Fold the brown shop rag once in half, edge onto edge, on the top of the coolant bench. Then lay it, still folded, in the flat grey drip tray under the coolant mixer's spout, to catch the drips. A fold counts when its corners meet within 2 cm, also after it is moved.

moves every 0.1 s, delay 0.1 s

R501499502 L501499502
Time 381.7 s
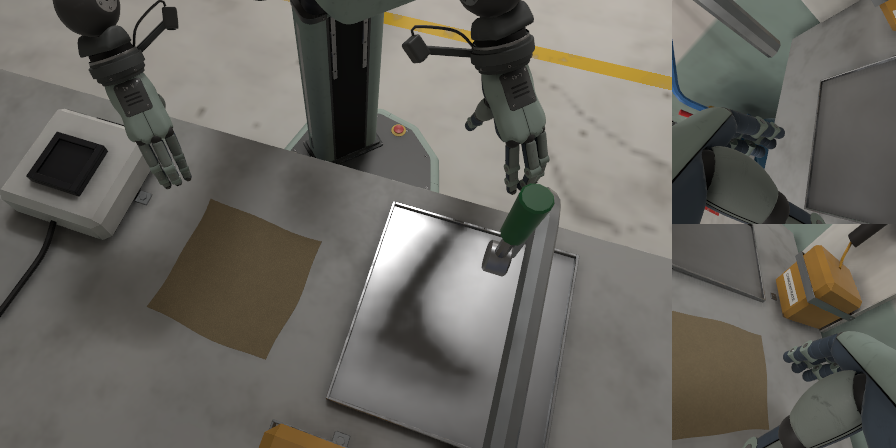C565 R435651349499600500544501410081t513490603i518589604m503590605r489590602e461565407 L541636338500600500456500590081t513510603i518411604m503411605r489410602e559587420

Rm500499500
Ri498500500m500484499r500491501
R500499501i496500500m500463488r500464495
Ri496500500m501453468r502447473
Ri497500500m502465463r502457456
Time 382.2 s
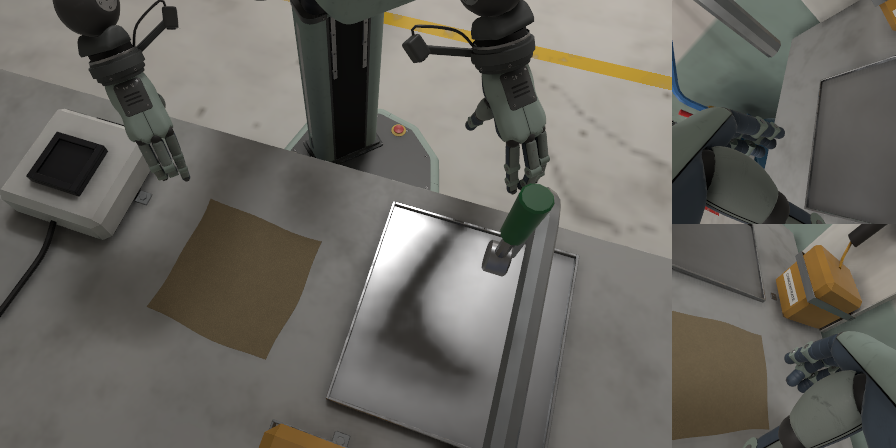C565 R435651349499600500544501410068t513490603i514589604m504552592r489553596e461565407 L541636338500600500456500590081t513510603i518411604m503411605r489410602e558587420

Rm501485474r502481464
Rm501496489r501496482 L500500502
Rm500499495r500499494
Rm500500496r500500495
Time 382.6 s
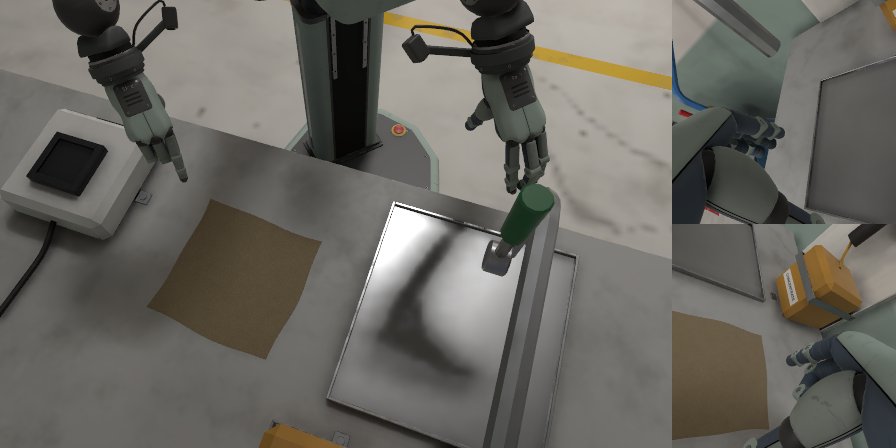C565 R435651349499600500544501410060t513489603i513589604m505536566r492533559e461565407 L541636338500600500456500590081t513510603i518411604m503411605r489410602e558587420

Lm500501500
Rr500501498 Li498500500m500516499r500509501
Li496500500m500537488r500536496
Li496500500m501547468r502553473
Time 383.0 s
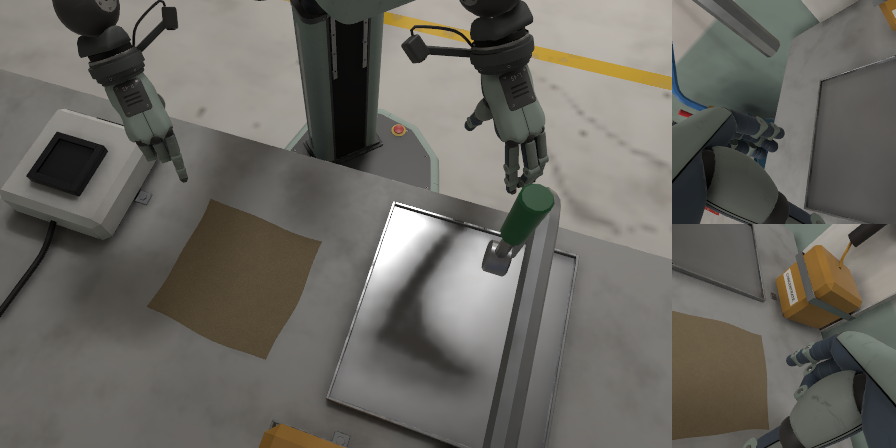C565 R435651349499600500544501410061t513489603i513589604m505537563r491534556e461565407 L541637338500600500456500590078t513510603i516411604m503429603r489424603e558587420

Li497500500m502535463r502543457
Lm501515474r502520463
Lm501504489
Lm500501495r500501494
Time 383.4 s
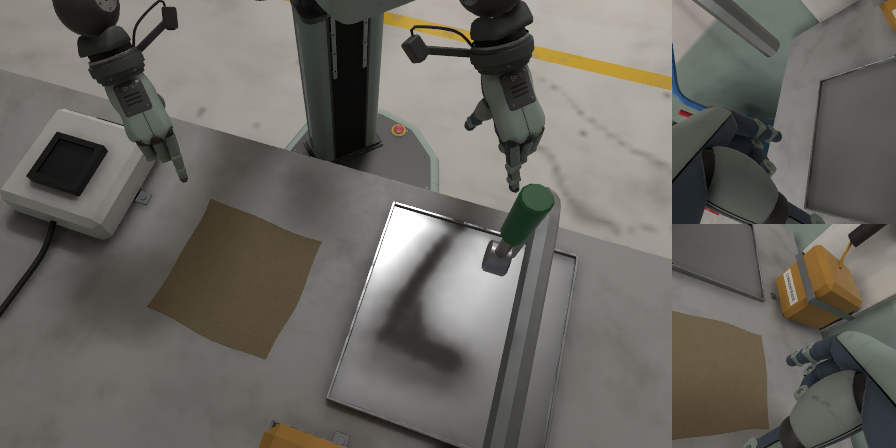C565 R435651349499600500544501410061t513489603i513589604m505537563r491534556e461565407 L541637338500600500456500590061t513511603i513411604m505463567r491467560e558587420

Lm500500496r500499495
R502505498t500504501i500497501e501503490 L497505502499502502500t500497501i500503501
R504513493t500507501i500493501e503508477 L491516503499504505500t500493501i500507501e513500500
R508523487501499501500t500508501i500491501e506514463 L486529504498507508500t500490501i500509501e521503498
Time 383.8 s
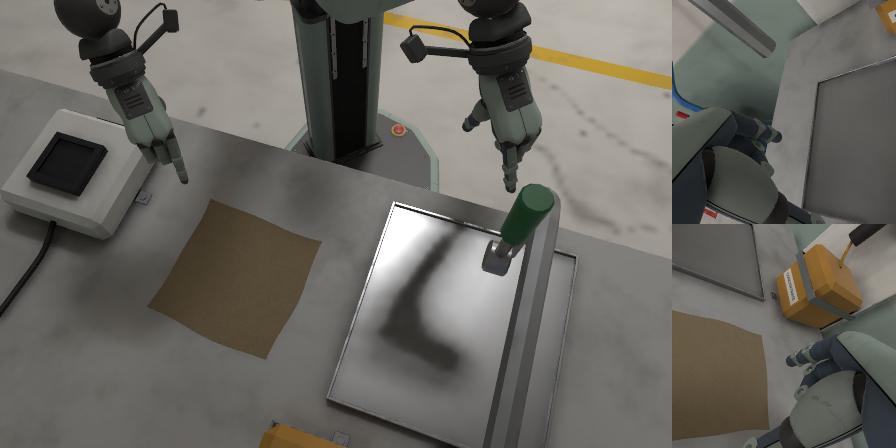C565 R436654348499600500544501410055t513493604i513585605m505537563r491534556e462566403 L539639338497600499459500591056t513508604i513415605m505463563r491466556e561587420

R509530483t500506500e506519457 L481538505498509511500t500494500e529510493
R510534481501499501500t500505500i500496500e502521460 L477542506498511513500t500495500i500504500e532518489
R510534480501498500500t500506501i500494501m500500499 L477542506497511513500t500496501i500506501m500500499e529523487
R510534481501498500500t500515501i500484501m500500497r500500498 L476542508497511513500t500487501i500514501m500500497r500500498
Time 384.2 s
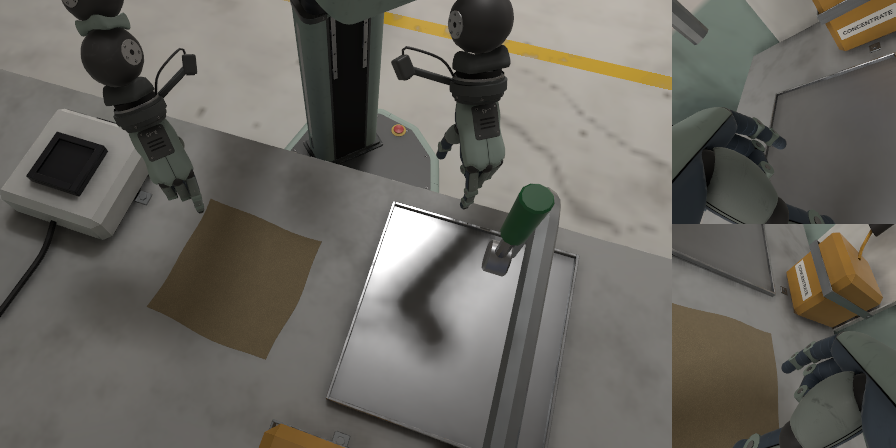C565 R440668339498600502546503412044t513501605i513577605m505537563r491534556e463574387 L529656339480598496473498596044t513499605i513423605m505463563r491466555e573593416

R509535482501499501500t500501500i499500500m501500500r501500500 L476542508497511513500t500499500i499500500m501500500r501500500
R509536482502499501500i500505499m500500501r500500501e495521475 L476542507497511513500i500496499m500500501r500500501
R510535481i500508499r500500501 L477542505497511513500i500493499
R509532483501499501500 L478539505498509510500
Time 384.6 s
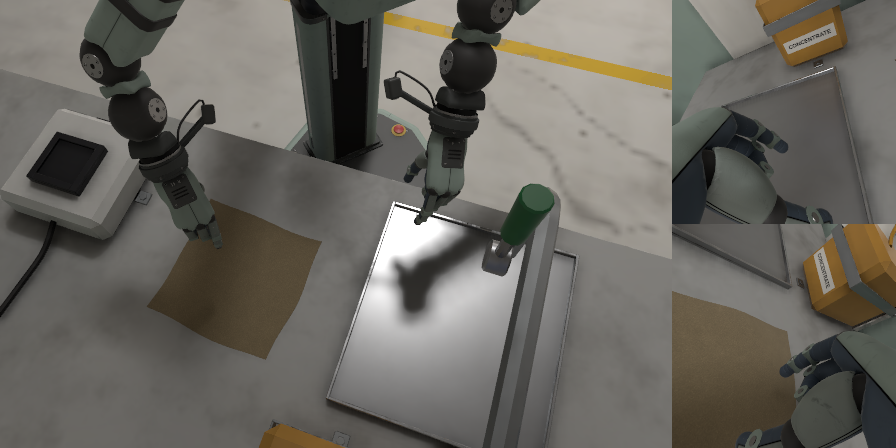C565 R444684331498600505548505412041t513503605i513576605m505537562r492534556e461583376 L518674341462592496489499599041t513498605i513424605m505463562r491466556e582606411

R507528487 L481533505499505506500
R506523491t500499500 L484526505499503503500
R504518494 L487520505
R503511496 L492513504500500501500
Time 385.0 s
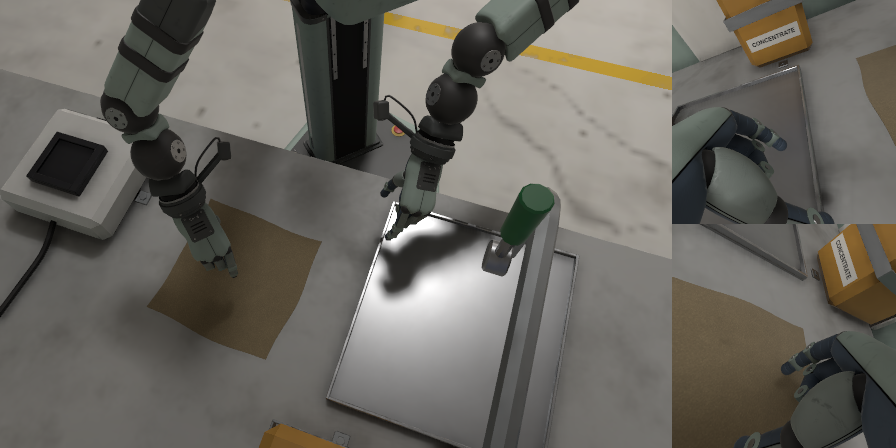C565 R447694326497600505548506413043t513501605i513577605m505537563r492534556e461590370 L511686342457590497494500600043t513498605i513423605m505463563r491466556e581615408

L497505502
hold
hold
hold
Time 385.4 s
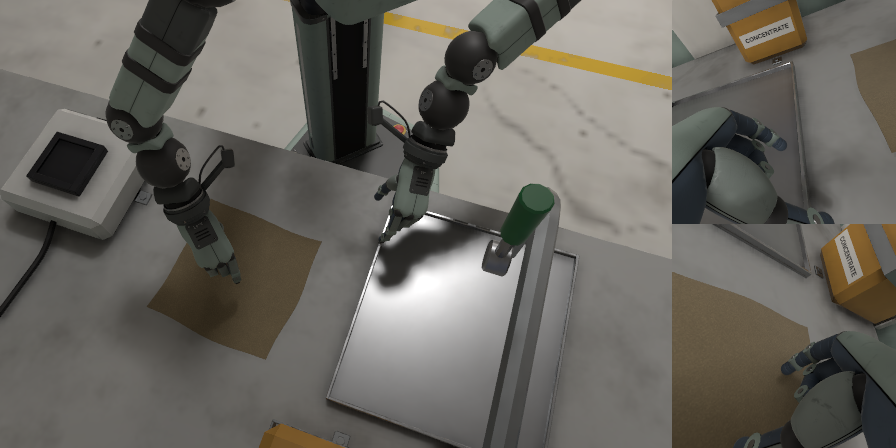C565 R447696325497600505548506413043t513501605i513577605m505537563r492534556e461591369 L510688342456590497494500600043t513498605i513423605m505463563r491466556e580616407

hold
hold
R500498502 L501498502
hold
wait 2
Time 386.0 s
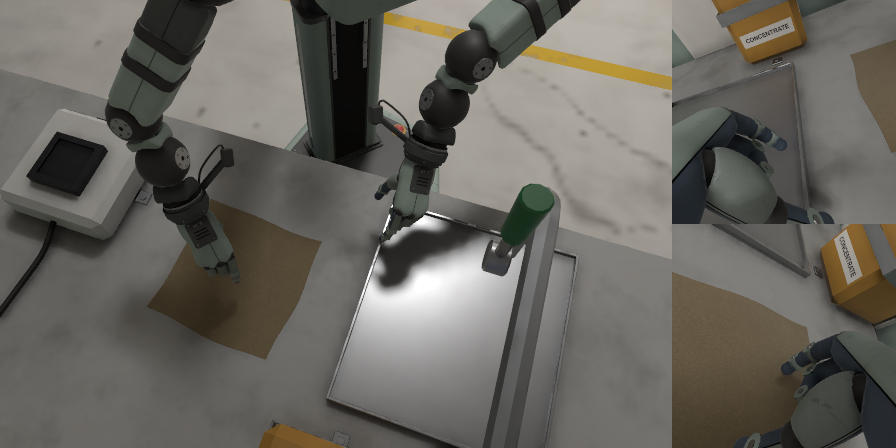C565 R447695326497600505548506413043t513501605i513577605m505537563r492534556e461591369 L510688342456590497494500600043t513498605i513423605m505463563r491466556e580616407

hold
R501505501500499500500
R503515501
R503520501
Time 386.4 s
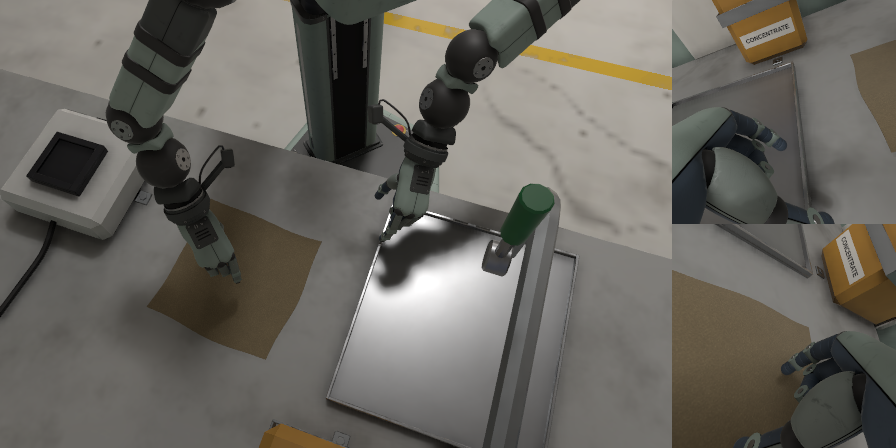C565 R448698326497600505549506413043t513501605i513577605m505537563r492534556e461593368 L510688342456590497494500600043t513498605i513423605m505463563r491466556e580616407

R503517501
R502510501
R501504502
R500501502500500500500
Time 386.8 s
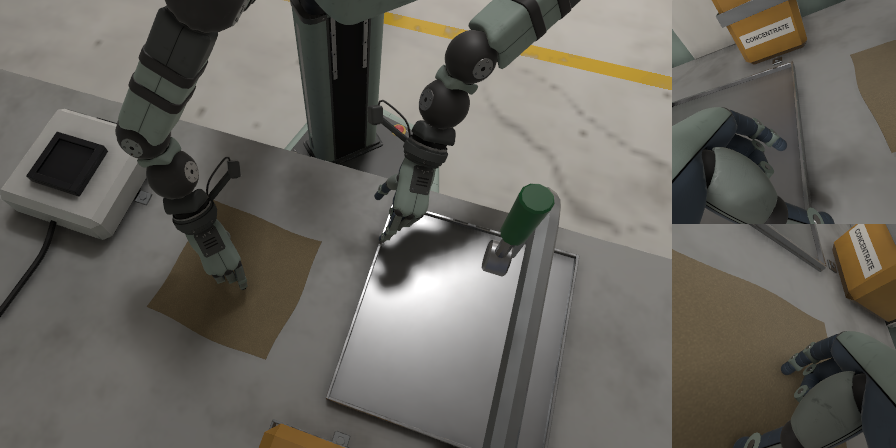C565 R448704325497600505549506413043t513501605i513577605m505537563r492534556e460596365 L510688342456590497494500600043t513498605i513423605m505463563r491466556e580616407

hold
R503500503
R507500506
R513500511
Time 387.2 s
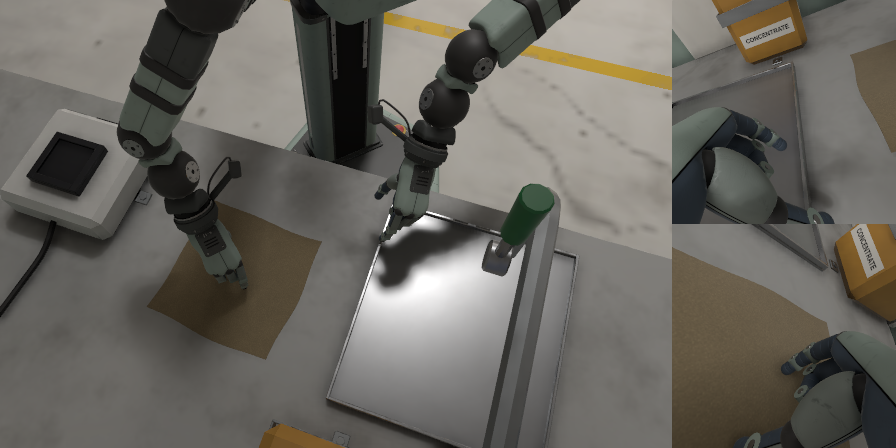C565 R449704326497600505549506413043t513501605i513577605m505537563r492534556e461596365 L510688342456590497494500600043t513498605i513423605m505463563r491466556e580616407

R518499515
R524500520
R529500523
R529500524
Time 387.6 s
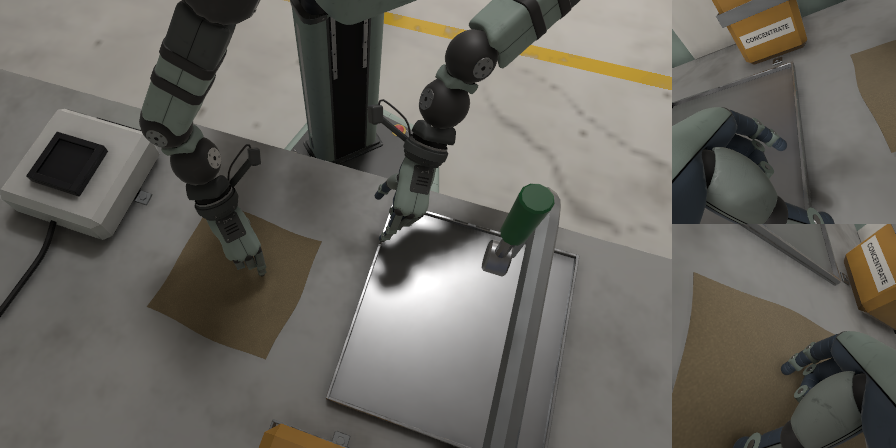C565 R459704334497600505549506413043t513501605i513577605m505537563r492534556e467594367 L510688342456590497494500600043t513498605i513423605m505463563r491466556e580616407

R526500522
R521500518
R516500514
R511500509
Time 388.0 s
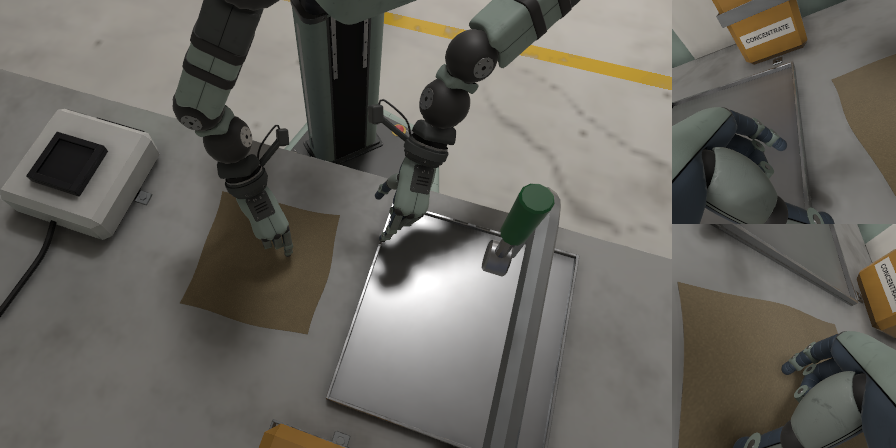C565 R468704342497600505549506413043t513501605i512578605m505537563r492534556e473592369 L510688342456590497494500600043t513498605i513423605m505463563r491466556e580616407

hold
hold
hold
R501500505
R503500510
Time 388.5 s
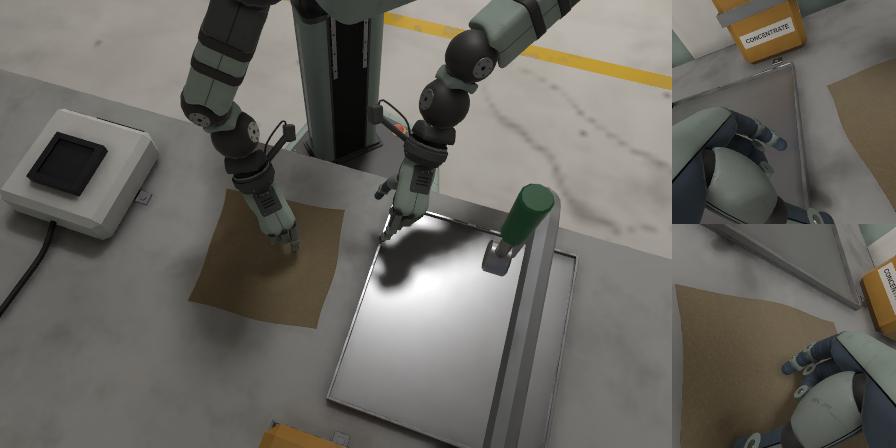C565 R469704343497600505549506413044t513501605i512578605m505537563r492534556e474592369 L510688342456590497494500600043t513498605i513423605m505463563r491466556e580616407

R506500515i501498501
R507500518
R506500518
R505500516
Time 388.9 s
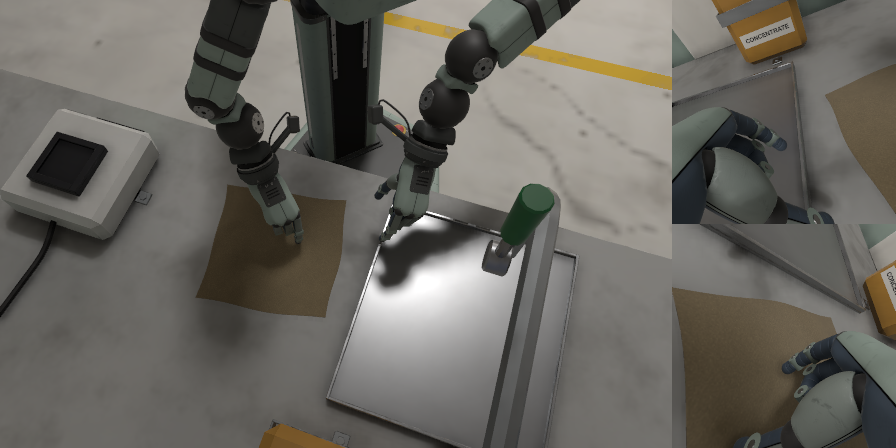C565 R471704349497600505549506413044t513501605i513578606m505537563r492534556e474591370 L510688342456590497494500600043t513498605i513423605m505463563r491466556e580616407

R503500511
Ri501498500
hold
Ri500498500
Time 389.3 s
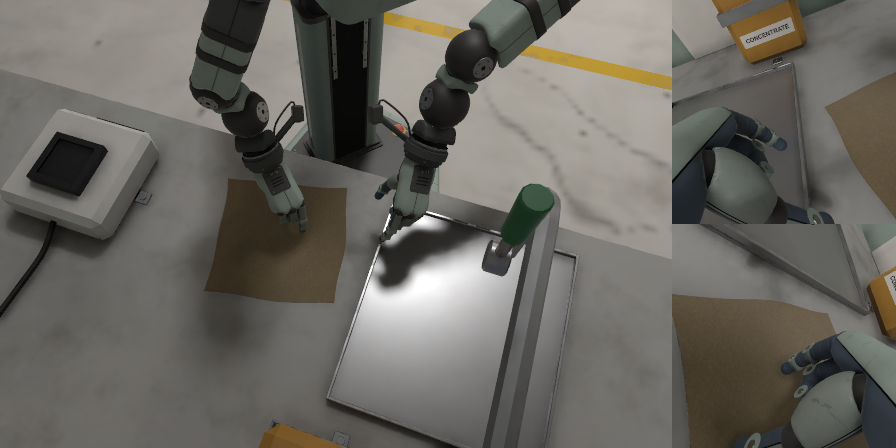C565 R472704352497600505549506413043t513501605i513577606m505537563r492534556e473591370 L510688342456590497494500600043t513498605i513423605m505463563r491466556e580616407

Ri500498500
R500497502500502500500 L498501502
R499491502500505500500 L494502501500501500500
R494485499499510500500i499500500 L489505500500503500500
R488481497499514500500i500501500 L484507500500504500500
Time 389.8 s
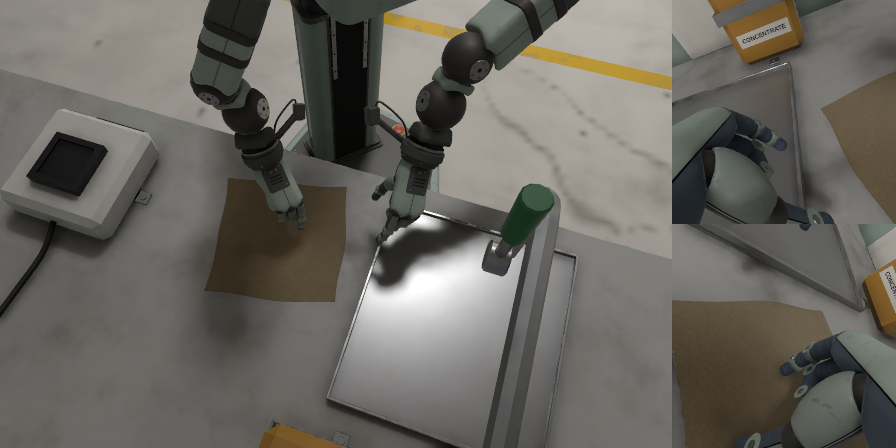C565 R471701352498600505542505410042t513501605i513576606m505537563r492534556e475588373 L507689342456590499496500600043t513498605i513423605m505463563r491466556e578617406

R481485495498516500500 L481509500500504500500
R474493493498516500500i500501500 L479510499499504500500
R471500492499517500500 L479510498499504500500e484515494
R470502492499517500500 L480509498500504500500
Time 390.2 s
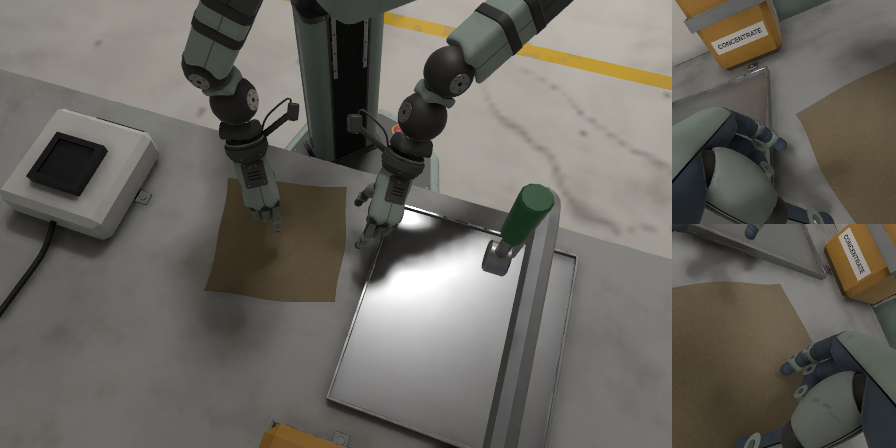C565 R461698348499600503520503402043t513501605i513577606m505537563r492534556e475586375 L499693340456590501502500600043t513498605i513423605m505463563r491466556e571621404

R471501492498516500500 L481509499500504500500
R471500492498516501500 L481509500500504500500
R475500494499515501500 L482508501500503500500
R482500496499511500500 L486506500500503500500
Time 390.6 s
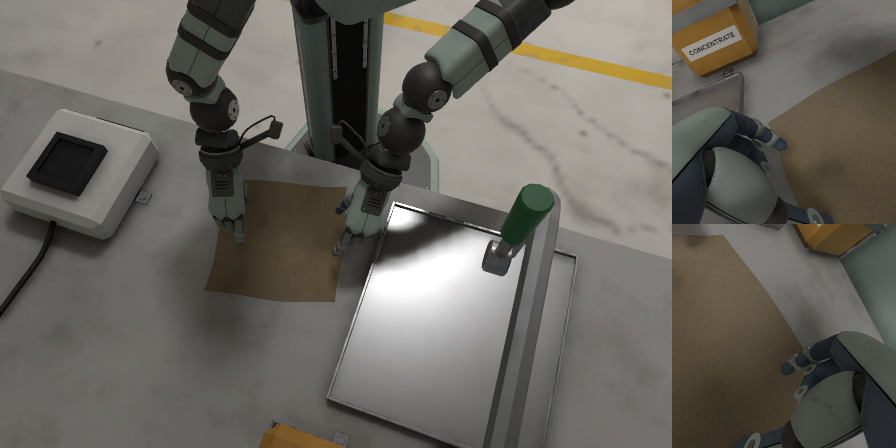C565 R449698344500600502497502400043t513501605i513577606m505537563r492534556e474588372 L491697339457590504507499600043t513498605i513423605m505463563r491466556e564625402

R489500498499507500500 L492503500
hold
hold
hold
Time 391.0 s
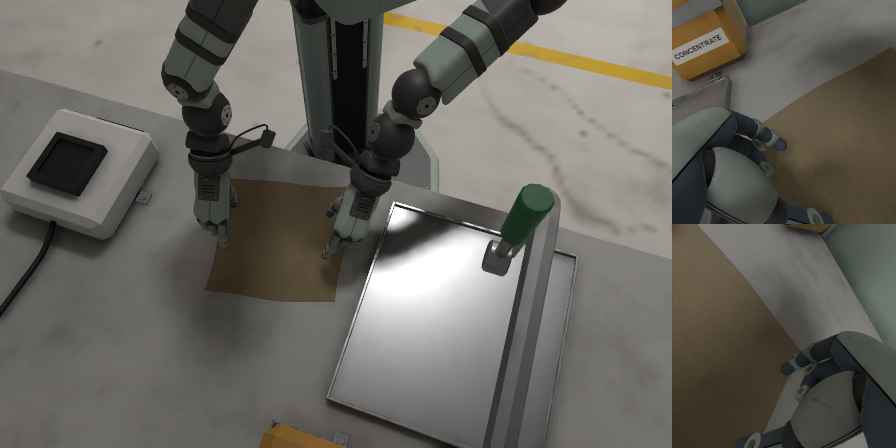C565 R446699343500600501491501400043t513501605i513577606m505537563r492534556e474589372 L488698339457590505509499600043t513498605i513423605m505463563r491466556e562626402

hold
hold
R500501501 L500501501
R500507500 L500508502
R500512499500499500500 L500514502
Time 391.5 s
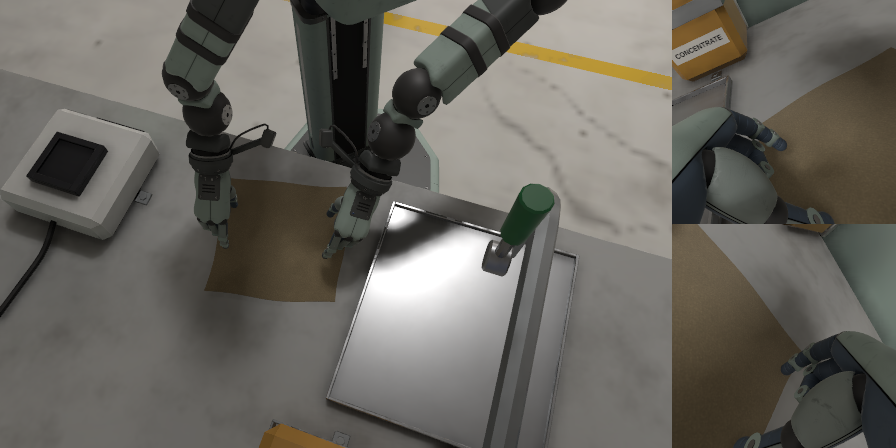C565 R446699343500600501491501400043t513501605i513577606m505537563r492534556e474590371 L488699339457590504509499600043t513498605i513423605m505463563r491466556e562627401

R500513500 L500515501
R500510500 L500512501499499500500
R500507501 L501507502
R500504501 L501507503t499500500
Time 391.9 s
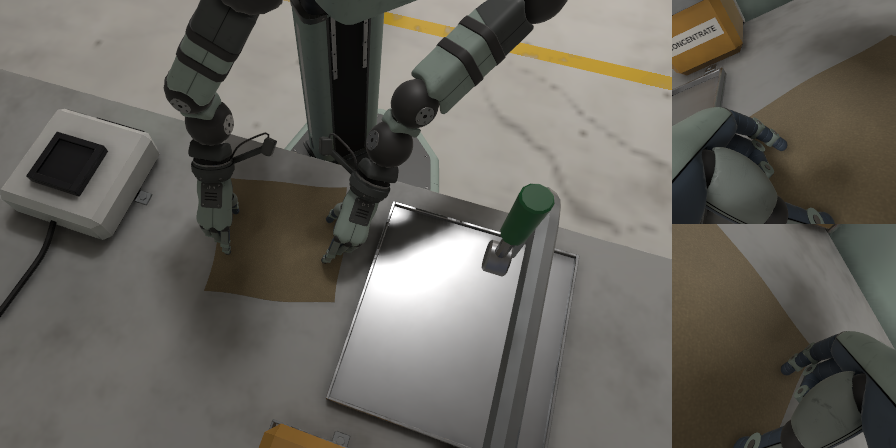C565 R446704342500600501492501400043t513501605i513577606m505537563r492534556e472594367 L488704339456590503508501600043t514499605i514423605m505463563r491466556e561630401

R500503500 L501505502
R500503500 Lt497500500i498500500
L500504502
Ri500501500 Lt496500499
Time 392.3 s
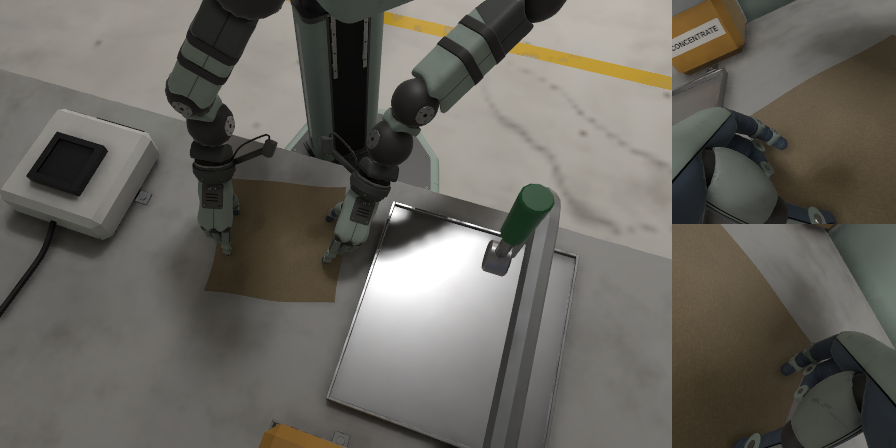C565 R446705342500600500492500400043t513501605i512577605m505537563r492534556e472595367 L488704339456590503508501600043t514498605i513422605m505463563r491466556e561630401

R500502501500500500500t500501500
L501504501i498501500
L501503501501501499500t496501500
hold
hold
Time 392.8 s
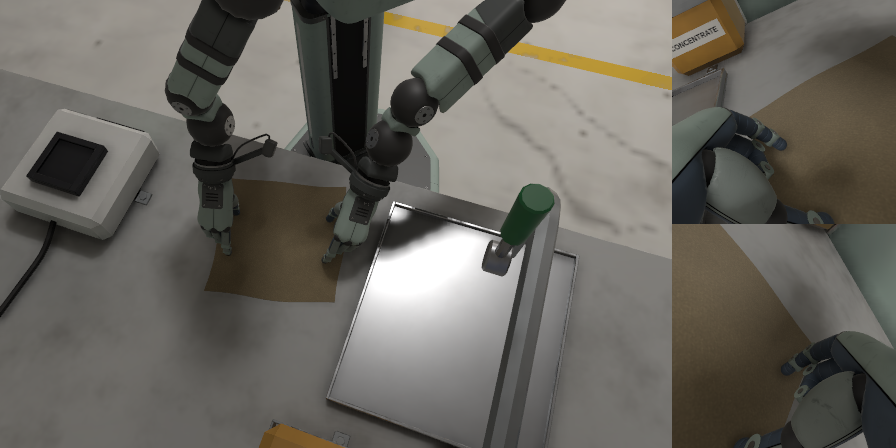C565 R446705342500600499492499400044t513500604i512577605m505537563r492534556e471595367 L488703339457590503509501600043t513499604i513423605m505463563r491466556e561630401

R500502502t500502500 Lt497500500
hold
Ri501501500
hold
Rt500503500i500498500 Lt499497500i499503500
Rt500505500i500495500 Lt500495500i500505500
R501502501500499500500
Rt500506500i500495500 Lt500495500i500506500
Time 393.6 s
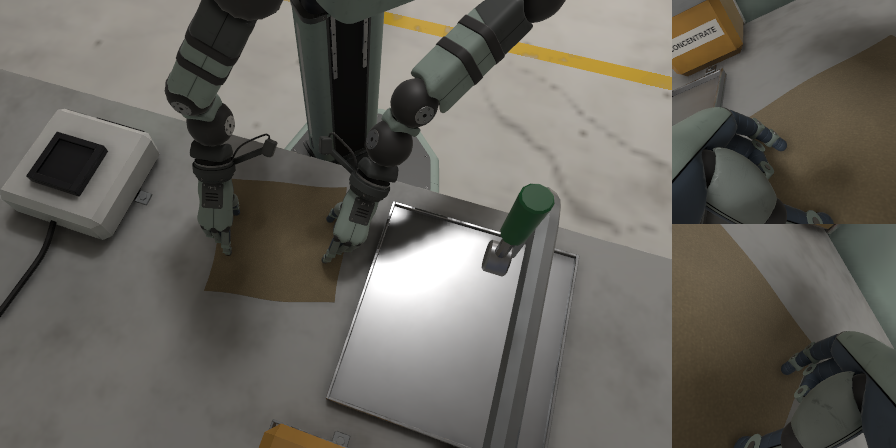C565 R446705342500600499492499400041t513502604i512576605m505537563r492534556e471595367 L488703339457590503509500600041t513497604i513424605m505463563r491466556e561630401

Rt500505500i500494500 Lt499495500i499506500
Rt500505500i500494500 Lt499495500i499507500
Rt500506500i500494500 Lt499495500
Ri500494500 Li500506500
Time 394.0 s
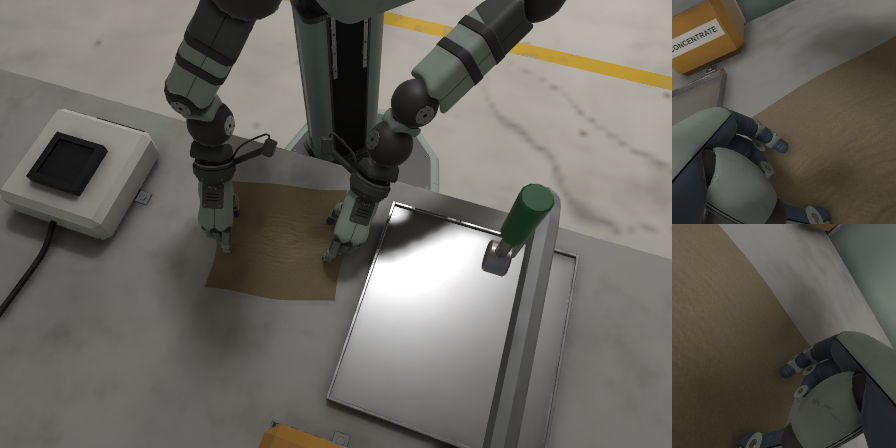C565 R446705342500600499492499400037t512505604i512572605m505537563r492534556e471595367 L488703339457590503509501600036t513494604i513427605m505463563r491466556e561630401

Ri501494500 L501503503501500500500t499495500i500506500
Rt501506501i501494501 Li500506500
Ri501495501 Lt499495500i499506500
Ri500495500 L500504502t499495500i499505500
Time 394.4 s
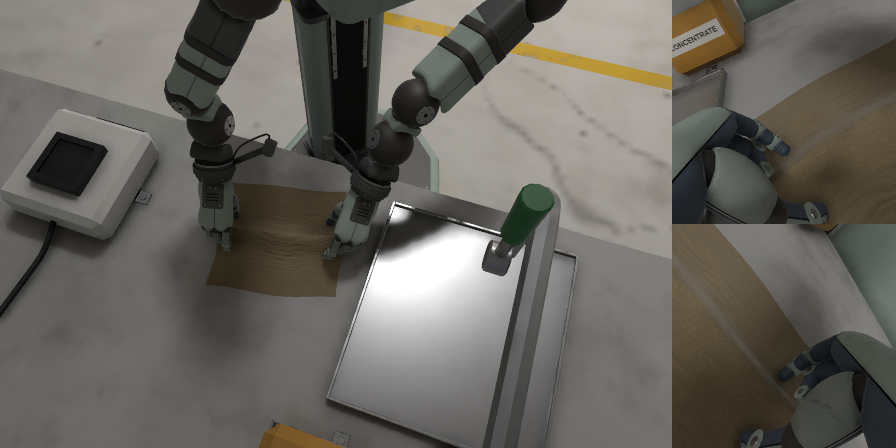C565 R446705342500600499492499400032t512508604i512568605m505537563r492534556e471595367 L488703339456590503509500600030t513490604i513431605m505463563r491466556e561630401

Rt500504500 Li499505500
Rt500504500i500495500 Lt499496500i500505500
R500502501t500504500i500495500 L501504502t499496500
Rt500505500i500495500 Lt499496500i500505500
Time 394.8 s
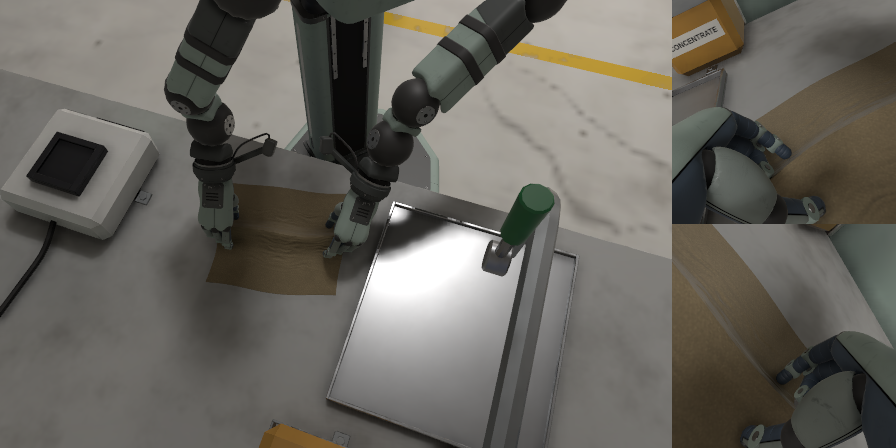C565 R446705342500600499492499400028t512510605i512565605m505537562r492534556e471594367 L488703339456590503509501600025t514486604i513435605m505463563r491466556e561630401

Ri500494500 Lt499496500
Rt500505500i500494500 L500503502t499496500
Rt500505500i500494500 Lt499496500i500504500
Rt500505500i500493500 Li499504500
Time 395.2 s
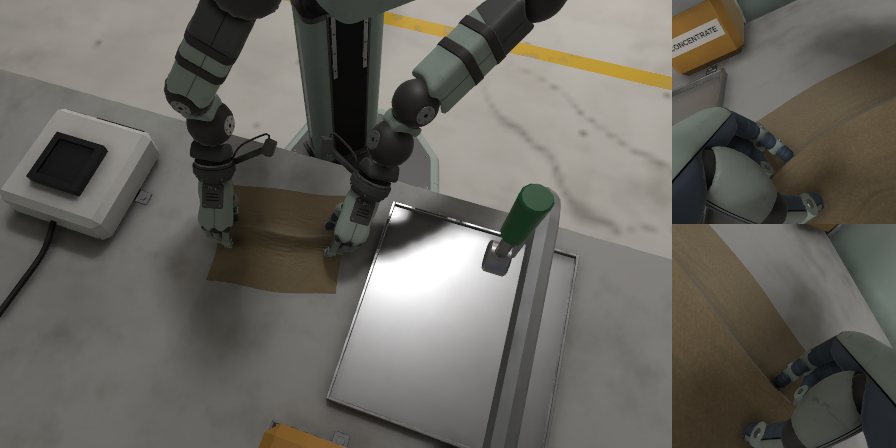C565 R446705342500600499492499400022t512513605i512560606m505537562r492534556e471594367 L488703339456590503509500600020t514483604i513437605m505463563r491466556e561630401

Rt501505500i501493500 Lt498496500i499504500
Rt500505500i501493500 Lt498496500i499504500
Rt500506500i501492500 L501504503t499496500i500504500
R500502502t500506500i501492500 Lt499495500i500505500
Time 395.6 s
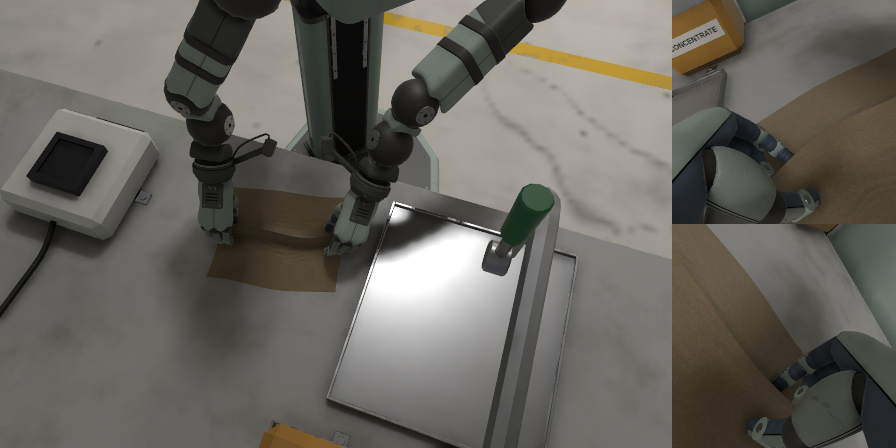C565 R446705342500600499492499400015t512518605i513554606m505537562r492534556e471594367 L488703339456590503509500600015t514479605i513440605m505463562r491466556e561630401

Rt500506499i501492499 Li500505500
Rt500506500i501492499 Lt499495500i500505500
Rt500505500i501493499 Lt499496500i500505500
Rt500505500i501494499 Lt499495500i500505500
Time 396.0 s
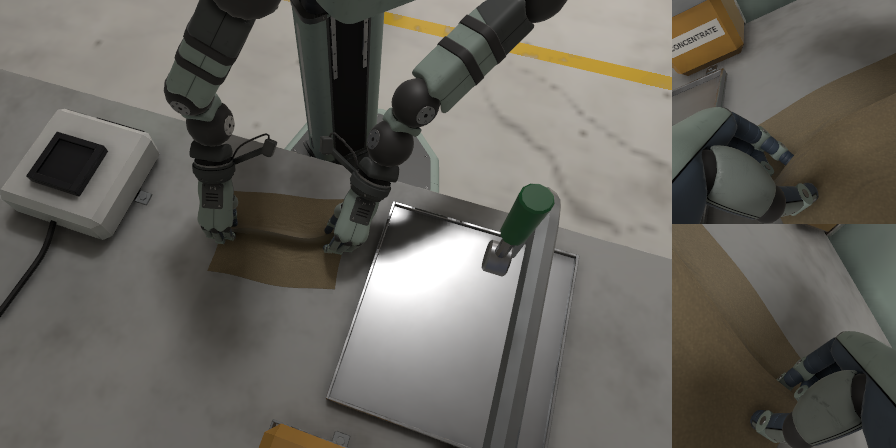C565 R446705342500600499492499400005t512523605i514545606m505537563r492534556e471594367 L488703339456590503509500600008t514475605i513445605m505463562r491466556e561630401

Rt500506500i501494499 Lt499495500i500505500
Rt500507500 Lt498495500i500505500
Rt500507500i500497499 Lt498494500i500506500
Rt500505499i500497499 Lt498494500i500506500
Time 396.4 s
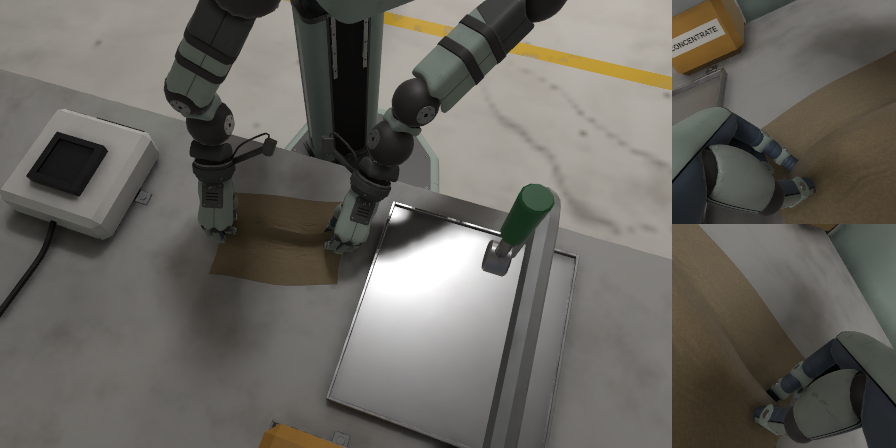C565 R446705342500600500492500400000t512527606i514541605m505537563r492534556e471594367 L488703339456590504509500600002t514471605i514450606m505463562r491466556e561630401

Rt501511496i502491496m500500499r500500499 Lt498493499i500507499
Rt502516494i503485493m500500497r500500497 L500504502t498491499i500503499
Rt502518494i503483492 L501503502500499499500t499491497i501509497r500500499
Rm500500497 Lt499485495i502514496m500500498r500500498
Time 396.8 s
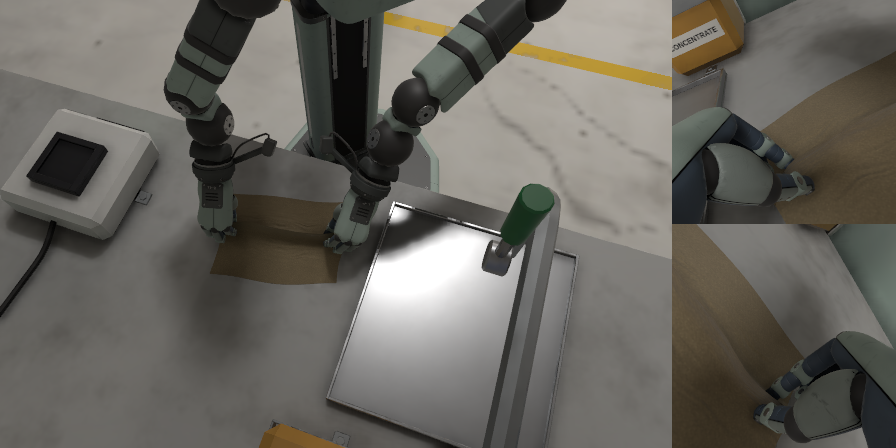C565 R446705342500600500492500400000t512528605i515541605m505537560r492534553e471594367 L488703339456590503508500600000t514468606i513452606m505463563r491466556e561630401

Rm500500497r500500498 Lt500481492i503519493m500500497r500500497
Rr500500498 L500503501t500483493
Rm500500497r500500498 L500503502t500482493m500500497r500500498
Rr500500498 L500503502r500500498
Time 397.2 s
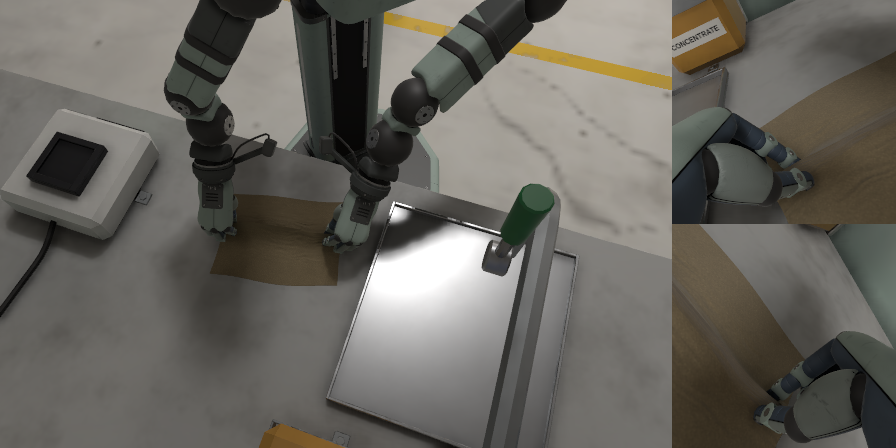C565 R446705342500600500492500400000t512527605i514540605m505537556r492534551e471594367 L488704339457590503508500600000t516467605i518454606m505463559r491466552e561630401

Rm500500498r500500498 Lm500500497r500500498
R500503502m500500498r500500498 Lr500500498
Rm500500498r500501498 L500503502m500500497r500500498
Lr500499498
Rm500501498 Lm500500498r500499498
Rr500501499 Lm500500498r500499498
Lm500499498
R500500502r500501499 L500501503501501500500r500499499
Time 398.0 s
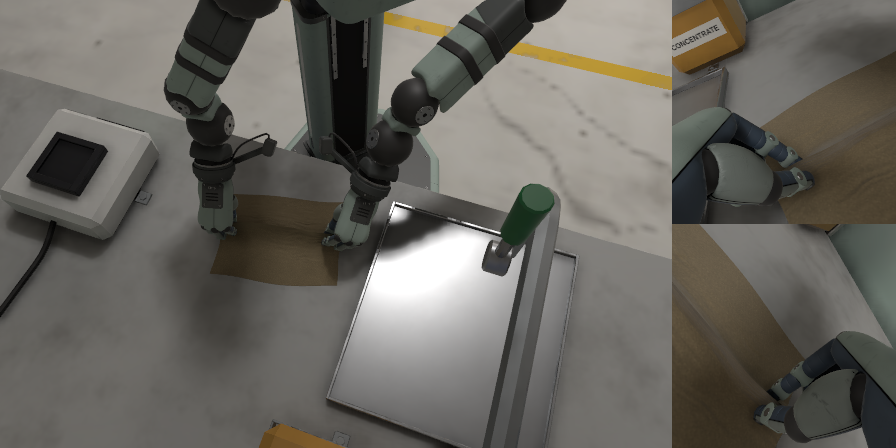C565 R446705342500600499492499400000t512527605i514540605m505538552r492535547e471594367 L488704339457590503508500600000t517467605i518454606m505463554r491465548e561630401

R500495503 L499496504501502500500r500499499
R501488505 L499489505500502500500
R501480507 L500480507499503500500
R500475509499499500500 L501475510
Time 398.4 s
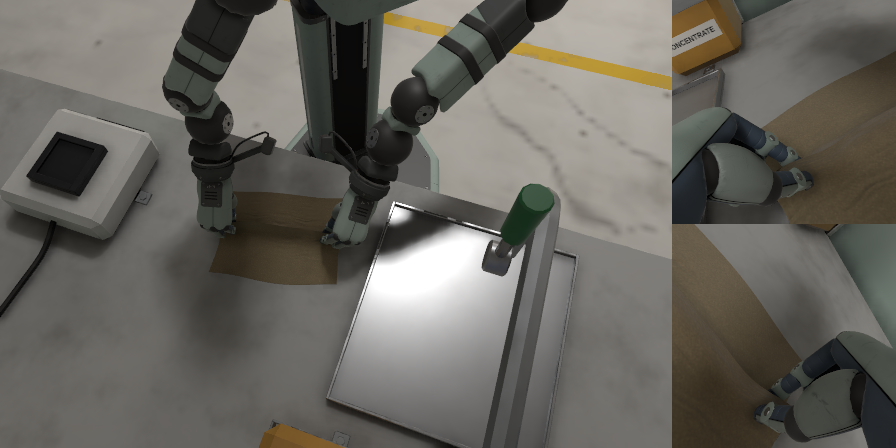C565 R446702343500600500492500400000t512528605i514540605m505538552r492536547e471590370 L488701340457590505510500599000t516466605i518454606m505462553r491464547e563626402

R500473509500497500500 L500473513
R499475508500494500500 L499474517500499500500
R499478507500491500500 L499477520500497500500
R499481506500488499500 L499480524500494500500
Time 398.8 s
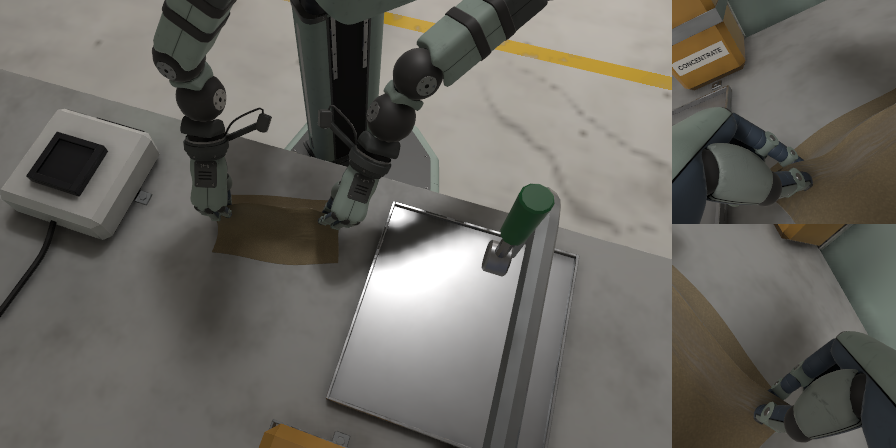C565 R445691346500600500498500400000t512528605i514540605m505538552r492536547e467580379 L487690346457590504511500599000t515466605i518455606m505462553r491464547e565618403

R499483506500485499500 L499484526500491500500
R499486505499486500500 L498487526500490500500
R500489504499488500500 L497489523501492500500
R501493503500491500500e495498503 L499492516501494499500
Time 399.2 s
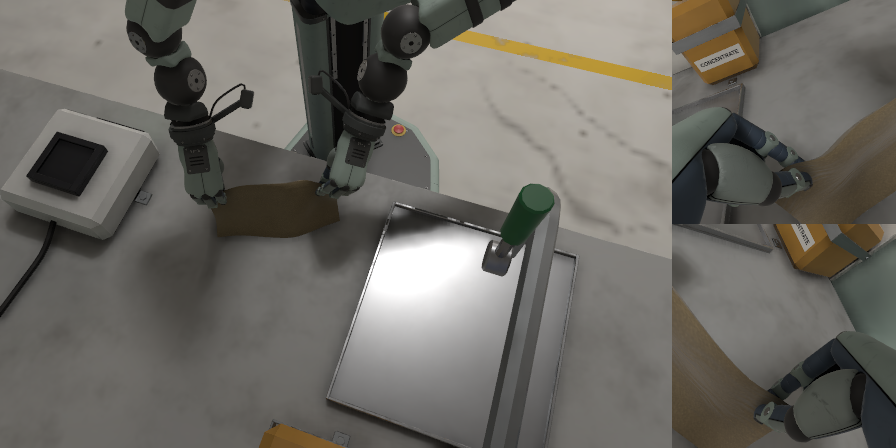C565 R445685348500600499518499402000t512528605i514540605m505538552r492536547e460575385 L486684356456590499498500600000t515466605i518455606m505462553r491464547e564611405

R501496502
hold
hold
L500500502
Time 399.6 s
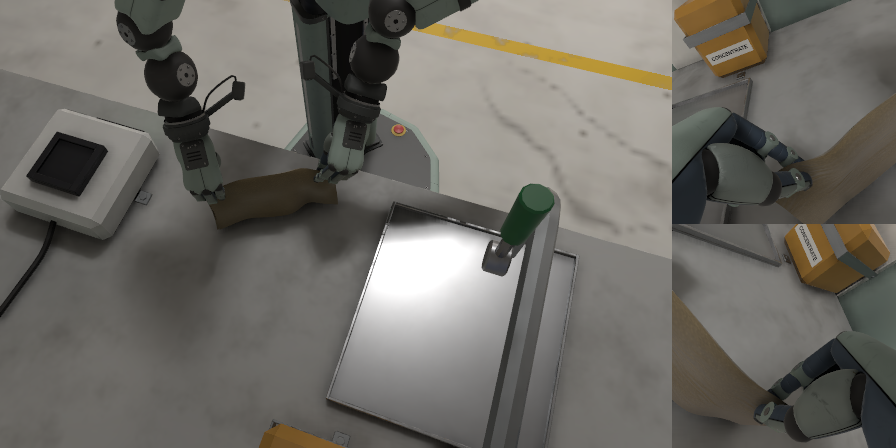C565 R445684348500600500524500403000t512528605i514540605m505538552r492536547e460575385 L486683358457590498494499600000t515466605i518455606m505462553r491464547e563610406

hold
hold
L500500503
hold
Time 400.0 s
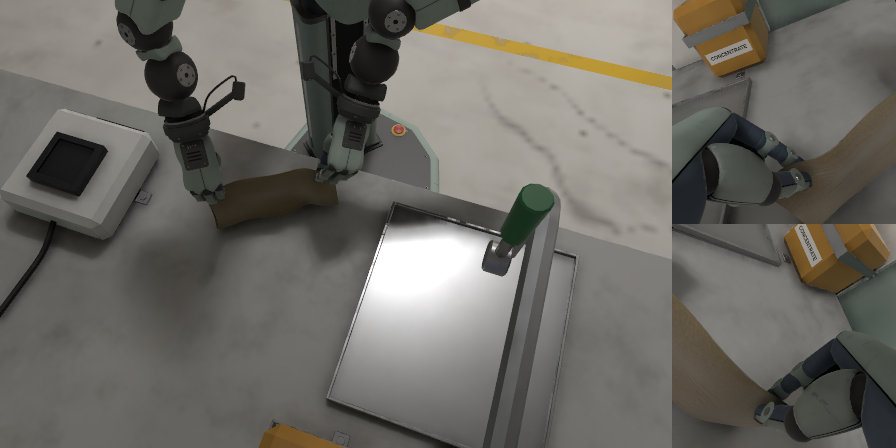C565 R445684348500600500524500403000t512528605i514540605m505538552r492536547e460575385 L486683358457590498494499600000t515466605i518455606m505462553r491464547e563610406

R501500502
L500499501
hold
R500499501
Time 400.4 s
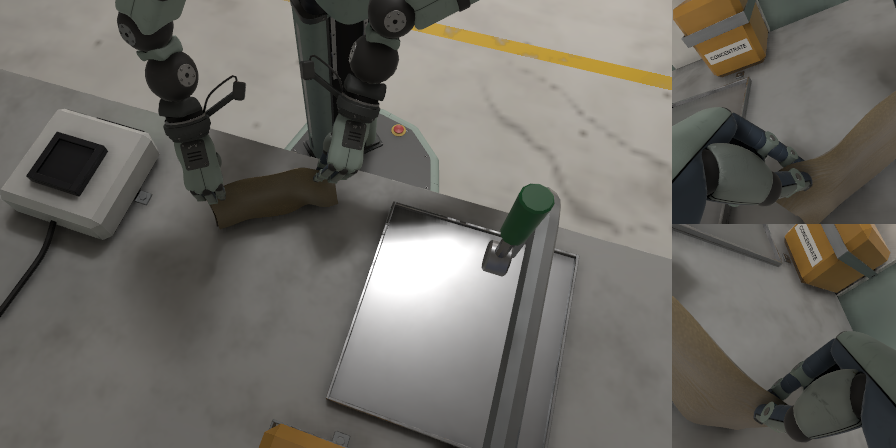C565 R445684348500600500524500403000t512528605i514540605m505538552r492536547e459575385 L485683358457590498494499600000t515466605i518455606m505462553r491464547e563610406

hold
hold
hold
hold
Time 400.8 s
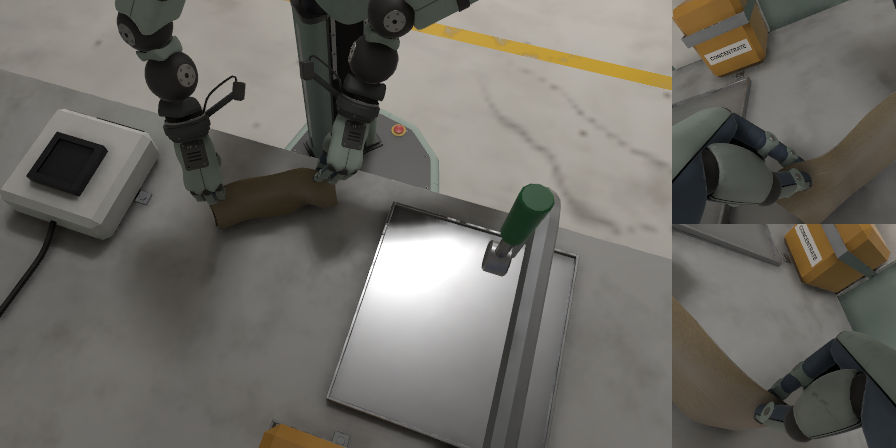C565 R445684348500600500524500403000t512528605i514540605m505538552r492536547e459575385 L485683358457590498494499600000t515466605i518455606m505462553r491464547e563610406

hold
hold
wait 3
R500501495 L501501495
R500503488 L502503488
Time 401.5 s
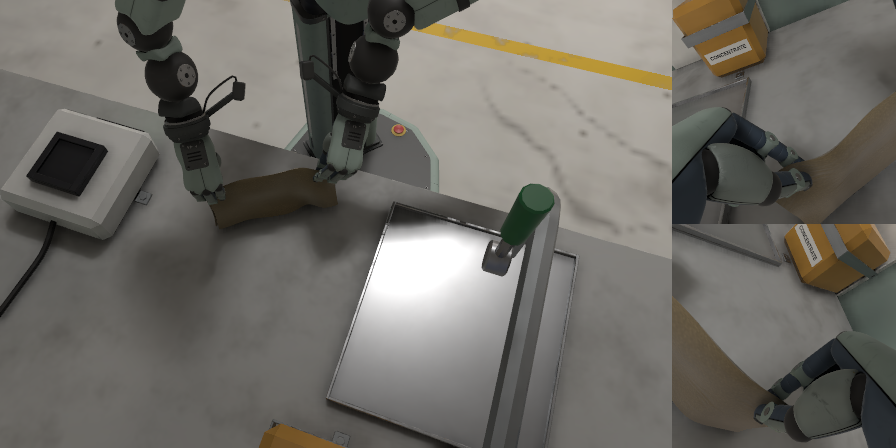C565 R445684348500600500524500403000t512528605i514540605m505538552r492536547e460576385 L485683358457590498495499600000t515466605i518455606m505462553r491464547e562611405

R500505481 L503506480e501512496
R501508477 L503508476499501501500
R502511476500501500500 L502511475
R501512477 L502513477
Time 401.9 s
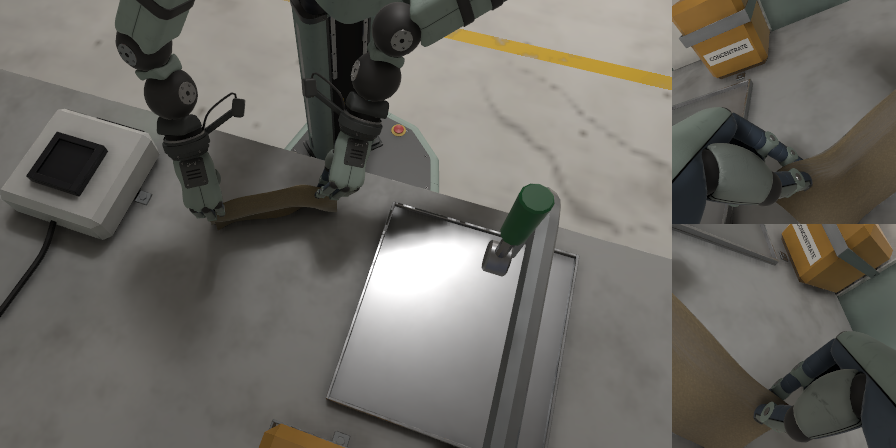C565 R445687339500600500524500403000t512528605i514540605m505538552r492536547e462580379 L487686349456590498495500600000t515466605i518455606m505462553r491464547e562616404

R500514479 L501514479
R501516480 L501516480
R501518481500500501500 L502518481
R501519482 L502519482
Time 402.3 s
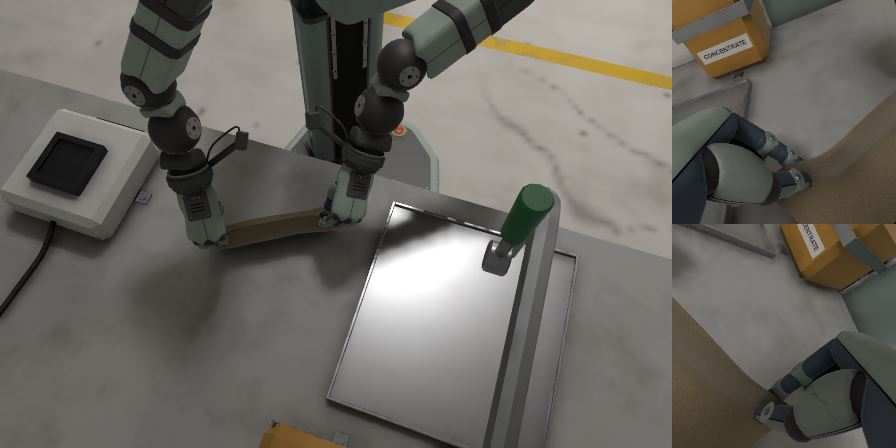C565 R446694329501600500523500403000t512528605i514540605m505538552r492536547e462587372 L487693339456590498495500600000t515466605i518455606m505462553r491464547e559622402

R501518485 L501518486e493523497
R501516489 L501516490e495524497
R501513493 L501513493e496518499
R500510496 L501510495e495514499
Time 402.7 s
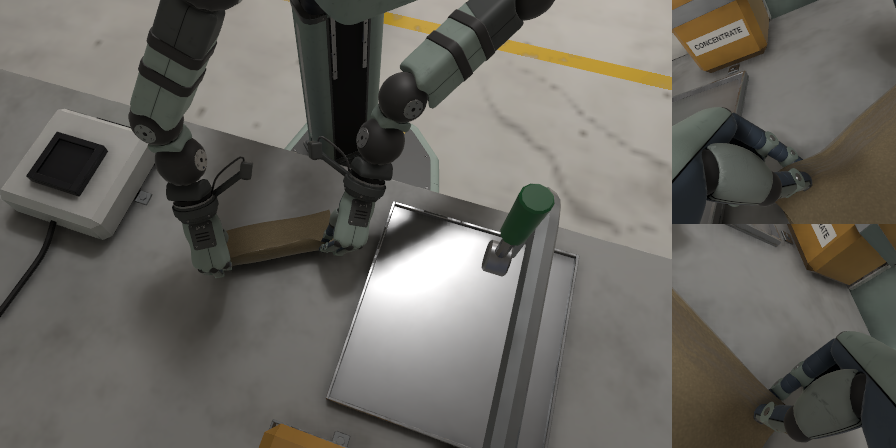C565 R447702323500600500523500403000t512528605i514540605m505538552r492536547e462594367 L488701333456590498495500600000t514466605i518455606m505462553r491464547e557631401

R500505498 L501506498
R500502500
hold
hold
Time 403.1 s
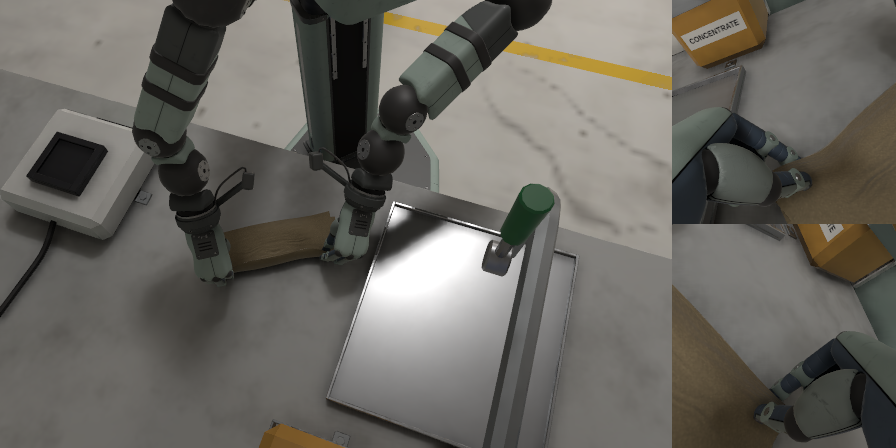C565 R447704322500600500523500403000t512528605i514540605m505538552r492536547e462595366 L488703332456590498495500600000t515466605i518455606m505462553r491464547e556633401

hold
L501499501
L502499500
hold
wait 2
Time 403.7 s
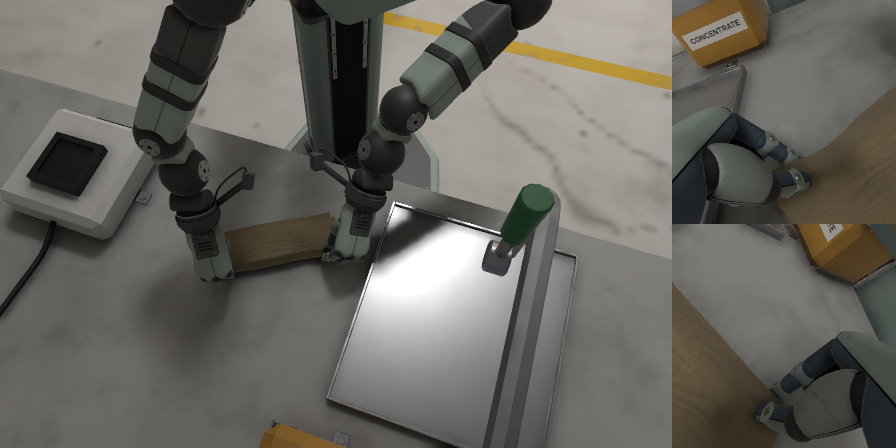C565 R447704322500600500523500403000t512528605i514540605m505538552r492536547e462595366 L488703332456590498495500600000t515466605i518455606m505462553r491464547e556632401

R501492503 L501493503
R501485505 L502485505
R502476508 L503475507
R503469510 L504469509
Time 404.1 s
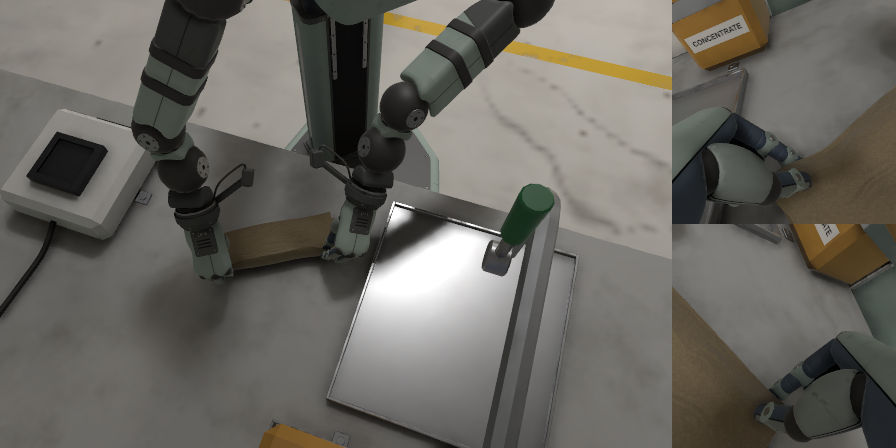C565 R447700323500600500523500403000t512528605i514540605m505538552r492536547e463591369 L489699332456590498495500600000t515466605i518455606m505462553r491464547e558628401

R504463511 L505463511
R506461510 L507461511
R510459508500499500500 L511458510500499500500
R516461506500497500500 L516460509500498500500
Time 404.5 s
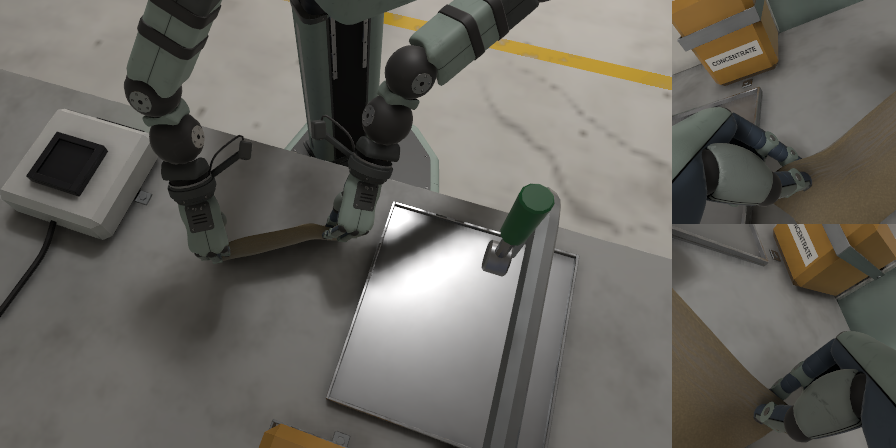C565 R449685327500600500523500403000t512528605i514540605m505538552r492536547e468579380 L490684336456590498495500600000t514466605i518455606m505462553r491464547e563617404

R526471498500495500500 L525471505500495500500
R535483490500493500500 L533484501501493500500e522491505
R540494484500491500500 L538495498501491500500e522498503
R540499483500490500500 L538500497500491500500e522499504
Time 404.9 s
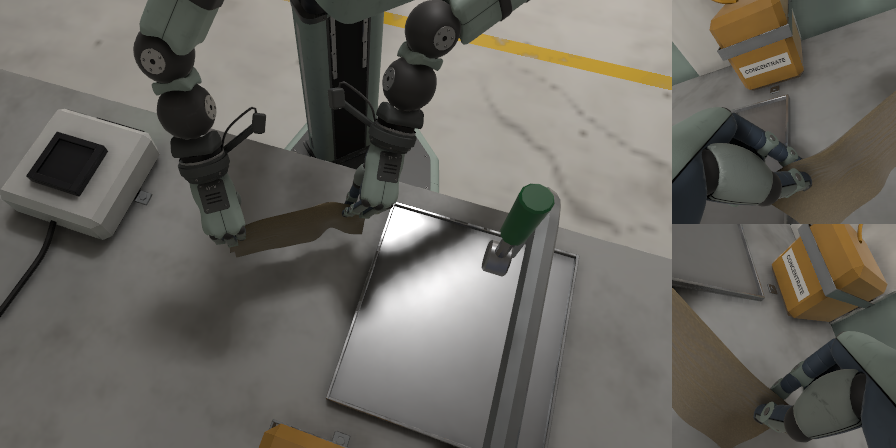C565 R461674325500600499531499405000t512528605i514540605m505538552r492536547e477576386 L501673338456590494487500599000t514466605i518455606m505462553r491464547e573611407

R540501483500490500500 L537501497500490499500e521499505
R541500483500490500500 L537500497500490499500
R541500484500490500500 L536500498500491500500
R542501484500490500500e518512492 L537500497500491500500
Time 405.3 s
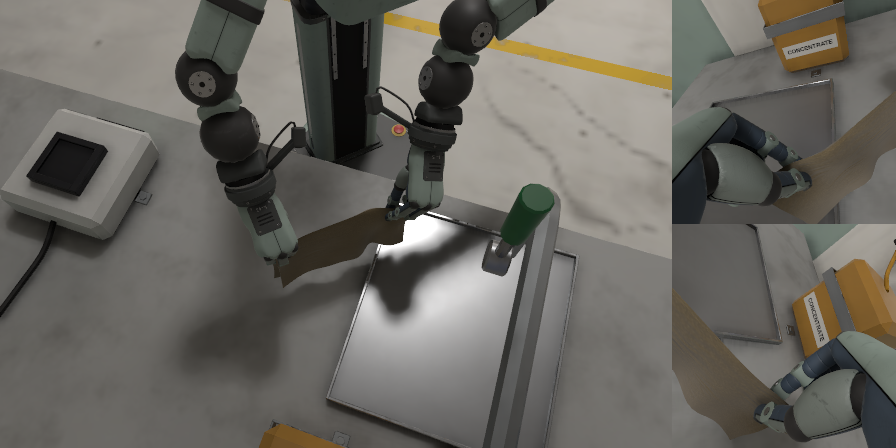C565 R479674318500600500544500410000t513528605i514540605m505538552r492536547e484579385 L517674336458590488473500596000t514466605i518455606m505462553r491464547e581611409

R542501483499490500500 L537500497500490500500
R542501482499491500500 L536501496500491500500
R541504480500492500500 L535503493500492500500
R538508478500493500500 L534507488500493500500
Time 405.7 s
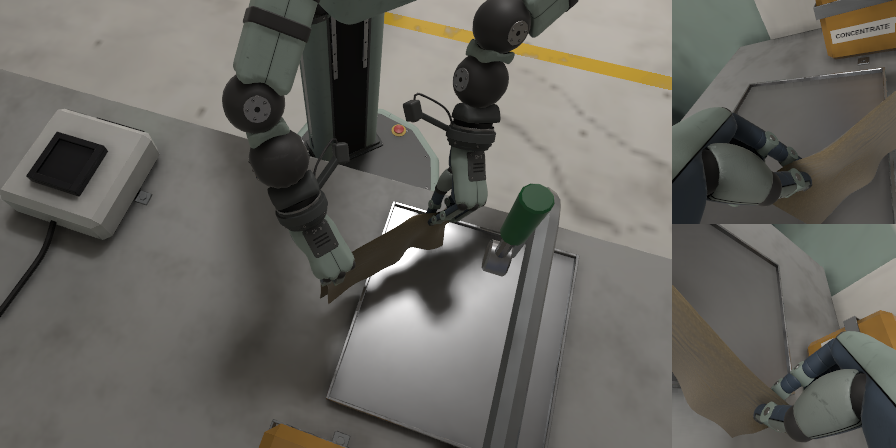C565 R497675311500600500556500417000t513528605i514540605m505538552r492536547e491585382 L533674335460590483460500592000t514466605i518455606m505462553r491464547e588611412

R534514474499495500500 L530514481500495500500
R528520470499497500500 L527520475
R523522470 L523522472500499499500
R519522473 L519521473
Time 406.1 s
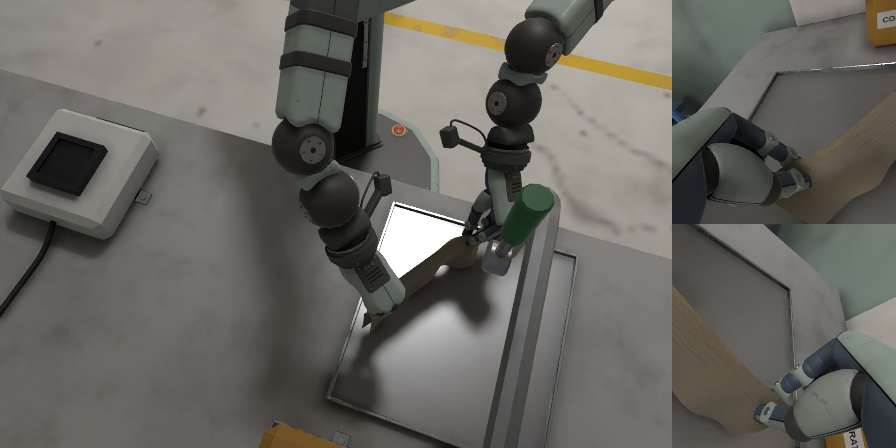C565 R512682300500600500561500421000t513528605i514540605m505538552r492536547e494595374 L546681326461590481454499589000t514466605i518455606m505462553r491464547e590617411

R516520476 L517519477
R515519478 L515519480
R515519480 L514519481
R513520482 L514520482
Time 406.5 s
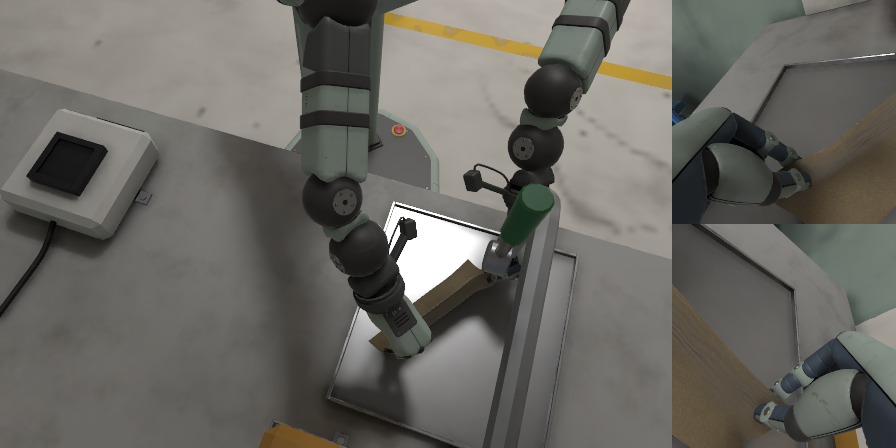C565 R520691290500600500561500421000t513528605i514540605m505538552r492536547e494607367 L553689316462590481454499589000t514466605i518455606m505462553r491464547e587624407

R511520484500500500500 L512520484499501500500
R510519487 L510519487
R508517490 L507517490
R506514493 L505514494
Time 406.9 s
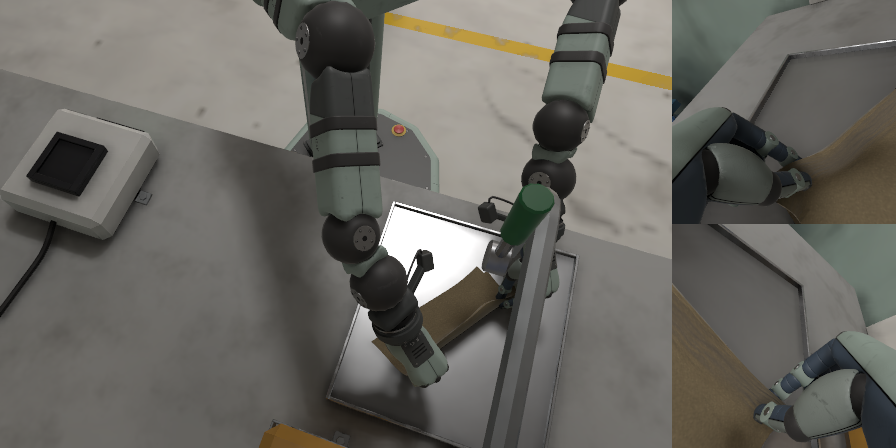C565 R525699283500600500561500421000t513528605i514540605m505538552r492536547e493619362 L559698309461590481454500589000t514466605i518455606m505462553r491464547e582632405

R503508497 L502508498
L501502501
hold
hold
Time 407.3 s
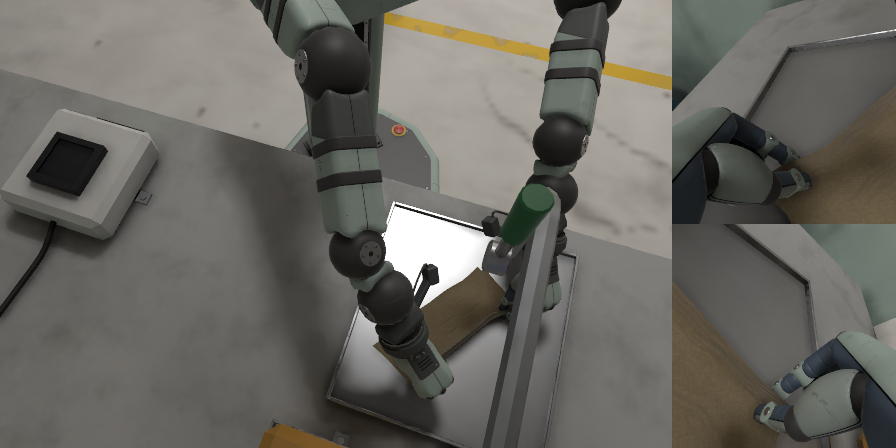C565 R526702281500600500561500421000t513528605i514540605m505538552r492536547e492622361 L559701307461590481454500589000t514466605i518455606m505462553r491464547e581634405

R500499501i503485493 L501499501
R501499500t501509497i501495498m500499502r500500502 L501499500t499493497i497508496m500501502r500501502
R501499500t500492500i499516502m500498506r500498505 L501499500t498513500i495491500m500500505r500502505
R501499500t500480500i498529501m500500507r500499506 L502499500t499525500i496476500m500501509r500501505
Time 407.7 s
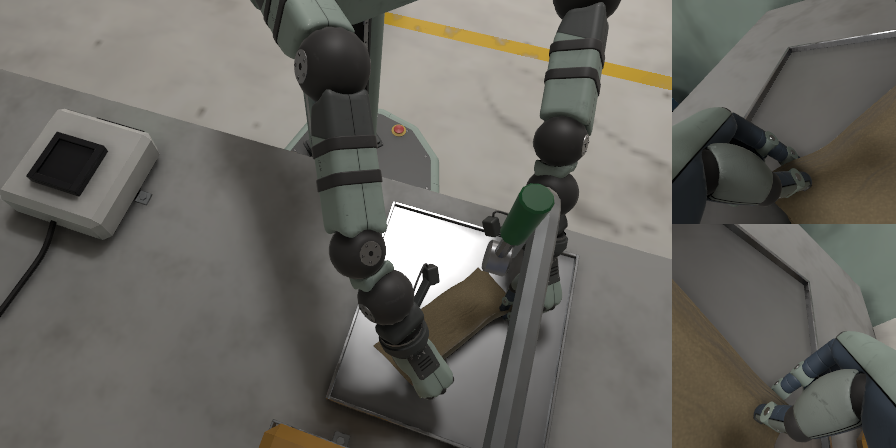C565 R526702281500600500561500421000t513528605i514541605m505537553r492536548e492623361 L560701307461590481455500589000t513466605i516453606m505463554r491464548e581634404

R502499500t500477500m500500508 L502499500t500528499i497473499r500501505
Rt500482499i499519499r500499504 Lt499518499i498482499m500501503r500501504
R502499501t500492499i500508499r500499503 L501499501t499508499m500500502r500501503
R501499501t500498499 L501499500m500500501
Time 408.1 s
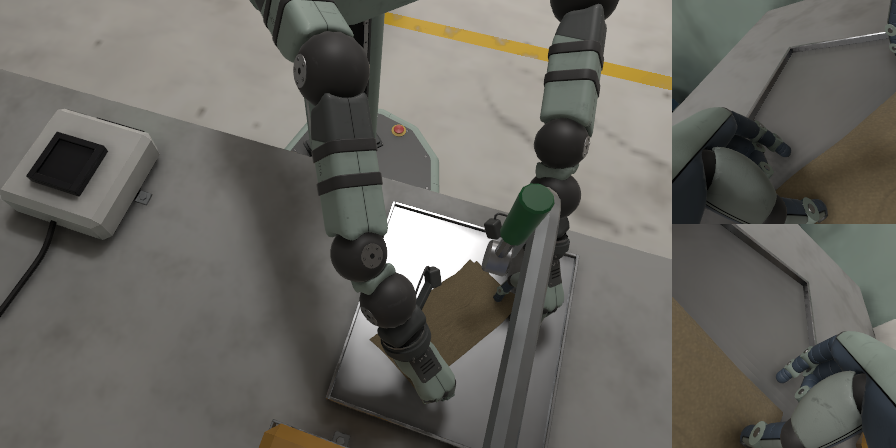C565 R527702280500600500561500421034t513506605i512570606m505537562r492534554e492624361 L560701306461590481455500589034t513492605i513428606m505464561r491466554e580635404

R501499500t500501500 L501499500
R501498500 L501497500
R501492501 L501491501
R500483503 L500484502
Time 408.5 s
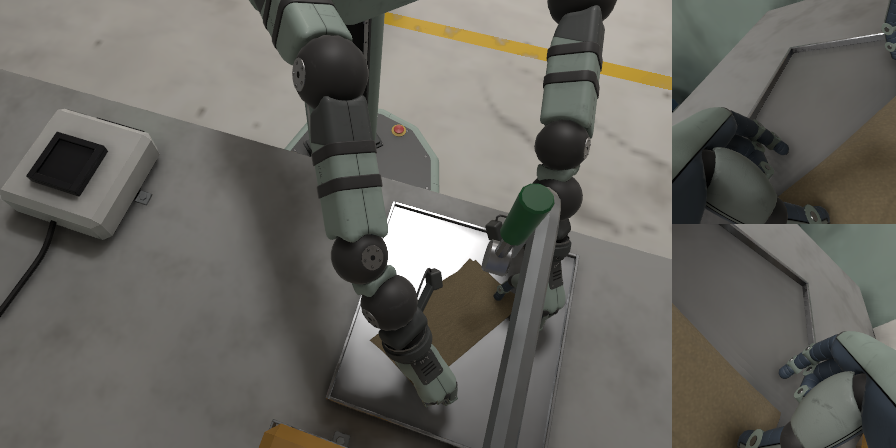C565 R527702280501600500561500421035t513506604i513572605m505537563r492534555e491624360 L561701305461590481455500589035t512494604i512428605m505464562r491466555e579635404

R498474506 L498475506
R495469511 L495469512e511483504
R486470522 L488470522e517479507
R477474533 L479476533
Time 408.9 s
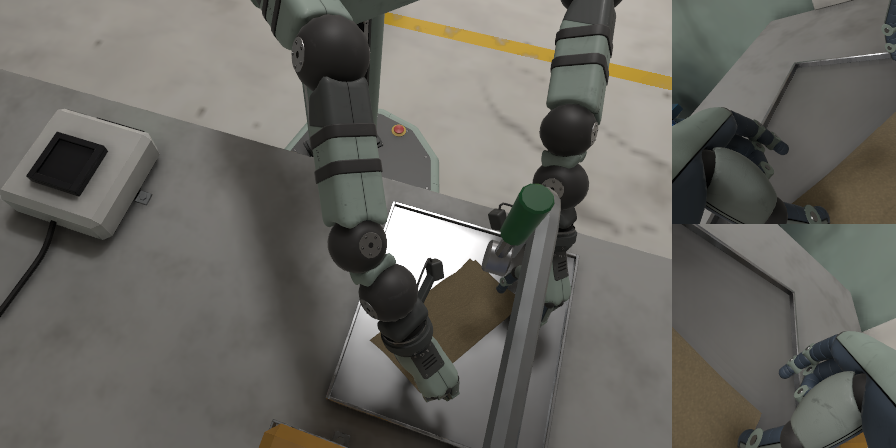C565 R525692282501600500561499421035t513506604i513572605m505537563r492534555e492611364 L559690308461590480454500589035t512494604i512428605m505464562r491466555e585626406

R473479540 L474481540
R471483542e506466522 L472483542
R471483542 L472484541
R473482540 L473482539
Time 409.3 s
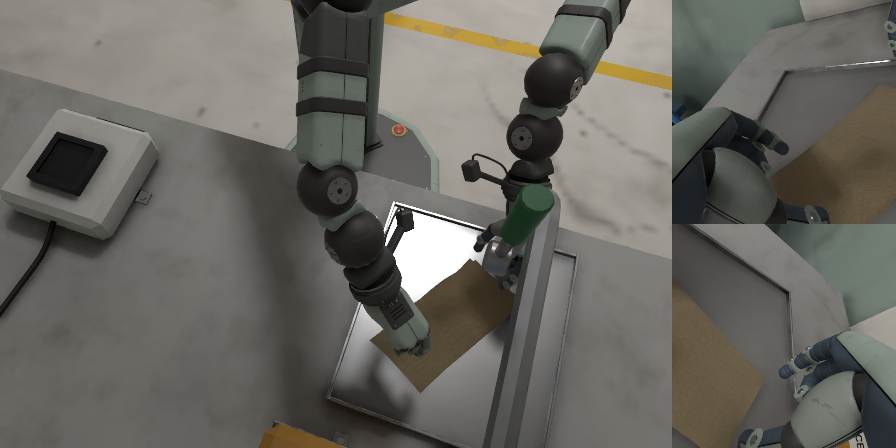C565 R513684298500600499561499421035t513506604i513572605m505537563r492534555e494595375 L547682324462590480455500589035t512494604i512428605m505464562r491466555e590617411

R473479539 L473479539
R474478538 L474478537
R478480533 L478481532e496486504
R484485525 L483485525e496491502
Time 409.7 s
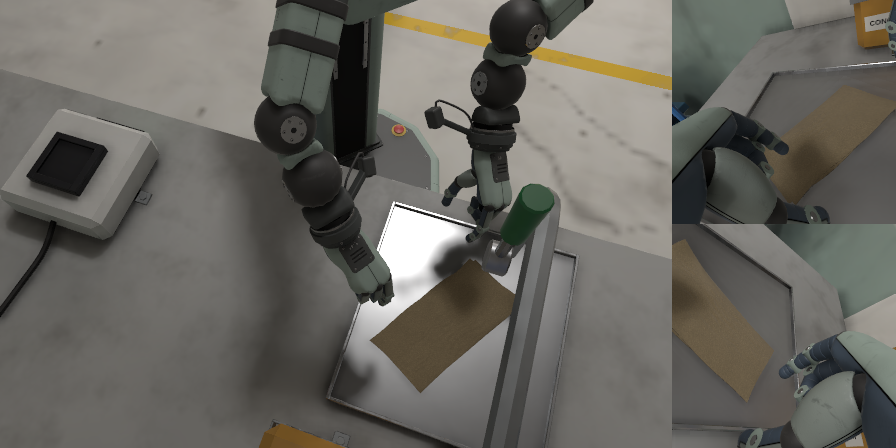C565 R501675313500600499561500421035t513506604i513572605m505537563r492534555e492583385 L535674339462590480455501589035t512494604i512428605m505464562r491466555e589608413

R492492514 L491492514
R498497505500500500500 L497497505
hold
hold
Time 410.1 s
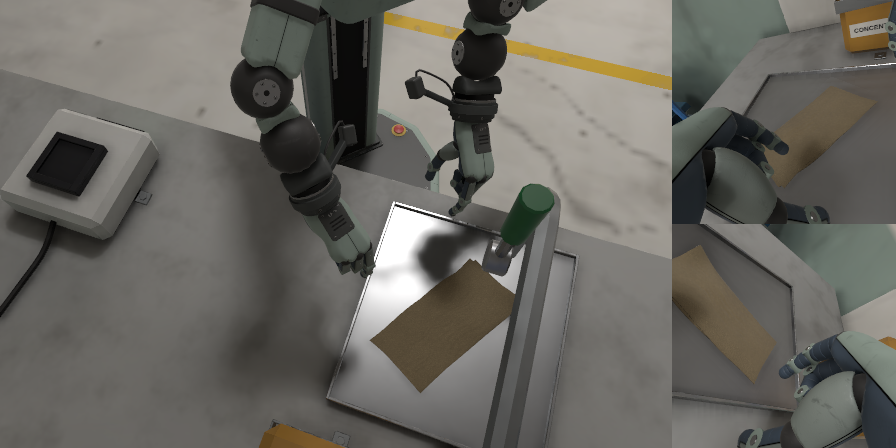C565 R498672318500600500561500421035t513506604i513572605m505537563r492534555e491581387 L532671343462590480455500589035t512494604i512428605m505464562r491466555e589607414

hold
L500499502500499500500
L504502498
L510508491501500501500
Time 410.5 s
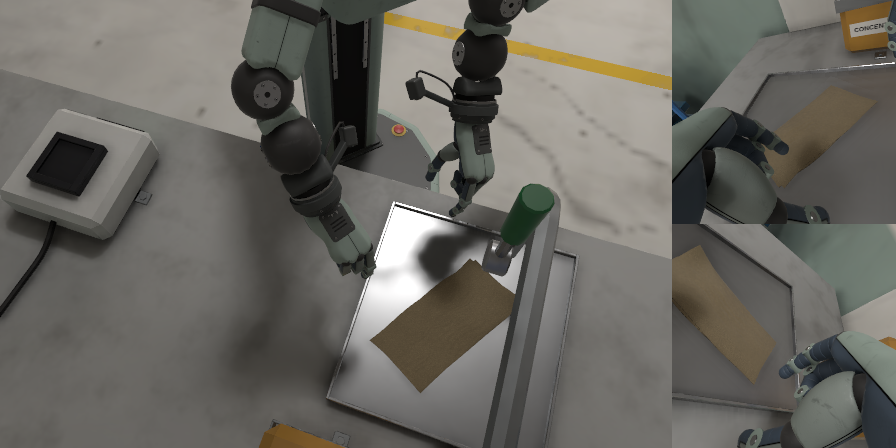C565 R498672318500600500561500421035t513506604i513572605m505537563r492534555e491581387 L532671343462590480454500589035t512494604i512428605m505464562r491466555e589607414

L518514484
L523519478502500501500
L527521475502500501500
L527522475502500501500
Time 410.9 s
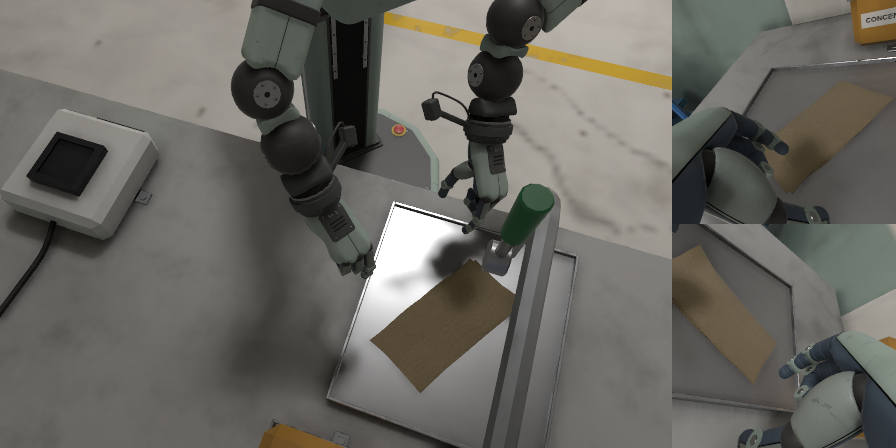C565 R498672317500600500561500421035t513506604i513572605m505537563r492534555e491581387 L540678336460590483454497589035t512494604i512428605m505464562r491466555e592613413

L526523475501500501500
L524525476501500501500
L521527480501500501500
L516526485
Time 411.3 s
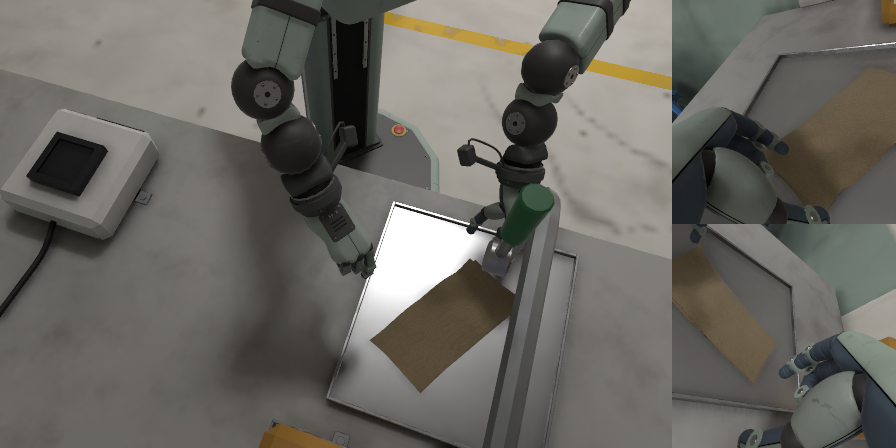C565 R498672317500600500561500421035t513506604i513572605m505537563r492534555e491581387 L551688325459590485454494589035t512494604i512428605m505464562r491466555e592622411

L511524490
L508520494
L505516497
L503511498
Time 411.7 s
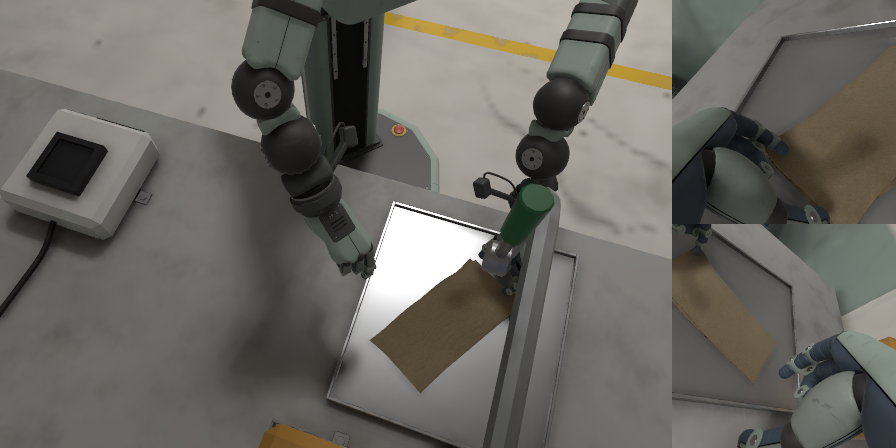C565 R498672317500600500561500421035t513506604i513572605m505537563r492534555e491580387 L556698321459590485454494589035t512494604i512428605m505464562r491466555e591628409

L501506500
L501502501
hold
hold
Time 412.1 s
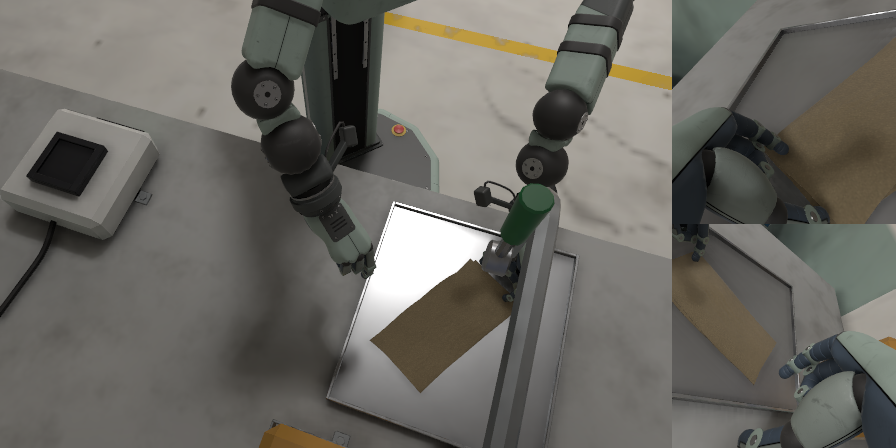C565 R498672317500600500561500421035t513506604i513572605m505537563r492534555e491580387 L556701320459590485454494589035t512494604i512428605m505464562r491466555e591629409

hold
L500493502e500501499
L498484503
L494472507
L489464512
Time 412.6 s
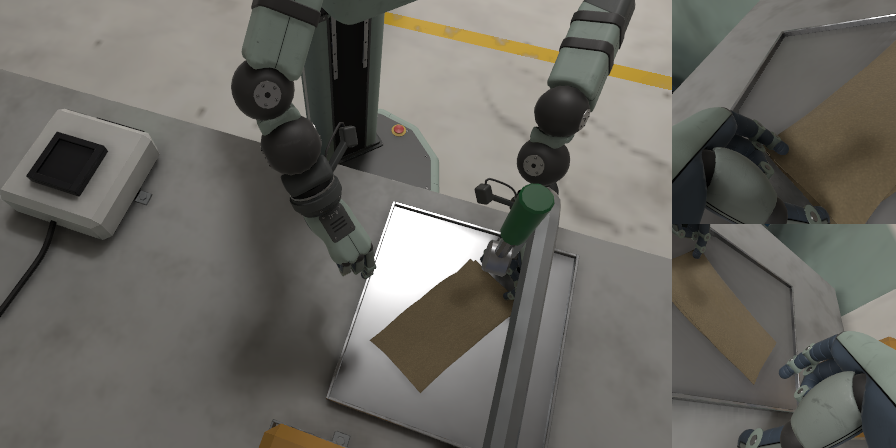C565 R498672317500600500561500421035t513506604i513572605m505537563r492534555e491581387 L556697321459590485454494589035t512494604i512428605m505464562r491466555e592626410

L482465519
L477470525
L474474527500501500500
L473476528
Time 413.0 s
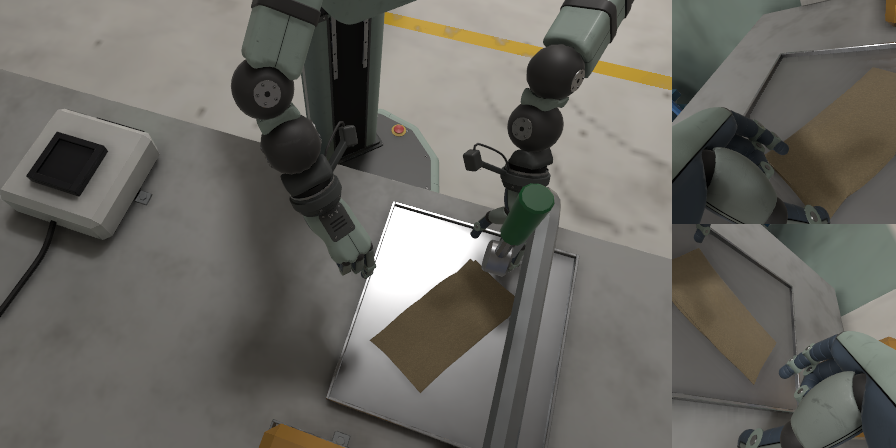C565 R498672318500600500561500421035t513506604i513572605m505537563r492534555e491581387 L547683329459590485454494589035t512494604i512428605m505464562r491466555e593616412

L473478529e496486503
R500499501 L474479529
L478482525
L482485519
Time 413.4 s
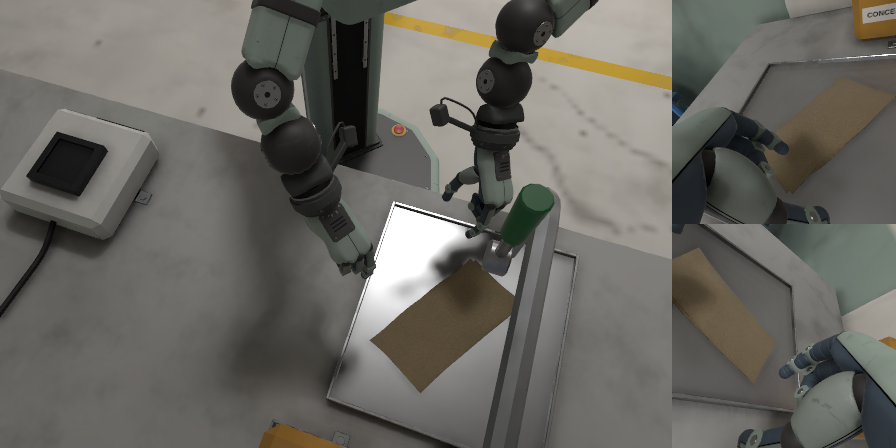C565 R498672317500600500561500421035t513506604i513572605m505537563r492534555e491581387 L536674340459590485455494589035t512494604i512428605m505464562r491466555e590609414

L490492511
hold
hold
L501499501
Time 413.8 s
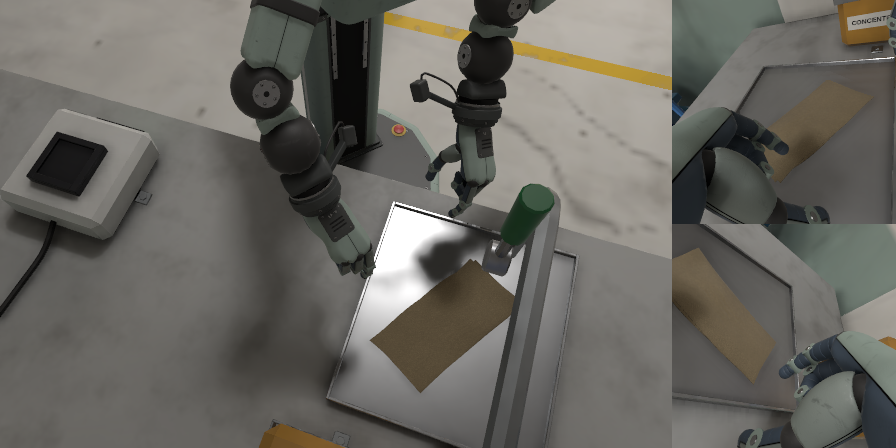C565 R498672317500600500561500421035t513506604i513572605m505537563r492534555e491581387 L532671343459590485455494589035t512494604i512428605m505464562r491466555e589607414

hold
hold
L500499502
L499499502
hold
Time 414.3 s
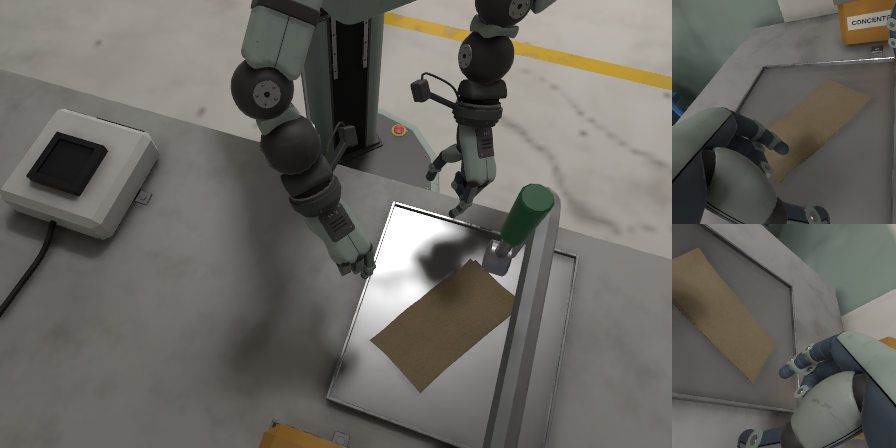C565 R498672317500600500561500421035t513506604i513572605m505537563r492534555e491581387 L532671343459590485455494589035t512494604i512428605m505464562r491466555e589607414

L500499501
hold
hold
hold
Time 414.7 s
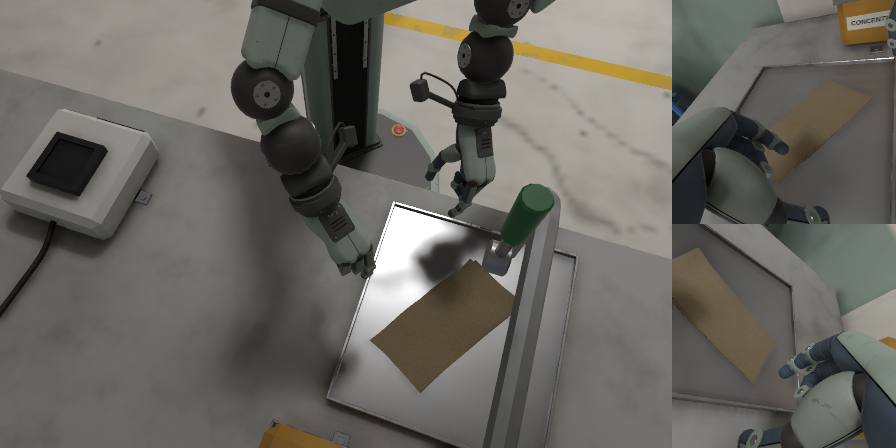C565 R498672317500600500561500421035t513506604i513572605m505537563r492534555e491581387 L532671343459590485455494589035t512494604i512428605m505464562r491466555e589607414

hold
hold
hold
hold
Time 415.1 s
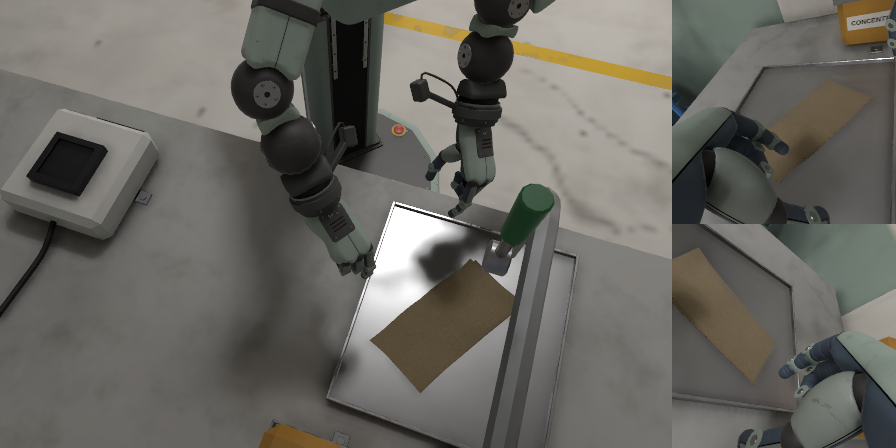C565 R498672317500600500561500421035t513506604i513572605m505537563r492534555e491581387 L532671343459590485455494589035t512494604i512428605m505464562r491466555e589607414

done
